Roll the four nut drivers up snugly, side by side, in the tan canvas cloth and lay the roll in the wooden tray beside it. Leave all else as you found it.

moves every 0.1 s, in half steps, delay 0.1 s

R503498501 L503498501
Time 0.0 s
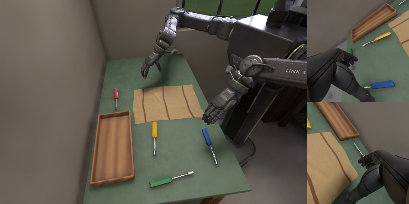C545 R493627429500600500412500452080t513490603i518589604m503590605r489590602l476588586e531584515 L554619349500600500588500548081t513510603i518411604m503410605r489410602l476412586e630557311

B502501495
B507503483
B515507467
B522510451
B527512439
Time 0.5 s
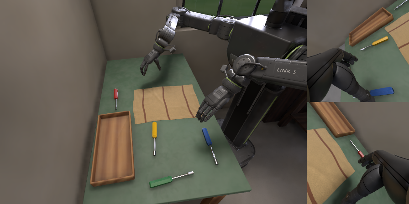C545 R490627436500600500409500458080t513490603i518589604m503590605r489590602l476588586e533584517 L546619352500600500591500542081t513510603i518411604m503410605r489410602l476412586e622557309

B529512432
B531513430
B530513432
B527511438
B522509449
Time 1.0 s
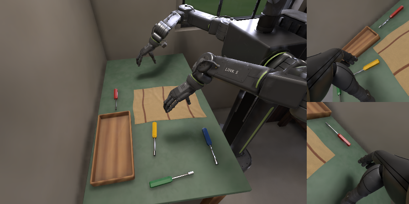C545 R483627458500600500402500481080t513490603i518589604m503590605r489590602l476588586e545584527 L517619363500600500598500519081t513510603i518411604m503410605r489410602l476412586e582557304

B516507464
B508504481
hold
hold
hold
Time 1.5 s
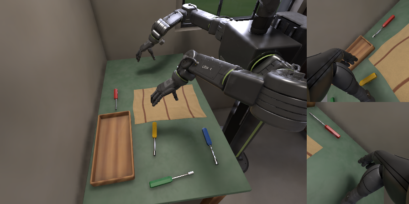C545 R483627467500600500400500490080t513490603i518589604m503590605r489590602l476588586e551584531 L508619370500600500600500510081t513510603i518411604m503410605r489410602l476412586e563557305

hold
hold
hold
hold
R501498497 L502498496500502500500m500501500r500501500
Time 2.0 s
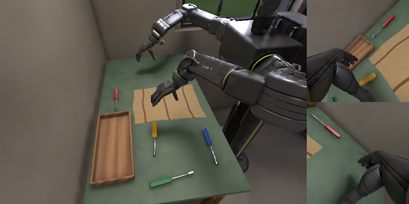C545 R482627467500600500400500490080t513490603i518589604m503590605r489590602l476588586e551584531 L507619370500600500600500510081t513510603i518411604m503410605r489410602l476412586e563557305

R489504486t500506501i500494501m500494500r500494500l500496502 L502504480500510500500t500494501i500506501m500506500r500506500l500504502
R472510468500498500500t500511501i500489501m500488500r500488500l500491504 L499510459500522500500t500489501i500511501m500512500r500512500l500509504
R451516445t500511501i500487501m500488500r500488500 L496516430500538500500t500489501i500512501m500512500r500512500
R434520425500496500500t500512500i500489500m500488500r500489500 L495522405500552500500t500488500i500511500m500512500r500512500
R421526410501496502500t500512500i500489500m500488500r500488500l501493503 L496528384500566500500t500488500i500511500m500512500r500512500l501507503
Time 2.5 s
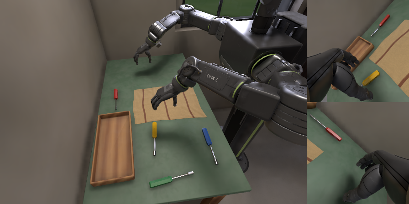C545 R475630460501600500401501489062t513502605i518575606m503577605r490577602l476579590e542584524 L506621360501600499600499490062t513498605i518424606m503424605r490424602l476421590e573565296

R410530400501494502500t500511500i500490500m500489500r500489500l501489502 L495530370500574500500t500489500i500510500m500511500r500510500l501511502
R405532396499494503500t500510500i500496500m500497500r500494500 L493532362500578500500t500490500i500504500m500503500r500506500
R402532393499494503500t500501500m500499500r500499500l500498500 L492532361501578502500t500499500m500501500r500501500l500502500
R403534395499494503500t500502500i500497500m500498500r500499500l500498500e429516372 L492532361501580502500t500498500i500503500m500502500r500501500l499502500
R405534396t501514498i500490499m500493499e440516364 L492532361501580502500t501486498i500510499m500506499
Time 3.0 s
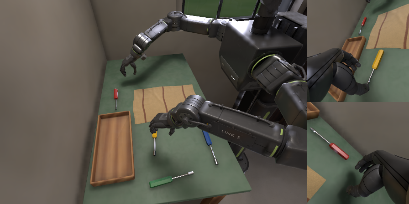C545 R454637438502600500401502485043t513512605i518567606m503568605r490568602l477571592e524587500 L504629331501600500579499439043t513488605i518432606m503432605r490433602l477429592e590579287

R413536405499496503500t500501500i500498500m500498500l500498500e456520368 L492536365499582503500t500499500i500502500m500502500l500502500
R426538418498496504500l500499500 L493544374499580503500l500501500
R443536439 L494554396499574503500
R461530458500498504500 L495562421499562503500
R481520479 L498558450498542501500
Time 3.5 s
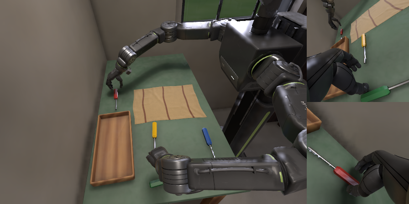C545 R439645421501600500402501482039t513514605i518565606m503566605r490566602l477568592e517592476 L502640304500600501535501406039t513486605i518435606m503435605r490433602l477432592e580583289

R493508492 L499548468
L501528486497508499500
hold
hold
hold
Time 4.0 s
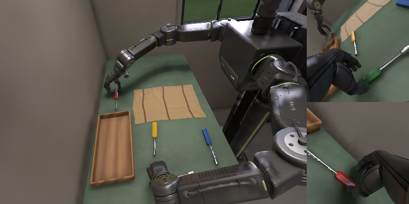C545 R437646419500600500402500482039t513513605i518565606m503566605r490566602l477568592e517593474 L502646300500600500525500403040t513487605i518435606m503434605r490433602l477432592e576585290

hold
hold
R502498503
R503496505 L503496505
hold
hold
L504498502
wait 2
R501514502498500501500 L504512507500502500500
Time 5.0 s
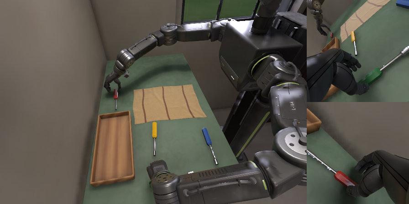C545 R437646420500600500402500482039t513513605i518565606m503566605r490566602l477568592e517593474 L502646300500600500525500403040t513487605i518435606m503434605r490433602l477432592e576585290

R499530503 L505528513
R499548503 L505546513500504500500
R501552502 L504552511
R503548501 L504546507
R503536501 L503536505
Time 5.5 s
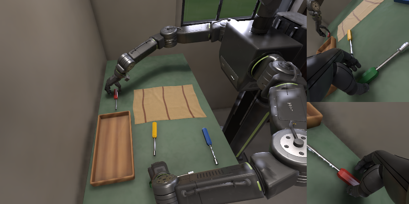C545 R437653420500600500402500482039t513513605i518565606m503566605r490566602l477568592e517597473 L503653301500600500524500403040t513487605i518435606m503434605r490433602l477432592e575587291

R503520501 L502520503
R502510503 L503512501500500500500
R501510502
hold
Rt500498500
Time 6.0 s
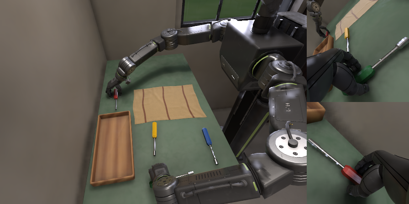C545 R437656420500600500402499482039t513514604i518566606m503566605r490566602l477568592e517599471 L503656302500600500524500403040t512487604i517435605m503435605r490433602l477432592e574589291

L501510502e496498500
R501504502m500499500 L501504502i501498500e496496500
R501498502t500502500i500497500m500497500r500497500l500498500 L501500502t500497500i500502500m500502500r500503500l500502500e500496500
R501496502t500504500i500495500m500495500r500495500l500496500 L503498501t500495500i500505500m500505500r500505500l500505500e501498502
Ri500495500m500495500r500495500 L503498501r500505500
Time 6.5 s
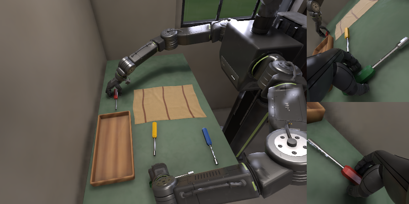C545 R437656420500600500402500482036t513515604i518564606m503563605r490564602l477566592e517599472 L503656302500600500523500403038t513487605i518436605m504436605r490436602l476434592e574588291

Rt500504500i500494500m500495500r500495500l500496500 Lt500495500i500505500m500505500r500505500l500505500
Rt500504500i500494500m500495500r500495500l500496500 Lt500495500i500505500m500505500r500505500l500505500
Ri500494500m500495500r500495500l500496500 Li500505500m500505500r500505500l500505500
Rt500504500i500494500m500495500r500495500l500496500 Lt500495500i500505500m500505500r500505500l500505500
Rt500504500i500494500m500495500r500495500l500495500 Lt500494500i500505500m500505500r500505500l501505500
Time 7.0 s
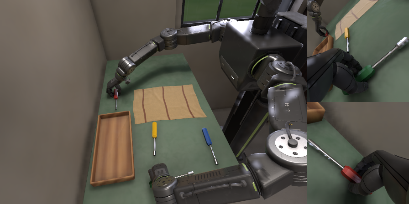C545 R437656420500600500402500482023t513520604i518555606m503556605r490557602l477560592e517599472 L503656302500600500523500403026t513483605i517444605m504444605r490443602l476442592e574588291

Rt500504500i500494500m500495500r500495500l500495500 Lt500494500i500505500m500505500r500505500l501506500
Rt500499500i500499500m500495500r500494500l500495500 Lt500493500i500505500m500505500r500505500l500506500
Rt500503499i500497499m500500499r500493500l500492500 Lt500498500i500505500m500505500r500505500l500505500
Rt500507498i500496498m500500499r500499499 Lt500495499i500501500m500500499r500506500l500505500
Rr500499499 Lt501491498i500503499m500500499r500501499
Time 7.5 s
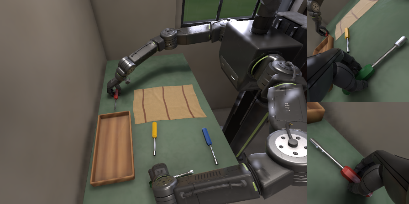C545 R437656420500600500402500482020t513520604i518552605m503552605r489550603l477550592e517599472 L503656302500600500523500403019t513481605i518449606m503449606r489450603l477450592e574588291

Rt499508499m500499500r500499499l500498500 Lr500502499
Rr500499500 Lt500491498
Rt499506499 Lm500501500r500501500
hold
hold
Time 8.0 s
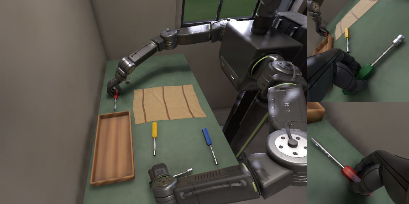C545 R437656420500600500402500482019t513521605i518552605m503552605r489552603l477548592e517599472 L503656302500600500523500403018t513479605i518448606m503448605r489449603l477452592e574588291

R502494503 L502494503
R502484503e500484496 L502484503e495486503
R504466502e500466496 L501466502e495470503
R504448502e500450496 L501448502t499494498m500502499r501503499e495452503
R504434502e500444496 L504434502e498446501
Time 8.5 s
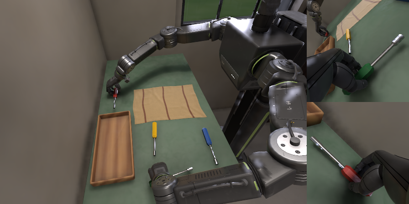C545 R437653420500600500402500482019t513521605i518552605m503552605r489552603l477548592e517596472 L503653302500600500523500403018t513478605i518448606m503448605r489449603l477452592e574586291

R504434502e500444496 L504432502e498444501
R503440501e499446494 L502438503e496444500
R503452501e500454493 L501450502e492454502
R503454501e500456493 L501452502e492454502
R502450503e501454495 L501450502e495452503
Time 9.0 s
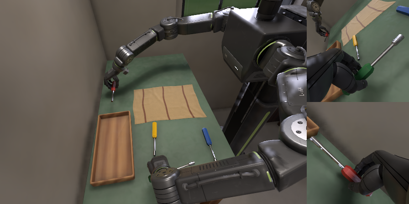C545 R437640420500600500402500482019t513521605i518552605m503552605r489552603l477548592e517584473 L503640302500600500523500403018t513479604i518448606m503448605r490449603l477452592e574574291

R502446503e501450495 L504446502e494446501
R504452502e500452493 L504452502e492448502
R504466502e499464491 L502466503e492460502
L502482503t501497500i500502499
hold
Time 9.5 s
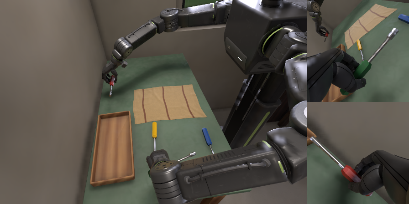C545 R437631420500600500402500482019t513521605i518552605m503552605r489552603l477548592e517573472 L503631302500600500523500403012t513474603i518451605m503450604r490452602l477452592e574562291

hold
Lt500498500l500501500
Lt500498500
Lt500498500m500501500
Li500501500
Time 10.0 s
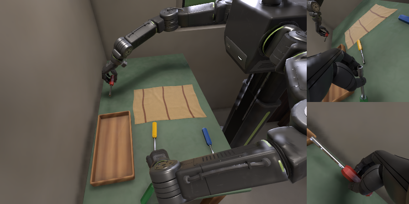C545 R437631420500600500402500482019t513521605i518552605m503552605r489552603l477548592e517573472 L503631302500600500523500403009t513472604i518451604m503450604r490452602l477453592e574562291

L502498503
L509500511i500502500l500501500
L518502519i500503499m500501500
L529506529t500498499
L538510536l500501500
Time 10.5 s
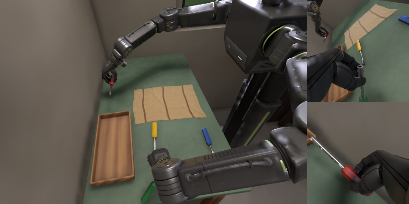C545 R437631420500600500402500482019t513521605i518552605m503552605r489552603l477548592e517573472 L505631304500600500524500403008t513472604i518452605m503451604r490452602l477454592e577562290

L541516541t500497499i500502500
L542522543
L540530544
L540536539t500498500
L536542537
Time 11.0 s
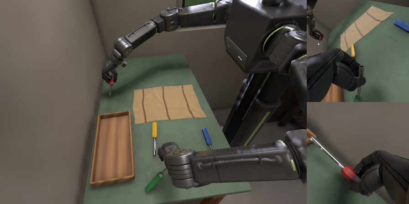C545 R437631420500600500402500482019t513521605i518552605m503552605r489552603l477548592e517573472 L513637313500600500524500403008t513472603i518452605m503452604r490452602l477455592e584564288

L534546533500500500500i499503499
L530548531t500497499m500501500
L528550528l500501500
L523552523i500503499
L518552519t500498500
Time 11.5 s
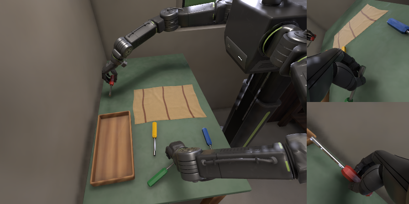C545 R437631420500600500402500482019t513521605i518552605m503552605r489552603l477548592e517573472 L519648319500600500524500403006t513471603i517452605m503452604r490452602l477455592e585567287

L514544515
L512534512
L507520508t500499500i500501500
L505508504t500501499i500499500m500499500r500499500l500499500
Lt500502499i500498500m500498500r500498500l500498500
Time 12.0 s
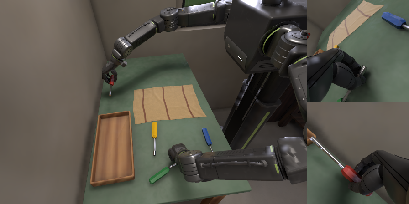C545 R437631420500600500402500482019t513521605i518552605m503552605r489552603l477548592e517573472 L521656320500600500524500403006t513471604i517453605m503452604r490452602l477456592e584569288

Lt500503500i500497500m500497500r500497500l500497500
Lt500503500i500496500m500497500r500497500l500497500
Ri500497500m500498499r501498499 Lt500506500i500492500m500492500r500493500l499493500
Lt500511501i500488501m500488501r500491500l500487500
Lr500491500l500487500
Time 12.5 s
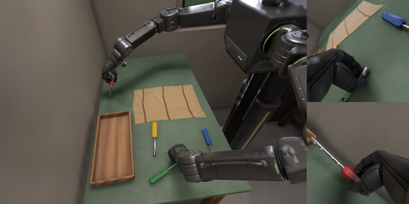C545 R437631420500600500402500482019t513521605i518552606m503552605r490552602l477548592e517573472 L521656320500600500524500403021t513478603i517444605m503444605r490444602l476448592e584569288

Lt500506501i500493500r500493500
Ll501493500
Lm500499500
Ll500497500
hold
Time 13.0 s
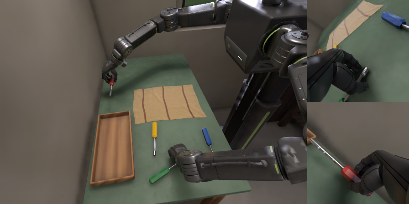C545 R437631420500600500402500482019t513521605i518552606m503552605r490552602l477548592e517573472 L521655320500600500524500403034t513484604i517438605m503438605r490437602l477435592e584569288

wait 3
L502496503
L501492502
L500474500
L495456496498498501500t500503500i500497500m500497500r500497500l500497500
L484448484498490501500
L471454471500480500500m500497500
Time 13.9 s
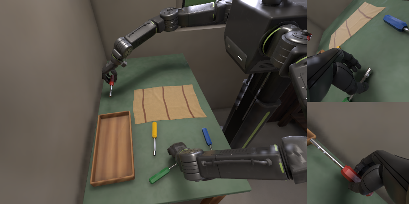C545 R437631420500600500402500482019t513521605i518552606m503552605r490552602l477548592e517573472 L520650319500600499525500403037t513485604i517436605m503436605r490435602l477433592e586567287

L463470461500468500500
L460484461500460500500
L462494460500454500500
L462498460500452500500
L463498461498454501500
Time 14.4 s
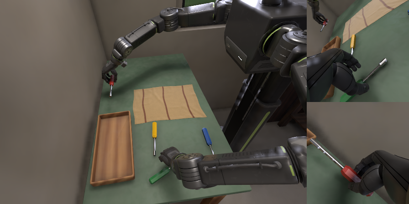C545 R437631420500600500402500482019t513521605i518552606m503552605r490552602l477548592e517573472 L511646310500600500552500415039t513486604i517435605m503434605r490435602l477433592e586567287

L463496461498456501500e488494503
L466496467499464503500e486494504
Rr500499500 L472498472499474503500
L484498484
L494498494
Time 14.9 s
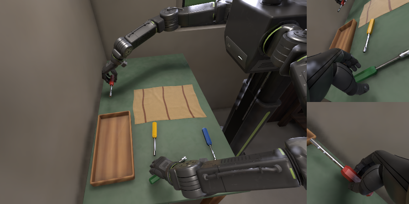C545 R437631420500600500402500482019t513521605i518552606m503552605r490552603l477548592e517573472 L504646303500600500571500430040t513486604i517435605m503434605r490435602l477433592e584566288

hold
hold
L503498501500500500500
hold
hold
L498502508500508500500
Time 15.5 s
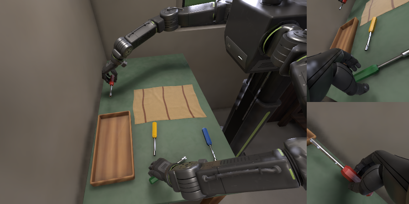C545 R437631420500600500402500482019t513521605i518552606m503552605r490552603l477548592e517573472 L504646303500600500571500430040t513486604i517435605m503434605r490435602l477433592e584566288

L493506516500516500500
L490512522500524500500
L490516522500528500500
L490524522499526498500
L491532520500520500500
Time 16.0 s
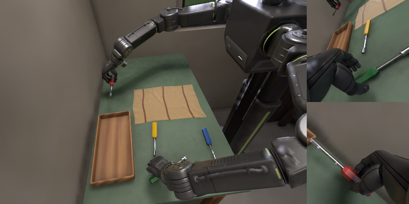C545 R437631420500600500402500482019t513521605i518552606m503552605r490552603l477548592e517573472 L502649306500600500559500419040t513486604i517435605m503434605r490435602l477433592e578569290

L494536513500512500500
L498536508
L502524503
hold
L504500502498500501500
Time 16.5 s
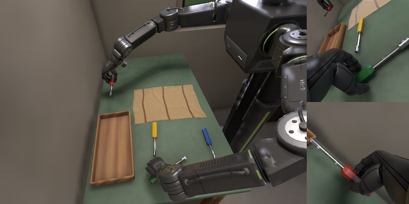C545 R437631420500600500402500482019t513521605i518552606m503552605r490552603l477548592e517573472 L501656308500600500555500416040t513486604i517435605m503434605r490435602l477433592e574572292

L502498503t500497500i500502500m500503500r500502500l500502500
Lt500494500i500505500m500505500r500505500l500504500
Lm500505500
Lt500495500i500504500m500505500r500505500l500504500
Lt500496500i500504500m500505500r500505500l500504500
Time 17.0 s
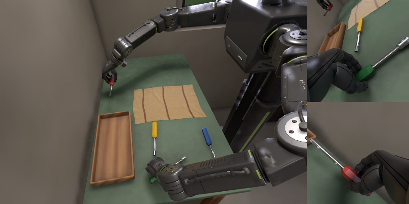C545 R437631420500600500402500482019t513521605i518552606m503552605r490552603l477548592e517573472 L501656308500600500555500416029t513481604i517439605m503439605r490439602l477437592e574573292

Lt500496500i500504500m500505500l500504500
Lt500496500i500504500m500505500r500504500l500505500
Lt500496500i500504500m500505500r500504500l500505500
Lt500495500i500504500m500505500r500504500l500505500
Lt500501500i500504500m500505500r500505500l500506500
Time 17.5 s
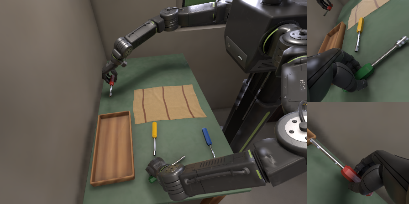C545 R437631420500600500402500482019t513521605i518552606m503552605r490552603l477548592e517573472 L501656308500600500555500416020t513478605i517445605m503446606r490445602l476444592e574572292

Li500504500m500500499r499500500l501506500
Lt500494498i500501499m500501499r499500500
L503496501t500490498r500501500
L503482501r500501500
L501466502t500493499i500502500m500502500
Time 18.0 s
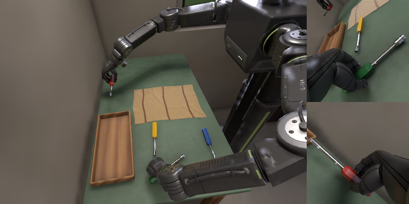C545 R437631420500600500402500482019t513521605i518552606m503552605r490552603l477548592e517573472 L501655308500600500555500416018t514476604i517445605m503446605r489446602l477450592e574572292

L502446503t499495499m500503499r500502499
L502436503
L502438503
L501450502
L502468503
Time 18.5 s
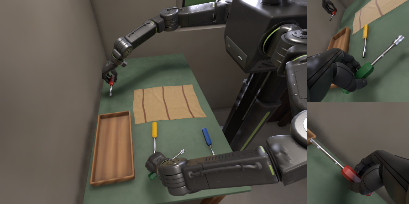C545 R437631420500600500402500482019t513521605i518552606m503552605r490552603l477548592e517573472 L501644308500600500555500416018t514477605i517445605m503447605r489447602l477450592e578568290

hold
hold
hold
B499500500
B491500500
B476500500
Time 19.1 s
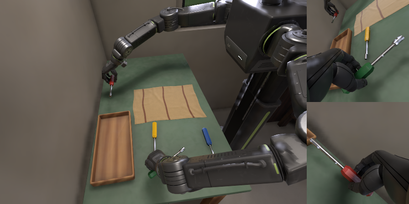C545 R437631420500600500402500482019t513521605i518552606m503552605r490552603l477548592e519572472 L501642308500600500555500416018t514477605i517445605m503447605r489447602l477450592e580567289

B461500500
B451500500
B450500500
B456500500
R494506501499500498500 B470500500
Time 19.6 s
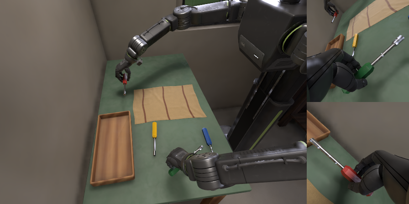C545 R460629422499600500402499482019t513521605i518552606m503552605r490552603l477548592e541572475 L524641310499600500555500416018t514477605i517445605m503447605r489447602l477450592e603567292

L488506500 B486500500
Lt498495499i500503499r501500500
hold
hold
R511492503
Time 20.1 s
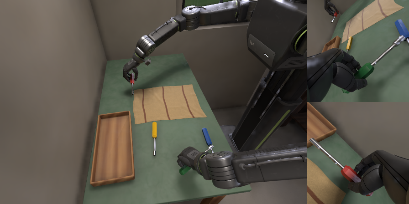C545 R463632422501600500402500482019t513521605i518552606m503552605r490552603l477548592e545573475 L527643310501600500555500416018t513477605i517446605m503447605r490446602l477450592e606567292

hold
hold
hold
hold
hold
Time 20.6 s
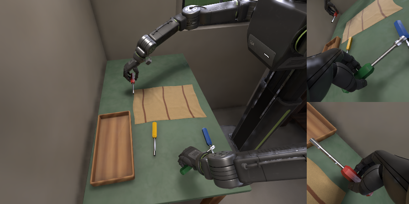C545 R464631422500600500402500482019t513521605i518552606m503552605r490552603l477548592e545573475 L528642310500600500555500416018t513477605i517446605m503447605r490446602l477450592e606567292

hold
hold
R525504499
R546510496t500506499i499496499m500499500r500498499
R580520490500502500500
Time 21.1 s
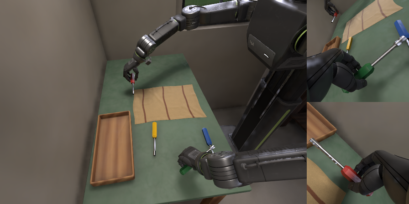C545 R466631422500600500402500482019t513521605i518552606m503552605r490552603l477548592e545573478 L528642310500600500555500416018t513477605i517446605m503447605r490446602l477450592e606567292

R605526489
R628532484500504500500e511506554
R640536482e511510547 Lt500494499m500502500r499501500
R647544480501504497500e511518535
R642552481501504497500e511528522
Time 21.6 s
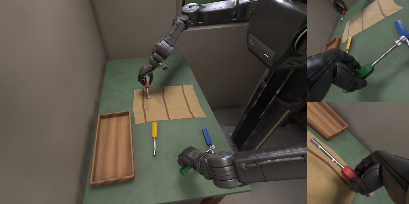C545 R490638418499600500401499484019t513520605i517552606m503552605r490551602l477548592e548574489 L528642311500600500555500416018t513477605i517446605m503447606r489446602l477450592e606567292

R615566485
R580578490
R544576495
R521562499t500505499i500497499r500499500 L501498506
R508536502t500502500i500499500r500499500 L495498524497492499500
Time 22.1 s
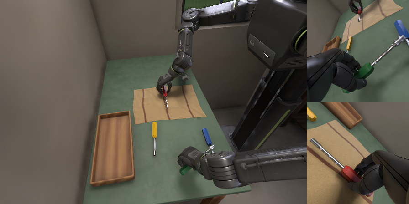C545 R509652415500600500401500486019t513520605i517552606m503552605r490551602l477548592e550584489 L528642310500600500555500416018t513477605i517446605m503447606r489446602l477450592e606567292

Rt500499500i500501500m500501500r500501500l500501500 L490496546496482498500
Rt500499500i500501500m500502500r500501500l500502500 L480496577495470496500
R501498502t500498500i500502500m500503500r500503500l500503500 L472496602494460494500
R501496502t500498500i500503500m500503500r500503500l500503500 L467496624491452493500e443476522
R501492502t500496500i500506500m500506500r500506500l500506500 L462496639490446492500e428478531
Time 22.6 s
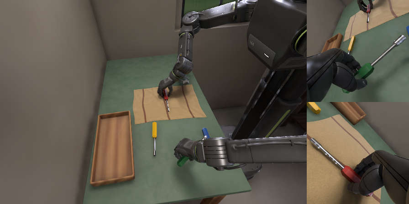C545 R509656415500600500401500485023t513518605i517554606m503554605r490553602l477551592e550585489 L525643324504600496569495428018t513477605i517446605m503447606r489446602l477450592e601564294

R502474503t500498500i500506500r500506500l500510500 L460494647492442491500e414490544
R500452504t500502500i500503499m500502500r500503500l501507500e493470509 L458494648495440491500
R492424518500502500500t500497500i500506499m500506500r500507500l501510500e494454522 L458496648495440491500
R480410540t500492500i500510500m500510500r500511500l500513500e499442538 L458496648497440490500
R460430577500504500500i500510500m500510500e513452565 L458496648496440489500
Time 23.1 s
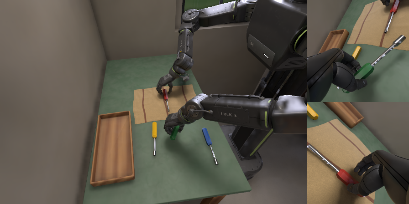C545 R508647417500600500401500486032t513516605i517561605m503561605r489561602l477562592e549578492 L516642354514599494592485463018t513477605i517446605m503447606r489446602l477450592e581562307

R442460609t500495500e523468575 L457496647497440488500
R430486632500504500500e531478579 L458498648498446489500
R426496637500504500500e535486575 L460504645499454491500
R430498630500504500500e532488562 L469524623500470496500
R437496617e525488546 L478546597
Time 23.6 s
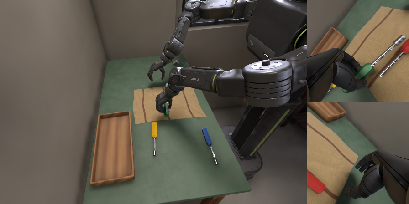C545 R495640441500600500401500488048t513509605i517570605m503569605r489570602l477572592e555573508 L507643386524597500597476501018t513477605i517446605m503447606r489446602l477450592e561565333

R452496591501502502500 L488558558
R464496565501502502500 L497556527
R482496536 L509542507
R492498514 L515524498t500496499i500502500
L512510497t500499500i500501500m500501500
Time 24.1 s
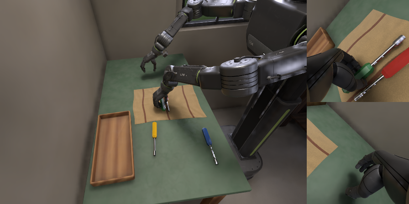C545 R486640458500600500401500490048t513509605i517570605m503569605r489570602l477572592e558571513 L505653397524597501597476505018t513477605i517446605m503447606r489446602l477450592e559572342

L505502497t500501500i500499500m500499500r500499500
Lt500501500i500499500m500498500r500498500l500498500
L499496498t500502500i500498500m500497500r500497500l500497500
L499496498t500502500i500497500m500497500r500497500l500496500
L499492498t500504500i500495500m500494500r500495500l500494500
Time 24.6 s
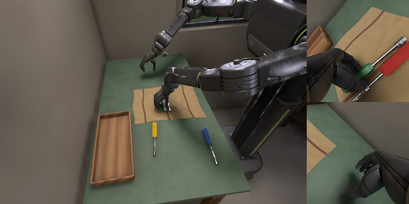C545 R486640458500600500401500490048t513509605i517570605m503569605r489570602l477572592e558571513 L506654397524597501597476505022t513479605i517444605m503444606r489444602l477448592e559572342

L501478497t500503500i500497500m500496500l500492500
L500458493t500500499i500500499m500499500r500499500
L496436474500502504500t500504499i500496500m500496499r501495500l500491500
L491428450501502509500t500506499i500494500m500494499r501494500l500492500
L483444412499502514500t500506500
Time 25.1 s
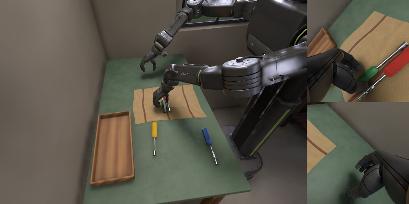C545 R486640458500600500401500490048t513509605i517570605m503570605r489570602l477572592e558571513 L505646394522597501597478505031t513482604i518439605m503439606r489438602l477437592e560567337

L476468382500504519500e536476423
L470486364499504522500
L471498361499504522500
L473508372499504522500
R503498501 L478516388498504520500
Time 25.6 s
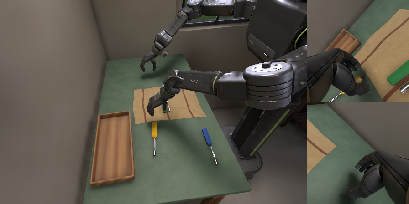C545 R486640458500600500401500490048t513509605i517570605m503569605r489570602l477572592e558571513 L498641369508600500600492502040t513487604i518435605m503434605r490434602l477433592e569565319

L485524416499502514500
L490526443
L496520470500500504500
hold
hold
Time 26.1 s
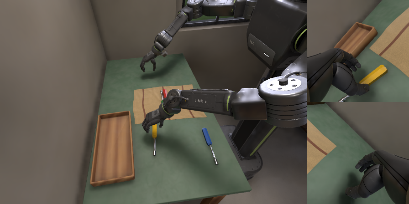C545 R486640458500600500401500490048t513509605i517570605m503569605r489570602l477572592e558571513 L494646354500600500600500501041t513487604i518435605m503434605r490434602l477433592e574568314

hold
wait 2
R503498498
L502500499
hold
hold
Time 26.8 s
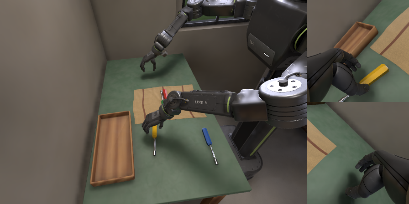C545 R486640458500600500401500490048t513509605i517570605m503569605r489570602l477572592e558571513 L494646354500600500600500501041t513487604i518435605m503434605r490434602l477433592e574569314

hold
L500510500500502500500
L497524499e489510513
R502500499 L496540498497502499500e484518521
L498544497497502499500
L502540499
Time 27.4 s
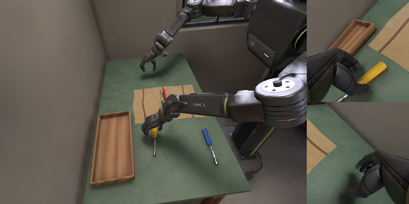C545 R486640458500600500401500490048t513509605i517570605m503570605r489570602l477572592e558571513 L493651354500600500600500500040t513487604i518435605m503434605r490434602l477433592e572570316

L503530501
L503516501
L502506499
hold
Lt500496500i500503500m500503500r500503500l500501500
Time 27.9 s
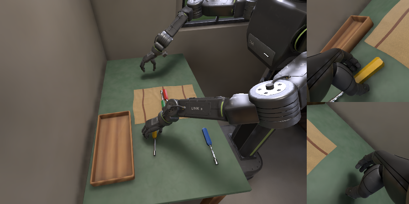C545 R486640458500600500401500490048t513509605i517570605m503569605r489570602l477572592e558571513 L493656353500600499600500499040t513487604i518435605m503434605r490434602l477433592e572573318

Lt500494500i500505500m500505500r500505500l500503500
Lr500505500
Lt500495500i500505500m500505500r500506500l500503500
Lt500496500i500505500m500505500r500506500l500503500
Lt500496500i500505500m500505500r500506500l500503500
Lt500496500i500505500m500505500r500506500l500503500
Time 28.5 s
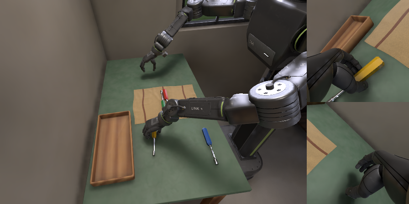C545 R486640458500600500401500490048t513509605i517570605m503569605r489570602l477572592e558571513 L493656353500600499600500499026t513480604i518441605m503442605r490442602l477437592e572574318

Lt500496500i500505500m500505500r500506500l500503500
Lt500496500i500505500m500505500r500506500l500504500
Lt499501500i500506500m500505500r500500499l500504500
Li500506500m501500500l500504500
Lt500494498i500502499m501500499r500502499l500508500
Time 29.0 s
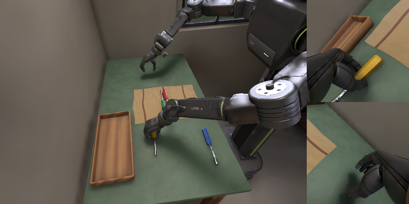C545 R486640458500600500401500490048t513509605i517570605m503569605r489570602l477572592e558571513 L493656353500600499600500499020t513480605i518447606m503448606r490448602l477442592e572573318

L504498500t500491498i500501499m500500499r500501500l500508500
L504484500t501490498i500501499m500502499r499500500l500507500
L503466501t500492499i500503499r500501500
L501446502t500494499
L501436502i500504499m500503499
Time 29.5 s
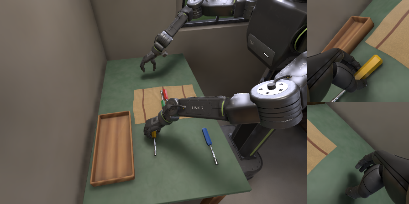C545 R486640457500600500401500490048t513509605i517570605m503569605r489570602l477572592e558571513 L493653353500600499600500499018t513477604i518447606m503447605r489447602l477451592e572571316

L503440501
R503498501 L503450501e501470495
L503470501
hold
hold
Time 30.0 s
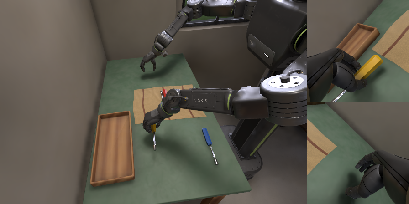C545 R486640458500600500401500490048t513509605i517570605m503569605r489570602l477572592e558571513 L493642353500600499600500499018t513477605i518447605m503447605r489447602l477452592e573566315

L502498499
hold
L504498502
L505498520501500497500m500502500r500502499
L505498544501498495500
L506498573501498490500
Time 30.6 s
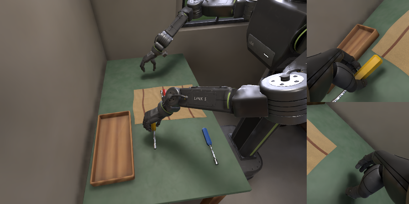C545 R486640457500600500401500490048t513509605i517570605m503569605r489570602l477572592e558571513 L494642356502600500600498499018t513477605i518447606m503447606r489448602l477452592e572566316

L506498596500496488500e459496557
L509496620501496486500e451500574
L510496634501496483500e445502591
L512496642500496481500e446508602
L511496644500496481500e454510606
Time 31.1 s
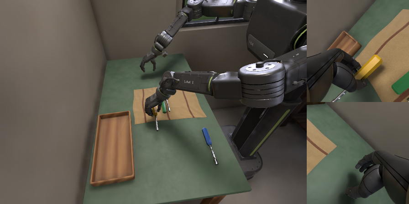C545 R486640458500600500401500490048t513509605i517570605m503569605r489570602l477572592e558571513 L495642381513599500599487502018t513478605i518447606m503447606r489448602l477452592e562566331

L513498643501496483500e458516613
L513504639502496485500e466520615
L512526618503496489500e475532608
L510548592e487538592
L508558553501500497500e496544563
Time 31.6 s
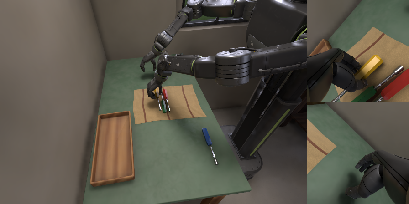C545 R486640458500600500401500490048t513509605i517570605m503569605r489570602l477572592e558571513 L498646409524597502597476505018t513478605i518447606m503447606r489448602l477452592e556570354

L507554524
L510538506
L514522501t500495499i500503499
L513508499t500498500i500501500m500501500r500501500
Lt500501500i500499500m500499500r500499500l500499500
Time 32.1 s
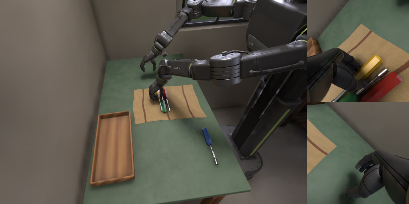C545 R486640458500600500401500490048t513509605i517570605m503569605r489570602l477572592e558571513 L500654413524597501597476505018t514478605i518447606m503447606r489448602l477452592e556575358

L501498497t500501500i500498500m500498500r500498500l500498500
Lt500502500i500498500m500497500r500497500l500497500
L498496497t500502500i500497500m500497500r500497500l500497500
L499492498t500504500i500495500m500494500r500494500l500494500
L501474497t499503500l500491500
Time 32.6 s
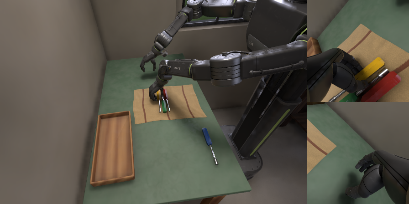C545 R486640458500600500401500490048t513509605i517570605m503569605r489570602l477572592e558571513 L499654413524597501597476505024t514480605i518444606m503444606r489445602l477448592e556576358

L506454494t499501500m500497500l500491500
L519434477501506502500t499499500
L534430459501514502500e506446431
L543446447499538503500i500501500e514454415
L550470443500562504500e522470408
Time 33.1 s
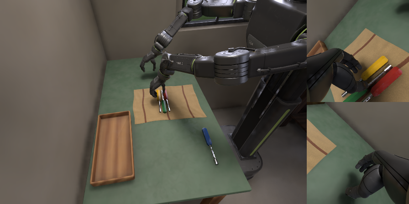C545 R486640458500600500401500490048t513509605i517570605m503569605r489570602l477572592e558571513 L503642407523597500597477496029t513481605i518440606m503440606r489440602l477439592e557567348

L550488443500580504500e529482408
L551496442503586505500t500501500i500498500m500499500r500498500l500498500e533490411
L551498442503586505500t500506500i500494500m500494500r500494500l500493500
L551502442503586505500
L551500442505586504500
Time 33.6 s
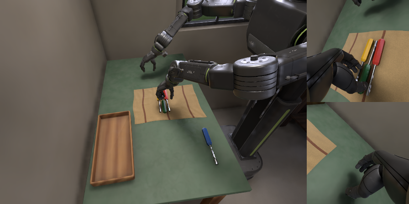C545 R486640458500600500401500490048t513509605i517570605m503570605r489570602l477572592e558571513 L513641395514598489578482441037t512485605i518436606m503436606r489436602l477433592e564564328

L551498442507588503500
L550498440507588503500
L550500440507588503500
L549500441508588502500
L550500443507586500500e536526462
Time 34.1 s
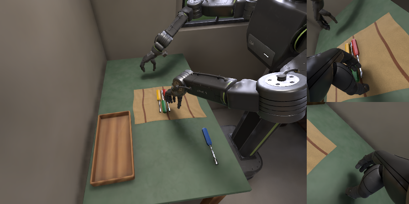C545 R486640458500600500401500490048t513509605i517570605m503570605r489570602l477572592e558571513 L523641382503599487527486405040t512487605i518435606m503434606r489434602l477432592e573568315

L550500443509586499500e527526475
L551500442507588500500e521518481
L550500440508588498500
L550500440507588496500
L549500441507588496500e502508499
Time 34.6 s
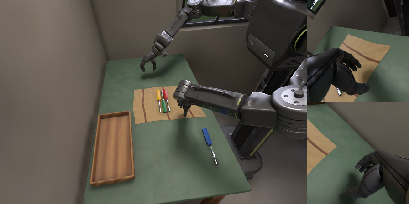C545 R486640458500600500401500490048t513509605i517570605m503570605r489570602l477572592e558571513 L532641371496600492470491405040t512487605i518435606m503434606r489434602l477432592e578572310

L549500441504588495500e495486503
L549500441504588495500e486466508
L549500441503586493500e480454514
L547504442503586493500e476448519
Re498498497 L545508443502586492500e473442525
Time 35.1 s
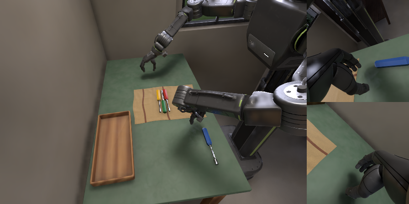C545 R486640458500600500401500490048t513509605i517570605m503570605r489570602l477572592e558571513 L543641357496600499415496448040t512487605i518435606m503434606r489434602l477432592e578566310

L544514448500580493500e470446532
L539514451500570493500e475454529
L537518457500548496500e487468517
L533520462e499482503
L524516474
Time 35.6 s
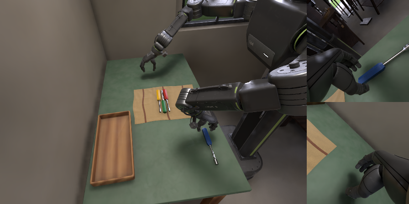C545 R486640458500600500401500490048t513509605i517570605m503570605r489570602l477572592e558571513 L550645348499600501401500489040t512487605i518435606m503434606r489434602l477432592e574557313

L512508486
hold
hold
hold
L509510499500502500500
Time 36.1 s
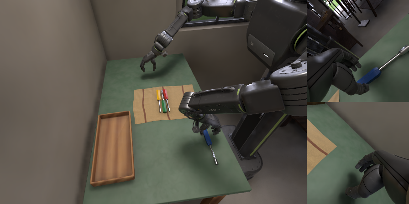C545 R486640458500600500401500490048t513509605i517570605m503570605r489570602l477572592e558571513 L552646345500600501400500491040t512487605i518435606m503434606r489434602l477432592e575556313

L514522496497504499500
L516536495
L512542497
L509540499500502500500
L504532500
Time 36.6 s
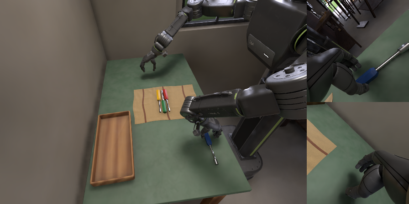C545 R486640458500600500401500490048t513509605i517570605m503570605r489570602l477572592e558571513 L554653345500600499400500493040t512487605i518435606m503434606r489434602l477432592e574561313

L504518500
hold
hold
Lt500495500i500504500m500504500r500503500l500501499
Lt500493500i500506500m500506500r500505500l500503499
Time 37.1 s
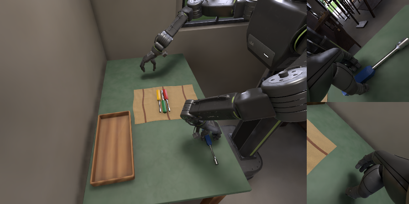C545 R486640458500600500401500490048t513509605i517570605m503570605r489570602l477572592e558571513 L555656345500600500400500494040t512487605i518435606m503434606r489434602l477432592e574562314

Lt500493500i500506500l500504500
Lt500494500i500506500m500506500r500505500l500506500
Lt500495500i500507500m500506500r500505500l500506500
Lt500495500i500507500m500506500r500505500
Lt500495499i500507499m500506499r500505500l500505500
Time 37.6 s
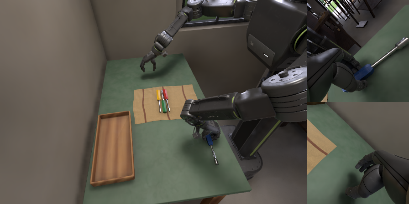C545 R486640458500600500401500490048t513509605i517570605m503570605r489570602l477572592e558571513 L555656345500600500400500494021t513478605i518445606m503444606r489443602l477440591e574562314

Lt500499499i500502499m500506499r500505500l500505500
Lt500498499i500503499m500502499r500505500l500505500
Lt500492498i499504499r500508500l500509500
L501496502r500502500
L501484502
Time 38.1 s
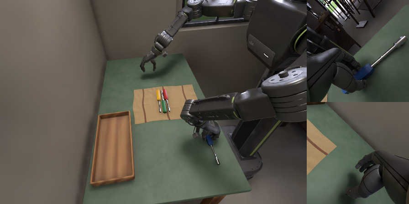C545 R486640458500600500401500490048t513509605i517570605m503570605r489570602l477572592e558571513 L555656345500600500400500494018t513478605i517447605m503447605r489448603l476450592e574562314

L501466502i500504499r501502499e502478499
L502448499r501502499e508468493
L503436501e511462491
L502440499e513466490
L503452501
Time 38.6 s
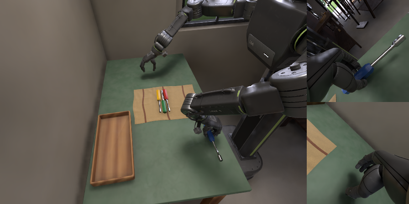C545 R486640458500600500401500490048t513509605i517570605m503570605r489570602l477572592e558571513 L554646345500600500400500494018t513478605i518447606m503447605r490447603l477452592e576556312

L503470501
hold
L502496499
hold
hold
L495498508500488500500
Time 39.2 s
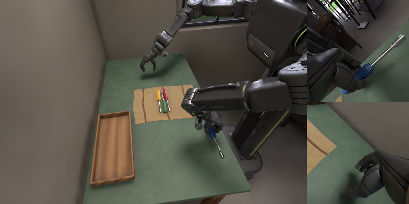C545 R486640458500600500401500490048t513509605i517570605m503570605r489570602l477572592e558571513 L554642345500600500400500494018t513478605i518447606m503447605r490447603l477452592e577554311

L488498514499474503500
L477498523500456504500
L468498528499440505500t498493499r500501499e500504500
L460498535499428505500
L455498538497420507500e505520492
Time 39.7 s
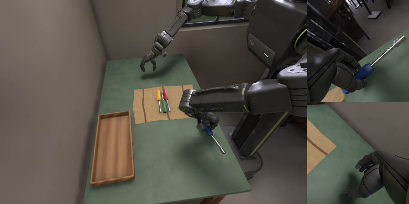C545 R486640458500600500401500490048t513509605i517570605m503570605r489570602l477572592e558571513 L550642349498600499406498467018t513478605i518447606m503447605r489447602l477452592e577555311

L453498542497416507500e511528487
L453498542497414507500e517538481
L451498543496414505500e514536485
L451498543496414505500e510524489
L451498543496414505500e502504499
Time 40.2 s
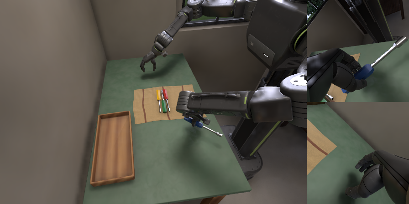C545 R486640457500600500401500490048t513509605i517570605m503570605r489570602l477572592e558571513 L538642358497600493448492415018t512478605i518447606m503446605r489446602l477452592e579561308

L451498543494412506500e498500501
L451498543495412503500e494496506
L451496543495414503500e488492512
L451496543494414501500e478486522
L451496543494414501500e474484527
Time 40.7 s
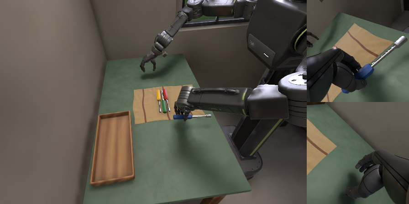C545 R486640457500600500401500490048t513509605i517570605m503570605r489570602l477572592e558571513 L527642367502599487510487401018t512478605i518447606m503446605r489446602l477452592e577560310

L450496546494414501500e472488531
L450496546496414500500e469492535
L450498546495414499500e467506538
L449498544496414498500e464506545
L448498542496414498500e458506555
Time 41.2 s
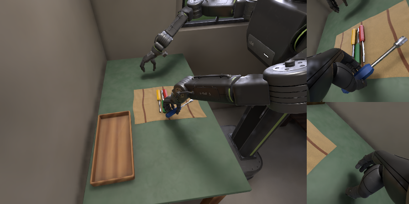C545 R486640458500600500401500490048t513509605i517570605m503570605r489570602l477572592e558571513 L517642377513598487567482428018t512478605i518447606m503446605r489446602l477452592e571559318

L448498542496414498500
L450496541496414498500
L450496541496414498500
L448498542497416495500
L445502544498424497500e458518590
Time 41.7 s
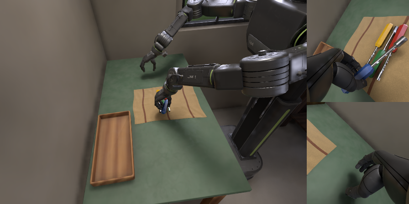C545 R486640458500600500401500490048t513509605i517570605m503570605r489570602l477572592e558571513 L506642386523597496596477482018t512478605i518447606m503446605r489446602l477452592e562560331

L442524551499448498500e461532595
L442544551e471558589
L458558539498490501500e484574567
L480558521
L503544505
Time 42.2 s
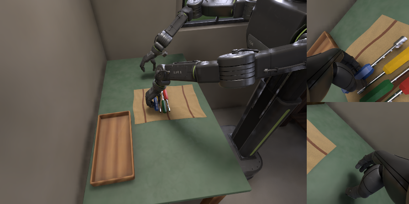C545 R486640458500600500401500490048t513509605i517570605m503570605r489570602l477572592e558571513 L495651395525597501597475505018t512478605i518447606m503446605r489446602l477452592e557570347

L514526501t500495499i500503499r500501500
L513508499t500498500i500501500m500501500r500501500
L506502499t500501500i500499500m500499500r500499500l500499500
L502498499t500501500i500499500m500498500r500499500l500498500
L499498498t500502500i500498500m500497500r500498500l500497500
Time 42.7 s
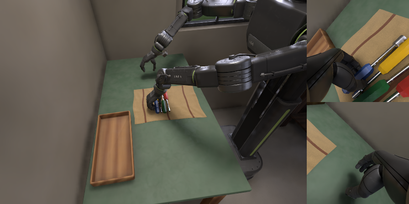C545 R486640458500600500401500490048t513509605i517570605m503570605r489570602l477572592e558571513 L496654395524597501597476505021t512479605i518446606m503446605r489446602l477451592e557572348

L499496498t500502500i500497500m500497500r500497500l500497500
R502498496 L499494498t500505500i500494500m500495500r500495500l500493500
R496498481 L501478497t500503500m500497500l499490500
R486500464 L498462497501500502500t500500499i500499500m500499500r500499500l500492500
R473500439 L487444482500500507500t500503500i500495500m500495500r500495500l500490500
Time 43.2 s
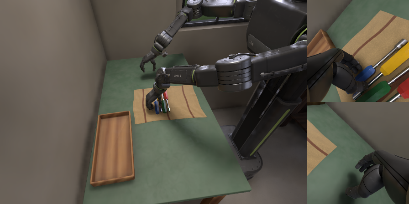C545 R485640456500600500401500490048t513509605i517570605m503570605r489570602l477572592e558571512 L496652395524597501597476505030t512483605i518440606m503441605r489441602l476442592e557572348

R465502421 L471438466499498514500t500509500i500491500m500490500r500490500l501489500
R456502403 L448452445499496522500t500509500i500490500r500490500e504476479
R453504393 L433474430498494529500
R455506397 L428492426497494530500l500497500
R460512410498502501500 L434502432497494527500
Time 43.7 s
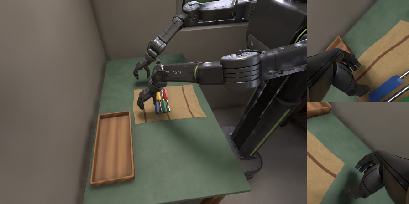C545 R475641436501600500401501490048t513509605i517570605m503570605r489570602l477572592e548575491 L484643384509600501599491508048t512491605i518431606m503431605r489431602l477430592e558567342

R475522438e482518415 L452512450498496520500
R487530466 L471518466
R495522487 L485516483
hold
hold
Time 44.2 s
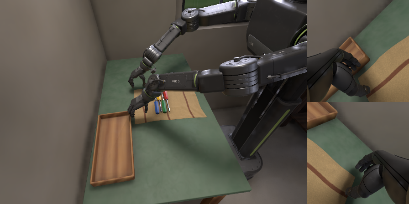C545 R471646428500600500400500491048t513509605i517570605m503570605r489570602l477572592e546578480 L476646377500600500600500510048t512491605i518430606m503431605r489431602l477428592e558571342

hold
R504500500
R504502500 L504502500
R505514501 L507514500
R505528501 L513528502
R508542502501498502500 L513540502
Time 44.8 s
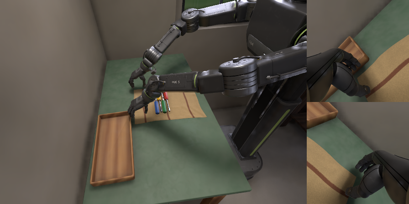C545 R471648428500600500400500491048t513509605i517570605m503570605r489570602l477572592e547579480 L476648377500600500600500510048t512491605i518430606m503431605r489431602l477428592e558572343

R507548500 L513546502
R507544500 L510544501
R504534500t500502500i500497500m500498500r500498500l500499500 L507534500t500497500i500502500m500502500r500502500l500503500e500520516
R507518500t500506499i500498500m500499500l500497500 L507520500t500496500i500501500m500501500
R508508502t500503500m500498500l500499500 L510510501t501491499i500503499m500502499r500505500l500506500
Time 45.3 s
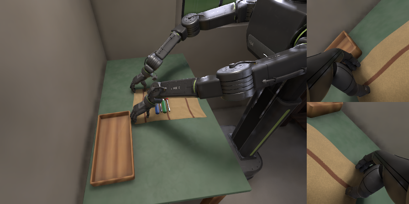C545 R472656428499600500401499490045t513510605i517568605m503569605r489569602l477570592e547584478 L478656377499600500599501510046t512490605i518431606m503432605r489432602l477431592e559576344

R508506502t500501500m500499500r500495500l500495500 L510508501t500496500i500504500m500504500l500503500
R508506502t500505500i500496500m500498500r500494500l500495500 L510508501t500496500m500505500r500505500l500504500
R508506502t500509499i500494500m500497500 L509508499t500497500i500505500
R510506501t500511498i500492499m500496499l500497499 L510508501t500496500m500505500r500505500l500504500
R510506501t500511498i500493499m500495499r500498500l500497500 L512508500t500496500l500504500
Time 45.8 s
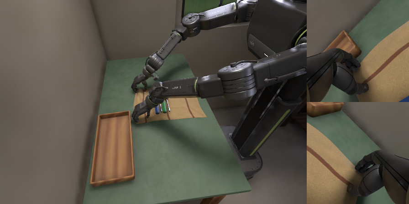C545 R473656428499600500401499490034t513519604i517565605m503566605r490562602l477564592e548584479 L479656377499600500599501510037t512484604i518433605m503436605r489438603l477436592e559576343

R508506502t501509498i500493499m500495499r500497500l500496500 L512508500t500496500i500507500m500505500r500505500l500505500
R508504502i500494499m500496500r500496500l500496500 L512508500t501496500i500505500m500504500l500504500
R511504503t500504500i500494500m500496501r500496500 L512508500t501496500i500507500m500504500r500505500l500505500
R511504503t500503500i500495500r500496500l500497500 L512508500i500505500m500504500
R511504503t500503500i500496500m500497500 L512508500t500496500i500507500m500504500r500505500l500505500
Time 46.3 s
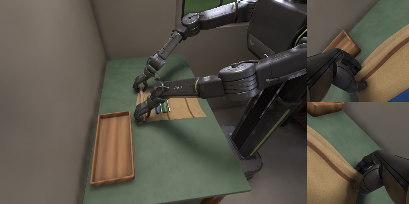C545 R475656428499600500401499490018t513528602i517557604m503560604r490558602l477559592e548584481 L481656378499600500600501510025t512479604i518439605m503442605r489445603l477443592e559575342

R510504501501500497500t500504500i500495500m500497500r500496500l500496500 L512508500t500497500m500504500
R510504501m500497500 L513508502t500497500i500507500m500504500r500505500l500505500
R510504501t500503499m500497500r500497500l500497500 L514508501t500497500m500504500
R510504501t500503499i500496499m500497500r500497500l500497500 Lt500497500i500505500m500504500
R510504501t500503499i500496499m500497500r500497500l500497500 Lt500497500i500500499m500504500
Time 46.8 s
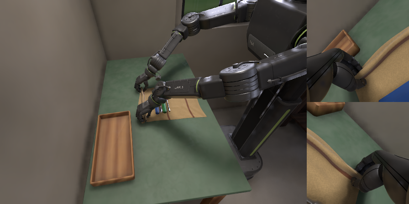C545 R476656428499600500401499490008t514533602i517553604m503555604r490553602l477555592e548584482 L482656378499600500599501510015t513474604i518445606m503448605r489450603l476449592e559575341

L507508500t500496500i500499500
Rl500498500 L507508500t500499500i500502500m501500500r500502500l500502500
Rt500501500i500498500m500499500r500498500 Lt501495499i500505500m500500499
Rt500501500 Lt501491497i500508498m500502499r500503500l500503500
R503500501l500499500 L506506499t501490496i500508498
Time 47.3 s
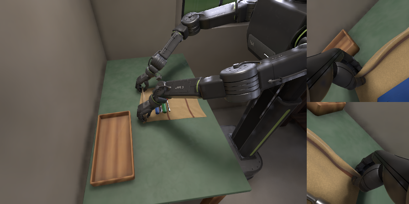C545 R477657428500600500401500490003t514535601i517549603m503552603r490550602l476552592e548584482 L483656378499600500599501510007t513469603i518448605m503451604r489453603l476451592e559575341

R507490503t500502500i500499500m500499501 L509494499m500502500
R511476503i500499500r500499500l500499500 L514478501t500496499
R517466501i500498500l501499500e499476517 L517468501
R522464501t500502500m500498500r500498500l501498500 L520464502m500501500
R518474503i500497500 L519474500t500496499i500503500m500502500r500501500l500501500
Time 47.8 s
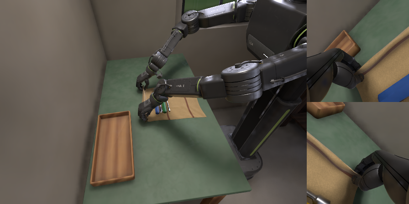C545 R479652429500600500401500490001t514536602i517549604m503551604r490548602l477550592e548580486 L485652378500600500599500510000t513464602i518451604m503452605r489454603l476452592e560572337

Rt500503499r500498500l500498500 Lm500503499
Rt500504499i500496500m500498500l500498500 Li500504499r500502500l501502500
Ri500496499r500498500 Lt500495498m500503499
Rl500498500
Rt500505498i500495498m500498499r500498500 Ll500501500
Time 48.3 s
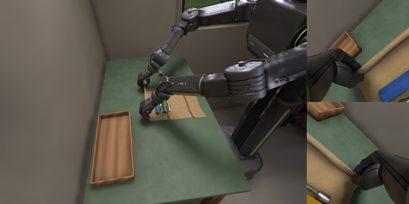C545 R480651429500600500401500490000t514536602i518548605m503549605r490545602l477547592e548579487 L486651378500600500600500510000t513464602i518452604m503453605r489456603l477454592e560571336

Li499504499
R509494499l500499500 L507496500
R522486501 L517488501
R537476504 L533478504r500501500
R552470506 L550470505e512474470
R565472508 L561472505e512470470
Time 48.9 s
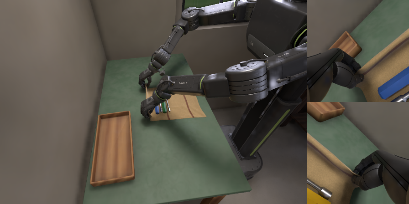C545 R484648429500600500401500490000t514536602i518548605m503548604r490544602l477546592e549578491 L489649378500600500599500510000t513464602i517452605m503453604r489456603l477455592e562568333

R572480508 L569482506500502500500
R574492507 L569494506
R572506508e511502526 L567508507
R567518507e511506522 L562518507
R557524506e508510514 L552522506
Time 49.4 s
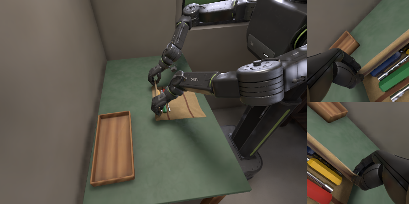C545 R498646430499600500401499490000t514536602i518548605m503548604r490544602l477546592e552577499 L503646380499600500600501509000t513464602i517452605m503453604r489457603l477455592e565566327

R544524504m500499500 L541520503
R532514502t499500500i500498499m500500501r500503500l500503500 L530512503t500499500i500502499m501500500r500497500l500497500
R523506503t499492502i500504501m500505501r500507500l500506500 L522506501t500507501i500497500m500495500r500493500l500494500
R518500503t499488502i500507501m500507501r500511500l500510500 L517500501t499512502i500493501m500491501r500488500l500490500
R515500502m500505500r500508500 L514500501i500494501m500494501r500493500
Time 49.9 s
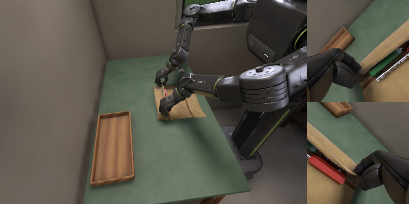C545 R506650431500600500401500490005t513532603i518549605m503550605r490549602l477550592e553579501 L510650380500600500600500509004t513467603i517451605m504451605r489453602l477451592e566567325

R514498501t500489501i500509500m500508500r500508500l500510500 L514498501t500511501i500491500m500491500r500490500l500492500
R513490502r500506500l500507500 L513492502t500507500i500494500m500494500r500493500l500492500
R512470500 L510476501
R524452502i500501500m500501500 L515458502t500502500
R556446504t500494500i500506500m500506500r500507500l500506500e506474522 L534446503t500506500i500494500m500494500r500494500l500494500e510466485
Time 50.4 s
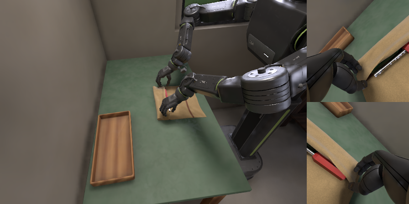C545 R509647431500600500401500490027t513520605i518560605m503560605r490559602l477561592e554577503 L513648381500600500600500509027t512480604i517441605m503441605r489441602l477439592e567566323

R592454510t500489500i500510500m500510500r500511500l500510500e512478532 L564450506t500511500i500489500m500490500r500490500l500492500e512468477
R624472513e511476526 L592466510e519480477
R636488514e503466512 L614484512l500494500e519496477
R635506513e491460493 L624496513e514508480
R617520512l500501500e485464479 L620504510e508516486
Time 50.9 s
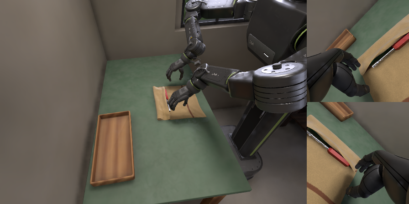C545 R530640433499600500401499490047t513509605i518569605m503569605r490570602l477571592e555571508 L529640382499600500600501509047t512491604i517430605m503431605r489431602l477429592e570562318

R580534509e484482472 L608514510e504522495
R544538507e489502478 L586524507
R518528503e494506485 L555534507
L528534504
L513524502
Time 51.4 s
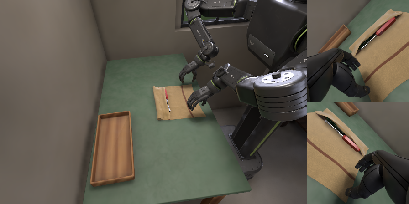C545 R543646435500600500401500490048t513509605i518569605m503570605r490570602l477572592e553570504 L547644384499600500600501509048t512491604i517430605m503431605r489431602l477428592e571568318

hold
hold
hold
R498514501 L500512500
R496528500 L498528501
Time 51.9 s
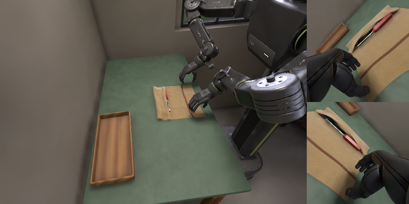C545 R543646435500600500401500490048t513509605i518569605m503570605r490570602l477572592e553570504 L548647384500600500600500509048t512491604i517430605m503431605r489431602l477428592e571569318

R493544500 L498542501
R493548500 L498548501500498500500
R497544499 L500544500
R500534500t500503500i500498500m500497500r500497500l500498500 L502534499t500497500i500503500m500502500r500502500l500501500
R500520500t500504500m500499500l500497500 L499518498t500494500i500502500m500501500l500503500
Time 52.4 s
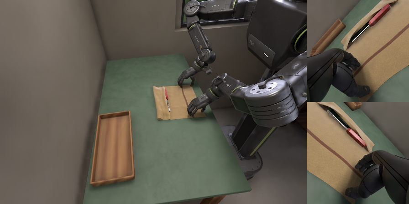C545 R542656435500600500401500490048t513509605i518569605m503569605r490570602l477571592e553576503 L547656384500600500599500510048t512491604i517430605m503431605r489431602l477428592e570576320

R497508499t500508499i500495500m500498500r500494500l500494500e498502492 L497508499t500497500m500502500l500501500
R495506499500502500500t500505500m500496500r500496500l500497500e496498493 L495506499m500500501r500505500l500505500
R491506501i500495500m500495500r500495500l500496500 L493506500t501494500i500503500m500501500
R491506501t500504500i500495500m500495500l500497500 L492506498t501489499i500506500m500502500l500505500
R491506501i500495500m500495500r500495500l500496500 L492506498t501486499i500506500m500502500r500502500
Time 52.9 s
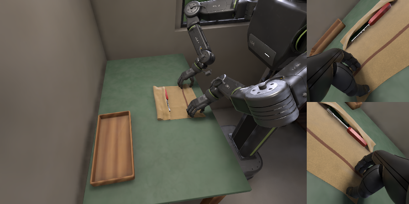C545 R541656434500600500400500491040t512511604i518563605m503564605r490563602l477565592e553575502 L546656384500600500599500510040t513487604i517434605m503433605r489436603l477434592e570576320

R493506500i500496500m500496500l500496500 L492506498t501488498i500506499m500503500r500502500l500503500e496496505
R493506500t501508500i500495500m500496500r500495500l500496500 L495506499t501491499i500506499m500504500r500504500l500504500
R494506501t501505500i500496500m500496500l500496500 L495506499t500493499i500506499m500504500r500505500l500505500
R494506501t501508500i500496500m500496500r500495500l500495500 L495506499499500498500i500505500
R493506500t501511500i500496500m500496500 L495504499t500496499i500505500m500503500r500504500l500503500
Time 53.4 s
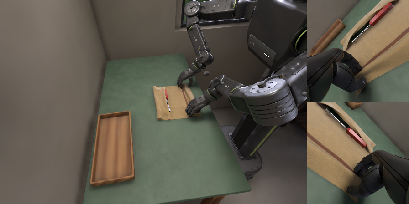C545 R539656434500600500400500491031t512514605i518557605m503558605r490557602l476559592e552575502 L545656384499600500599501510019t513472602i517441604m503440604r489441603l477440592e570575320

R493506500t501513500i500496500m500496500r500495500l500495500 L495504499t500496499i500504500m500503500r500503500l500503500
R491506501t501507500i500496500m500496500 L495504499i500504500r500503500l500503500
R491506501t501499499i500495500m500496500r500495500l500494500 L495504499t500497500m500502501r500503500l500503500
R491506501i500495500m500496500 L495504499i500503500
R493506500m500496500 L495504499t500498500m500502501r500502500l500502500
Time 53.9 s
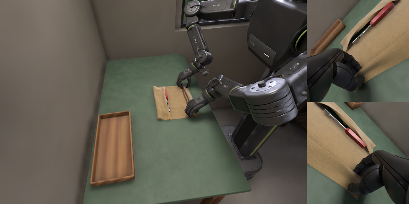C545 R537656434501600500400500491021t512517604i518550605m503552605r490550603l476552592e552575502 L543656383500600500599500510010t514468602i517447604m503445604r489446603l477444592e570574320

Rt501507499i500500499m500501500r500497500l501498500 Lt500497499i500502500r500502500l500503499
Rt501513499i500500499m500501500 Li500502500m500501500r500503500
Rt501517498i500498499m500501500 Lt500497500m500500501l500503500
hold
Rt501509498i500496500m500498500r500499500l500498500 Li500501500m500500501r500501500
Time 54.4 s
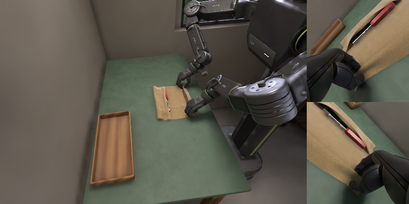C545 R537656434500600500400500491006t513530603i518547604m503550604r490547603l477550592e552575502 L542656383500600500599500510003t514465602i517450603m504448604r489449603l476448592e570574320

R498496501t501505499i500496500m500498500r500498500l500497500 L500496500t500498499i500502500m500501500r500502500l500502500
R496482500t500504499m500498500r500497500l500497500 L497482499
R491470501i500497499m500498500l500497500 L490470499i500502500
R486464499t500504499i499496499m500497500r500497500l500497500e497468502 L485464498r500501500
R487470498e497472502 L487470498m500501501
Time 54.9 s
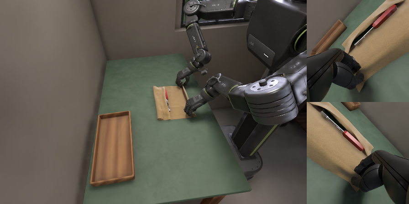C545 R535653434500600500400500491000t513533602i518545604m503547604r490544603l477545592e552572503 L541653383500600500599500510001t514464601i517451604m504449604r489451603l476450592e570572320

Rt500505499m500498500r500498500
Ri500495499m500498500r500498499l500498500 Lt500498500i500502500m500501500l501501500
Rt501506498 L500498500r500501500
R501498502t501506498i500494498m500498500r500498500l500498500 Lm500501500
Rt501507498i500493498r500498500 Lt500497499i500503499m500501500r500502500l500501500
R496492500l500499500 L495492499l500501500
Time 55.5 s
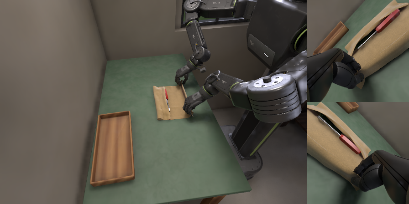C545 R533650434500600500400500491000t513533603i518544605m503544604r489541602l477542592e552570503 L539650383500600500599500510000t514464602i517451604m504450604r489452603l477451592e570570319

R483478499m500498500l500499500 L480478498m500501500l500502500
R463462496t500508497m500498499r500499500l500498500 L462464495l500501500e497466499
R445450493i499493497 L443450494e495454503
R430448492t500509497m500498499r500499500 L426448493t500497499m500501500
R418452491 L414450493
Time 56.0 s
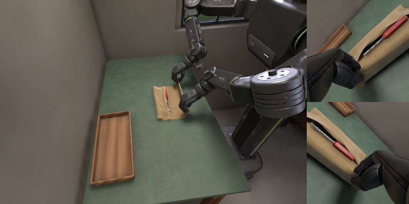C545 R525643433500600500400500491000t513533603i518544605m503543604r489539602l477540592e552564503 L530643382500600500599500510000t514463602i518452604m504451604r489454603l477452592e569563319

R411462490e493468484 L409462491
R406474491 L404476492t500496499i500504499r500501500l500501500
R403488490 L402488491e481490530
R402500491 L401502489e478498534
R406516491 L403516490m500501500
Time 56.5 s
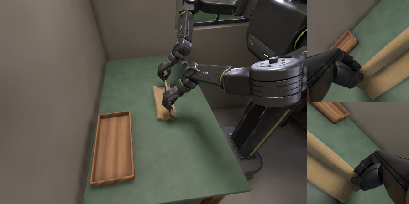C545 R504639431501600500400501491000t513533603i518544605m503543604r489539602l477540592e550561498 L509639380501600500599499510000t514463602i518452604m504452604r489454603l477453592e566560324

R412534492 L409534491
R426554493 L423552492
R443568494e488550452 L439568492t500496499r500501500
R463570496e493548460 L459570494
R480562498e497538467 L477562497l500501500
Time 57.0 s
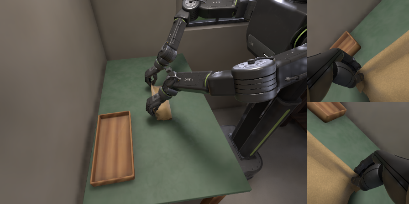C545 R488649429501600500400501491000t513533603i518544605m503543604r489539602l477540592e547568488 L492649379501600500599499510000t514463602i518451605m504452604r489455603l477453592e562568333

R490544499t501507498i499494498m500499500r500501500l500501500e498534478 L488544500t500497499r500499500l499500500
R493522500t500502499i499500499m500503500r500506501l499505500e499518482 L492524498t500502500i500501499m500499500r500497500l500497500
R491510501t500495501i499506500m500507501r500511500l499513501 L490510499t499511502i500495501m500494501r500491500l499492500
R490500499t500490501i500511500m500512501r500515501l500516500 L489500497t499514502i500493501m500492501r500491500l500490500
R490500499t500493501i500507500m500506500r500507499l500508500 L490500499t499512502m500494501r500492500l500494500
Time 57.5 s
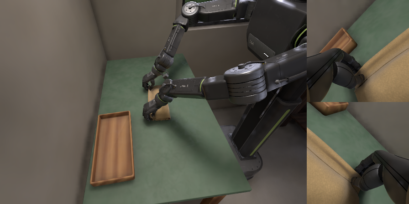C545 R486655429500600500400500491003t513532603i517547605m503548605r489546602l476548593e546572485 L489655378500600500600500510006t513468603i518449605m504449605r489450602l476449592e561572336

R490500499t500491501i500509500m500508500r500508500l500508499 L492500498t500511501i500493500m500493500r500492500l500492500
R493488500t500497500i500503500m500503500l501504499 L494488501t500505501i500497500m500497500r500496500l501496500
R497470499t500492500i500508500m500508500r500509500l501508500 L498470501t500508500i500492500m500492500r500492500l500491500
R502452499498498501500t500489500i500511500m500511500r500510500l500511500 L500450500501502502500t500511500i500489500m500489500r500490500l501491500
R503440501497494502500t500484500i500516500m500515500r500515500l500516500 L503438498504506502500t500516500i500484500m500485500r500486500l500484499
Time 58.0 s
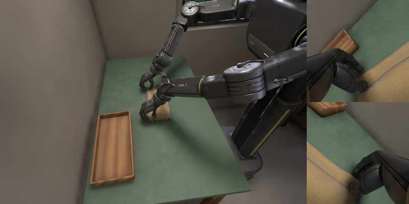C545 R484651429500600500400500490029t513519604i518560605m503560605r489560602l477562592e546570485 L488651378500600500600500510034t513484605i518437606m503437605r489437603l477436592e561570336

R507438500494490501500t500482500i500518500m500517500r500514501l500516498 L508434502507508503500t500518500i500482500m500483500r501486500l500484497e508460474
R514438496492488502500t500481500i500518500m500518500r500519500l501515496e506464529 L515438510509512504500t500519500i500482500m500482500r500482500l500484495e508460474
R526448489489488502500t500482499i500517499m500518500r500519500l501512495e506468529 L525448518509512504500t500515499m500484500r500483499l500488495e512470474
R540460481489488502500r500514499l500510495 L537462527509512504500i500493499r500488499e512482474
R550476475489488502500l500505497 L545478533509512504500t500504499i500497499e513492476
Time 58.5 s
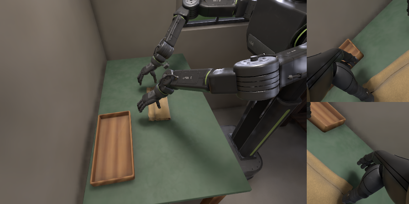C545 R487640427498600494402497483080t512492604i518587605m503587606r489587603l477584587e548563492 L491639381497600505600503502081t512508604i518414605m503413606r489413602l477414587e563563329

R555488472489486502500r500502499 L550490538511512503500r500498500e509500480
R557496471491488501500r500501500l500501500 L552498541511512503500e509504483
R557500471493490500500 L552502541508510502500
R554510473496494500500 L549508539
R542520477 L539518530503504501500
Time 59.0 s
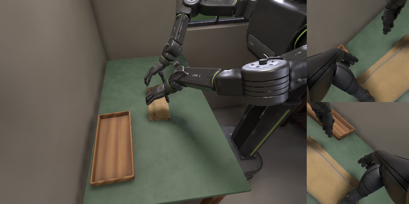C545 R497638421498599488403495475080t513491604i518588604m503588605r489589602l477587586e549563495 L500638389496599512600505495081t512510603i518414605m503411606r489411602l477413586e565563326

R530522484 L527522521
R515514491
R507506496 L507506503
hold
hold
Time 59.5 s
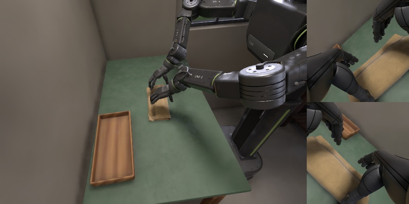C545 R502642418498599487403495475080t513491604i518588604m503588605r489589602l477587586e549567495 L504642392496599513600505494081t512510603i518414605m503411606r489411602l477413586e565566326

hold
R498512501 L497514499
R494526501497500499500 L495528499500498500500
R493540500 L495540499
R494544501 L496544500
R500546500e498524485 L499546498
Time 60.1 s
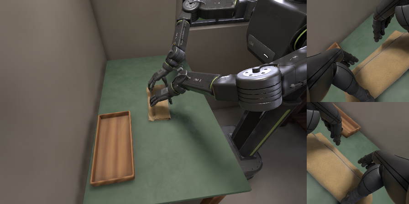C545 R500647418499599486403495475080t513491604i518588604m503588605r489589602l477587586e549571494 L503648392496599513600505495081t512510603i518414605m503411606r489411602l477413586e564570328

R503544501e498528480 L502544499
R502540499 L502538499
R503532501 L503532501
R503520501 L503522501
hold
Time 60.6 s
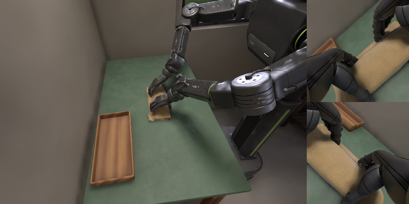C545 R500656418499599486403495475080t513491604i518588604m503588605r489589602l477587586e549576492 L503656392496599513600505494081t512510603i518414605m503411606r489411602l477413586e564576330

hold
Rt500502501i500497501m500498500r500498500l500498501 Lt500498501i500501500m500502500r500503500l500502501
Rt500507501i500492501m500492500r500492500l500494503 Lt500492501i500507500m500508500r500508500l500506503
Rt500511501i500488501m500488500r500488500l500492504 Lt500488501i500510500m500511500r500512500l500508504
Rt500511501i500489500m500488500r500489500 L503500501t500488501m500512500r500512500
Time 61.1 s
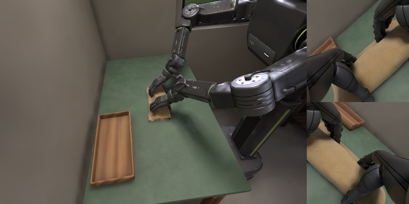C545 R501656418498599486403495475078t512493604i518583606m503584605r489584602l477583588e549576492 L503656392495599513600505495079t512508604i518418606m504415605r489416602l477417588e564576330

Ri500490500m500488500r500489500l500493503 Lt500492501i500510499m500512500r500512500l500507503
Rt500497500i500488500m500488500r500488500l500490502 Lt500504500i500499500m500512500r500512500l500511502
Ri500488500m500488500r500488500l500489501 Lm500512500r500512500l500511501
Ri500489500m500488500r500488500l500488500 Lm500512500r500512500l500512500
Ri500489500m500488500r500488500l500490500 Lm499512500r500512500l500510500
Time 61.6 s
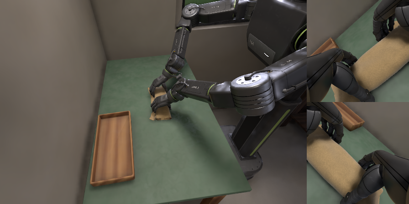C545 R500656418498599486403495475069t513487602i518569606m503569606r489569603l477567592e549576492 L503656392495599513600506494072t513509604i518420605m504430605r489434602l477433592e564576330

Rt499503501i500488500m500487500r500488500l500488500 Lt500496501i500501500m499503500r500506500l500504501
Ri500487499m500486499r500487499l500490500 Lt499489502i500504500m499500499r500495499l500493500
Rt499505502i500492500m500498499r500498499l500497500 Lt500484503i500507501m500500499r500492499l500492499
Rt499511503i500497499m500499499r500498499l500498500 Lt500484502i499507500m500502499
Rt499513504i500498499m500500499r500499500 Lt500486502m500503500r500499500l500499500
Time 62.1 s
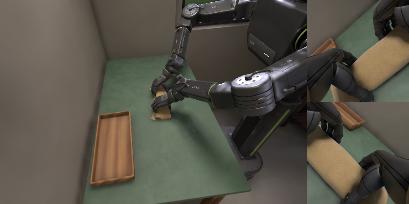C545 R501656418498599486403495475056t513489603i518557606m503558605r489558602l477556592e549576492 L503656392496599513600505494060t513502605i518426606m504433605r489432602l477431592e564576330

Rr500499500 Lt500488501i500503500r500501500
Rt500510502i499496499m500498499l500498500 Lt500488500i500502500m500504500l500502500
Rm500498500r500499500 Li500502500r500502500
Rt500508501r500499500 Li500503500
Rt500508501i500495499 Lt500490500i500504500m500505500l500502500
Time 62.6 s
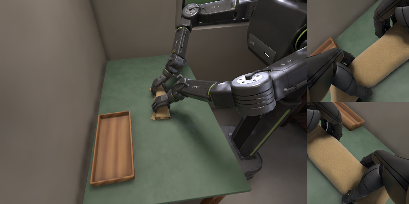C545 R501656418499599486403495475047t513497605i517557605m503556605r489556602l476554592e549576492 L503656392496599513600505494052t514496605i517429606m504434605r489434602l477432592e564576330

Rt500510502i500494499m500498500r500499500l500499500 Lt499490500i500504500m500506500r500501500l500503500
Rt500511502 Lt499490500i500504500r500501500l500503500
Ri500494499 Lt499489500i500505500m500506499l500503500
Rt500509501r500499500 Lt500489499i500505499m500506499r500501500l500504500
Rm500499499 Lt500489499i500505499m500506499r500501500l500505500
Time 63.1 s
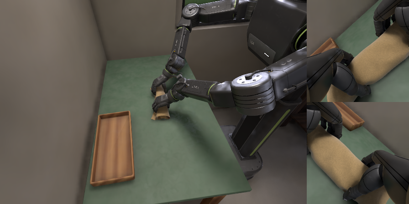C545 R501656418499599486403495475039t513502606i518554605m503554605r489555602l476553592e549576492 L503655392496599513600505494041t513491605i517435605m504440605r489435602l477437592e564576330

Ri500496499l500499500 Lt500489498i500505499m500507499l500505500
Rr500499500 Lt500489498i500506499m500508499r500502500l500506500
Lm500508499l500505500
Lt500491499i500505500m500508499l500505500
Rr500499500 Lt500491499i500504500m500507499r500501500
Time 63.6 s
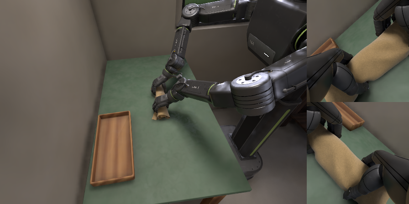C545 R501656418499599486403495475038t513503606i518554605m503553604r489553602l476552592e549576492 L503656392495599513600506494029t513484604i517441604m504444605r490438602l477444592e564576330

Rt500506500 Lt500491499i500504500m500508499r500501500l500503500
Lt500490499i500504500r500501500l500503500
Rr500499500 Lm500508499r500501500
Rt500506500i500496499m500499500 Lt500489498i500504499r500501500l501503500
Li500505499m500508499r500501500l501504500
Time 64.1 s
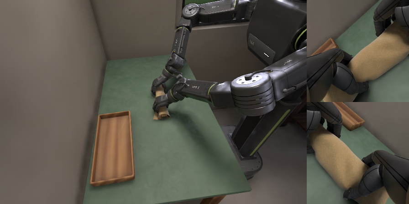C545 R501656418499599486403495475038t513503606i518554605m503553604r489552602l476552592e549576492 L503656392495599513600506494025t514483604i517444605m504447605r490439602l476447592e564576330

Ri500495499r500499500 Lr500501500
Rl501499500 Lt500489498r500501500
Rt500507500m500499500 Lt500488498m500507498r500501500
Rr500499500 Li500504499r500501500
Ll501502500
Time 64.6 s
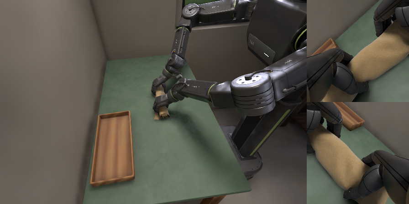C545 R501656418499599486403495475037t513504606i518554605m503552604r489551602l477552592e549576492 L503656392495599513600506494023t514483604i517445604m504449606r490441602l476449592e564576330

Ri499494499m500498500l500499500 Lt500488498r500501500
Rt500507500r500499500 Lm500507498
Rl500498500
Rt500508500 Lr500501500l501502499
Rt500508500i500494498m500498500r500499500 Li500504499
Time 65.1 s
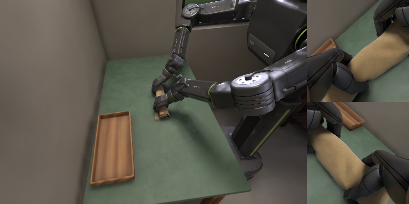C545 R501656418499599486403495475035t513504605i517552605m503551604r489550602l477550592e549576492 L503655392495599513600506494023t514483604i517445604m504449606r490442602l476450592e564576330

Rt500509500l500498500
Rm500498500 Lr500501500
Ri500494499r500499500
hold
Rm500498500 L503502498
R501490502t500510500i499493498r500499500l500499500 L503494498r500501500
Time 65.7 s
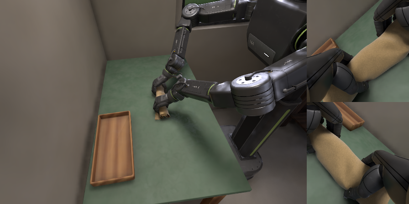C545 R501656418499599486403495475034t513504605i518552605m503549604r489549602l477548592e549576492 L503655392495599513600506494023t514483604i517446604m504449606r490443602l476450592e564576330

R501478502i499492498m500497500l500498500 L503482498e496482500
R500462500 L502464499t500488497i500504499
R503448501t500510499i500492498m500497499r500499500 L502448499t500488498m500507498l501502500
R503436501l500499500e497458507 L503434501r500501500
R503428501t500512499i500491498m500496499l500498500e498450508 L503430501
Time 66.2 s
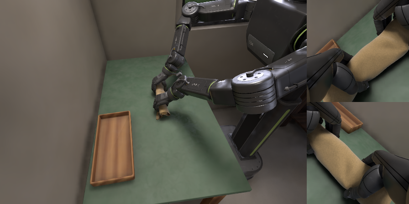C545 R500650418498599486403495475032t514505605i518551606m503548605r489548602l477546592e549571494 L503650392495599513600505495022t514482604i518446604m504450606r490444602l476451592e564570328

R503430501t500515499i499488497m500493499r500499500l500495500e499452505 L502430499t499487497i500505499m500507497
R503434501i499487497l500495500e500456507 L502436499t499489498i500504499
R503444501t500516499m500494499l500495499 L502444499t499488497i500505499r500501500
R503456501t499517499i500487497m500494499r500499500 L503456501t500487497m500507497
R503470501t499518499i500487497 L503470501
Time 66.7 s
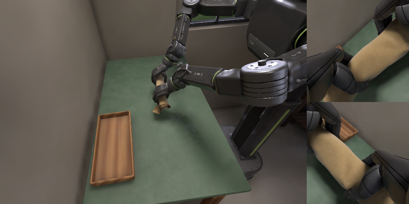C545 R500636418498599486403495475030t514504605i517549606m503544605r489547602l477540592e549562496 L503636392495599513600505495022t514483604i518446604m504450606r490444602l476451592e565562326

Ri499486496
Rt499519498i499488496m501494498r500499500 Lr500501500l500502500
hold
Rt500519498i499490496m501495499
Rt499516499i499491497r500499500 Lr500501500
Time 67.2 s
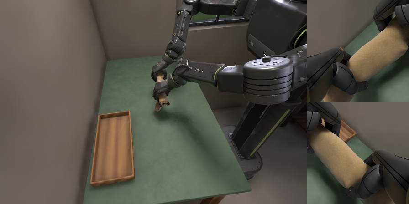C545 R500634418498599486403495475020t514508605i518542605m504538604r489546602l477539591e549561496 L503634392495599513600505495020t514481604i518446605m504451606r490446602l476453592e565561326

Rt499514499i499492497m500497500
Rm500498500 Lm500507498
Rt499513499i500494498 Lr500501500
Rt499512499m500499499 B505503500
Rt499511499i500495498 Li500505499r500501500 B514510500
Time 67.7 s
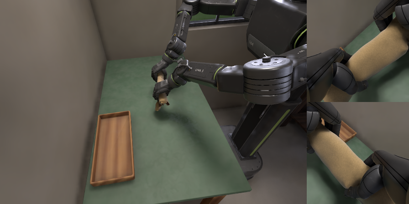C545 R500634418498599486403495475021t514507605i518543606m504537605r489545602l477539591e548561495 L503634392495599513600505495019t514481604i518446605m504452606r490446602l476453592e565561325

Lm500506497r500501500 B525517500
B535523499
Rt499511500m500500501 Lr500502499l501501499 B542528499
B547532500
Lt499488498 B549533500
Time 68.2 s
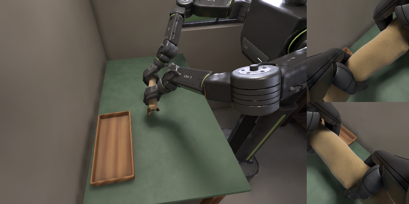C545 R485634406499599486403495475021t514505605i518541605m504537605r489545602l477539591e531561481 L487634379496599513600505494019t514481604i518447605m503452606r490447602l476453592e547562311

B548532499
Ri500497499 B544530499
B539526500
B531520500
Lt500488498i499505499m500506498 B520513500
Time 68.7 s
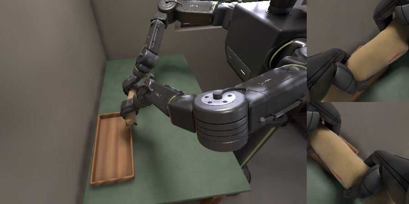C545 R463634388499599486403495475021t514505605i519541605m504537606r489545602l477539591e511561465 L466634361496599513600505494018t514480604i518447605m503452606r490448602l476453592e527561294

Rm500500499 B509506500
Ll500502500
Lt500487497i500506498m501507497
hold
hold
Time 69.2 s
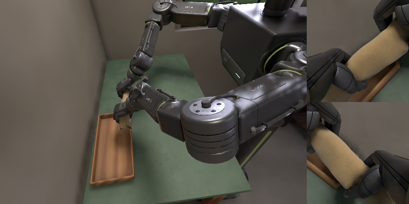C545 R461633386498599486403495475021t514506605i519541605m504538605r489545602l477539591e509561463 L463633360495599513600506494018t514480604i517447605m503453606r490448601l476454592e525561293

hold
Li500506499
hold
hold
hold
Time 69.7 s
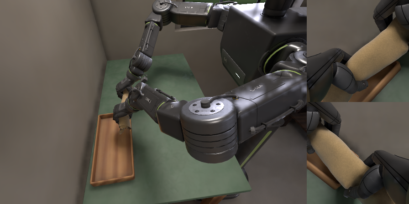C545 R460634386499599486403495475021t514506605i519542605m504538605r489545602l477539591e509561463 L463634359495599513600505494018t514480604i518447605m504453606r490448601l476454592e525561293

Lm500507497l501502500
hold
hold
hold
hold
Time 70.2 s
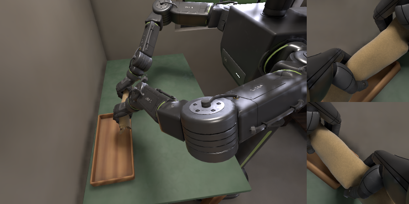C545 R460634386498599486403495475021t514506605i519542605m504538605r489545602l477539591e509561463 L463634359495599513600505494017t514480604i518448605m503453606r490448601l476455592e525561293

hold
hold
hold
hold
hold
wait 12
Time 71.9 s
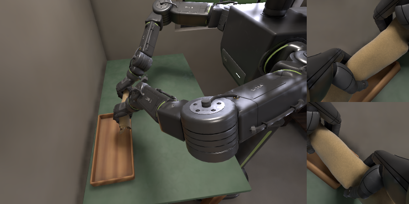C545 R460634386498599486403495475021t514506605i519542605m504538605r489545602l477539591e509561463 L463634359495599513600505494017t514480604i518448605m503453606r490448601l476455592e525561293

hold
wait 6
Li500506498m500507497
hold
hold
hold
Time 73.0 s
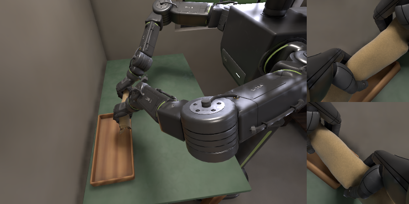C545 R460634386498599486403495475021t514506605i519542605m504538605r489545602l477539591e509561463 L463634359495599513600505494017t514480604i518448605m503453606r490448601l476455592e525561293

hold
hold
hold
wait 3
R503498489501498502500 L503498489
R505500476 L506496478
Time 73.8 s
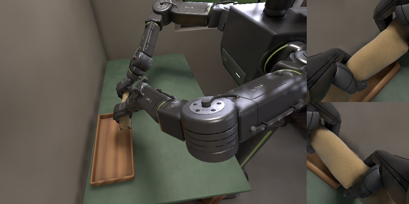C545 R460634386498599486403495475021t514506605i519542605m504538605r489545602l477539591e509561463 L463634359495599513600505494017t514480604i518448605m503454606r490448601l476455592e525561292

R506500464501496502500 L508496463500498500500
R507500454 L509496453
R507498442501496502500 L510498443500496500500
R508498435501494502500e484502442 L511498436500496500500e529492462
R507496426500494500500 L513498427500494500500
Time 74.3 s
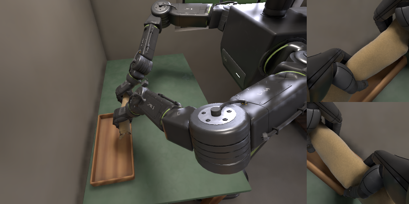C545 R461634377498599487404495473021t515506605i519541605m504538605r489545602l477539591e506563454 L464634350495599513600506496017t514480604i518448605m503454606r490448601l476455592e530561285

R508498423500494500500 L512498423499494498500
R507500421500494500500 L511502421499494498500
R503508424 L506508424
R490522436499496503500 L493524437500496500500
R476538452e500532437 L477538453500498500500e500516500
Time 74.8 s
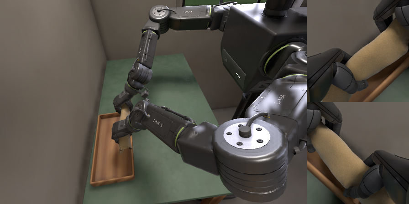C545 R461635360499599487405495469021t515506605i519541605m504538605r489545602l477539591e504565440 L465635333495599512600505499017t514480604i518448605m503454606r490448601l476455592e538561276

R462550471 L462550471
R454554485 L454552485
R452550494 L454548493
R454542497 L455540494
R459532497 L460532496
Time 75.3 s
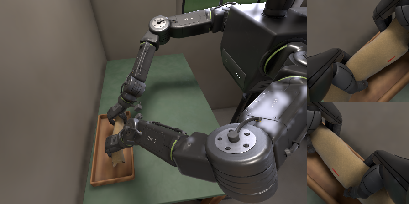C545 R452646354499599487405495469021t515506605i519541605m504538605r489545602l477539591e505574430 L456646328495599512600505500017t514480604i518448605m503454606r490448601l476455592e533567281

R466526497 L466526497
R474520499 L473518497
R481514500 L481512500e480508526
R489508502 L489506502e487504517
L497500502e489500513
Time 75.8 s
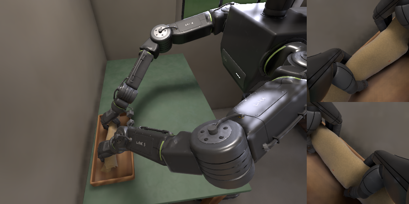C545 R445651353499599487405495469021t514506605i519541605m504538605r489545602l477539591e506578424 L449651326495599512600505500017t514480604i518448605m503454606r490448601l476455592e529569286

hold
hold
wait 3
R503498505
hold
hold
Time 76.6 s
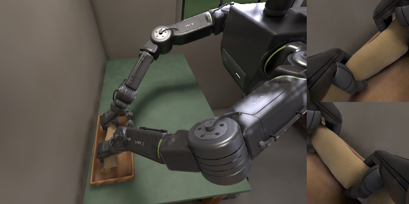C545 R445651353498599487405494469021t515506605i519541605m504538605r489545602l477539591e507579424 L449651327495599512600505500017t514480604i518448605m503454606r490448601l476455592e529569287

R505498504
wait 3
R505498504500500500500t498509500i499500500m499503501r500503501l499504502 L505498504t499490498i500503499m501503498r500497501l500498501
Rt498502500i500516503m499520503r500514502l495516503 L505500504t499503501i500490502m500488501r499487502l498486502
Rt498494500i500531502m499538502r500531501l497533501 L507500503t499518501i500476501m500474500r500477502l499471499
R507498503t498490499i500537499m501537500r500533499l500533498 L507500503t499523501i500473500m500472500r500474500l501468496
R507500503t499489499i499532496m501523497l504526495 L507500503t499523499i500479499m501476498
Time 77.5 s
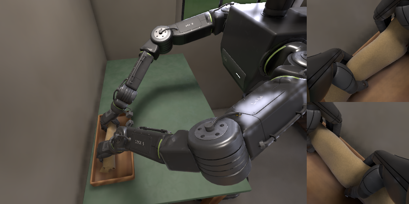C545 R445652353498599487405494469045t513504605i519560609m502564609r489565604l472562595e506579424 L449652327495599512600505500041t513489605i518433607m503437607r489432604l474436594e529570286

Ri499516496m501511497l503513496 L505502501t500511499i500491499m501485498r500490498l502490497
R504502502t500498500i499508497m500505498l502507497 L505502501t500503499m500493498l502497499
R504500502499500498500i500502498
R507500503i500501499 L507500503l500498499
R507500503t500501500
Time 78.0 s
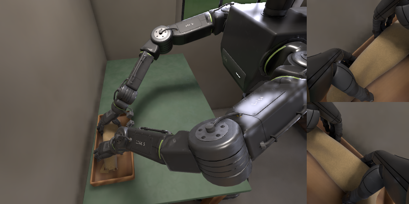C545 R445652353499599487405495469073t513496604i518582605m503582605r489582602l476582589e507579425 L450652327495599512600505500072t513503604i518419606m503418605r490418602l477419589e529570286

L507502503
R507500503 Ll500498499
hold
R507502503 L504500502
L505500501
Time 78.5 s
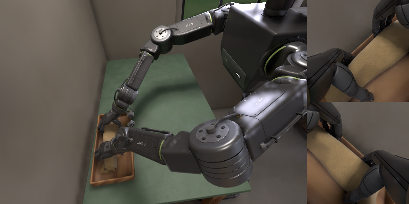C545 R446652353499599486405495469072t513497604i518582605m503582605r489582602l476582589e506579425 L450653327495599512600505500072t513503604i518419606m503418605r489418602l477419590e529570286

hold
R507500503 L505500501
Rt500498500i500502500m500502500r500502500l500502499 Lt500503500i500497500m500497501r500497500l499496498
R507488503t500496500i500504500m500504500r500504500l500503498 L505488504t500504500i500496500m500496501r500496500l499495498
R504474502e496480500 L504474502
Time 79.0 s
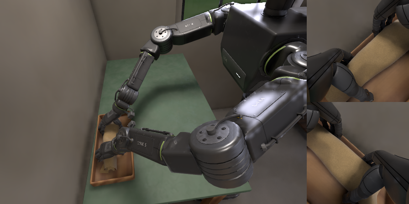C545 R447653353499599486405495469074t513496604i518583605m503583605r489583602l476583588e506579425 L451653327495599512600505500076t513505604i518417606m503417605r489416602l477418589e530570286

R502456503 L504456502
R502442503l500499500 L504442502
R506426506l501499501 L505426501
R514416508 L514416501
R531410521e491436543 L535410496e528442469
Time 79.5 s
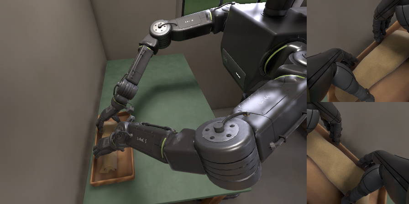C545 R447642354499599486405495469080t513493604i518586605m503586605r489586602l477585587e505570429 L451642327495599512600505500080t513507604i518415605m503414606r489414602l476415587e532563282

R552410532l500501500 L559412490e543440458
R574422547 L586424484
R592438557 L604438480
R600450562 L614450477
R598458563e514462578 L614458477
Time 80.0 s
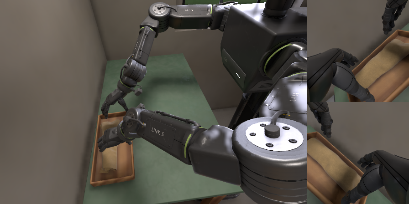C545 R460626362498599486405494469080t513493604i518586605m503586605r489586602l477584588e505558446 L466626323494599512600506500080t513507604i518415605m503414606r489414602l476415587e546554270

R591464560 L606464479e589510447
R584468555 L595468481
R571472546 L583472483
R560476539 L571476486
R549482531 L557482490
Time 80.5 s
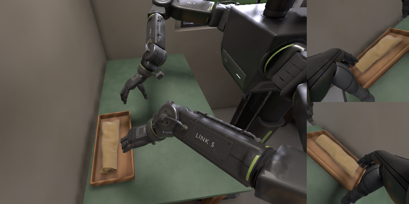C545 R477618372498599486405494469080t513493604i518586605m503586605r489586602l477584588e508552458 L485619319494599512600506500080t513507604i518415605m503414606r489414602l476415587e562556261

R538486524 L543486493
R524492516 L526492496
R512496509502500499500
hold
hold
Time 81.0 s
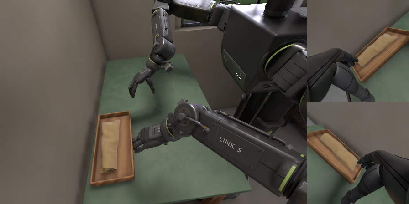C545 R484616377499599486405495469080t513493604i518586605m503586605r489586602l477584588e510551463 L494616317495599512600505500080t513507604i518415605m503414606r489414602l476415587e570557258

hold
hold
hold
hold
R501500502
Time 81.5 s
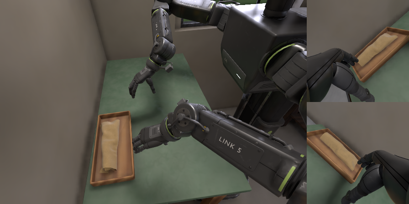C545 R484616377499599487405495469080t513493604i518586605m503586605r489586602l477584588e510551463 L494616317495599512600505500080t513507604i518415605m503414606r489414602l476415587e570557258

hold
hold
hold
hold
hold
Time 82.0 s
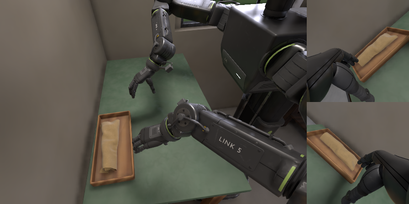C545 R484616377499599487405495469080t513493604i518586605m503586605r489586602l477584588e510551463 L494616317495599512600505500080t513507604i518415605m503414606r489414602l476415587e570557258

done
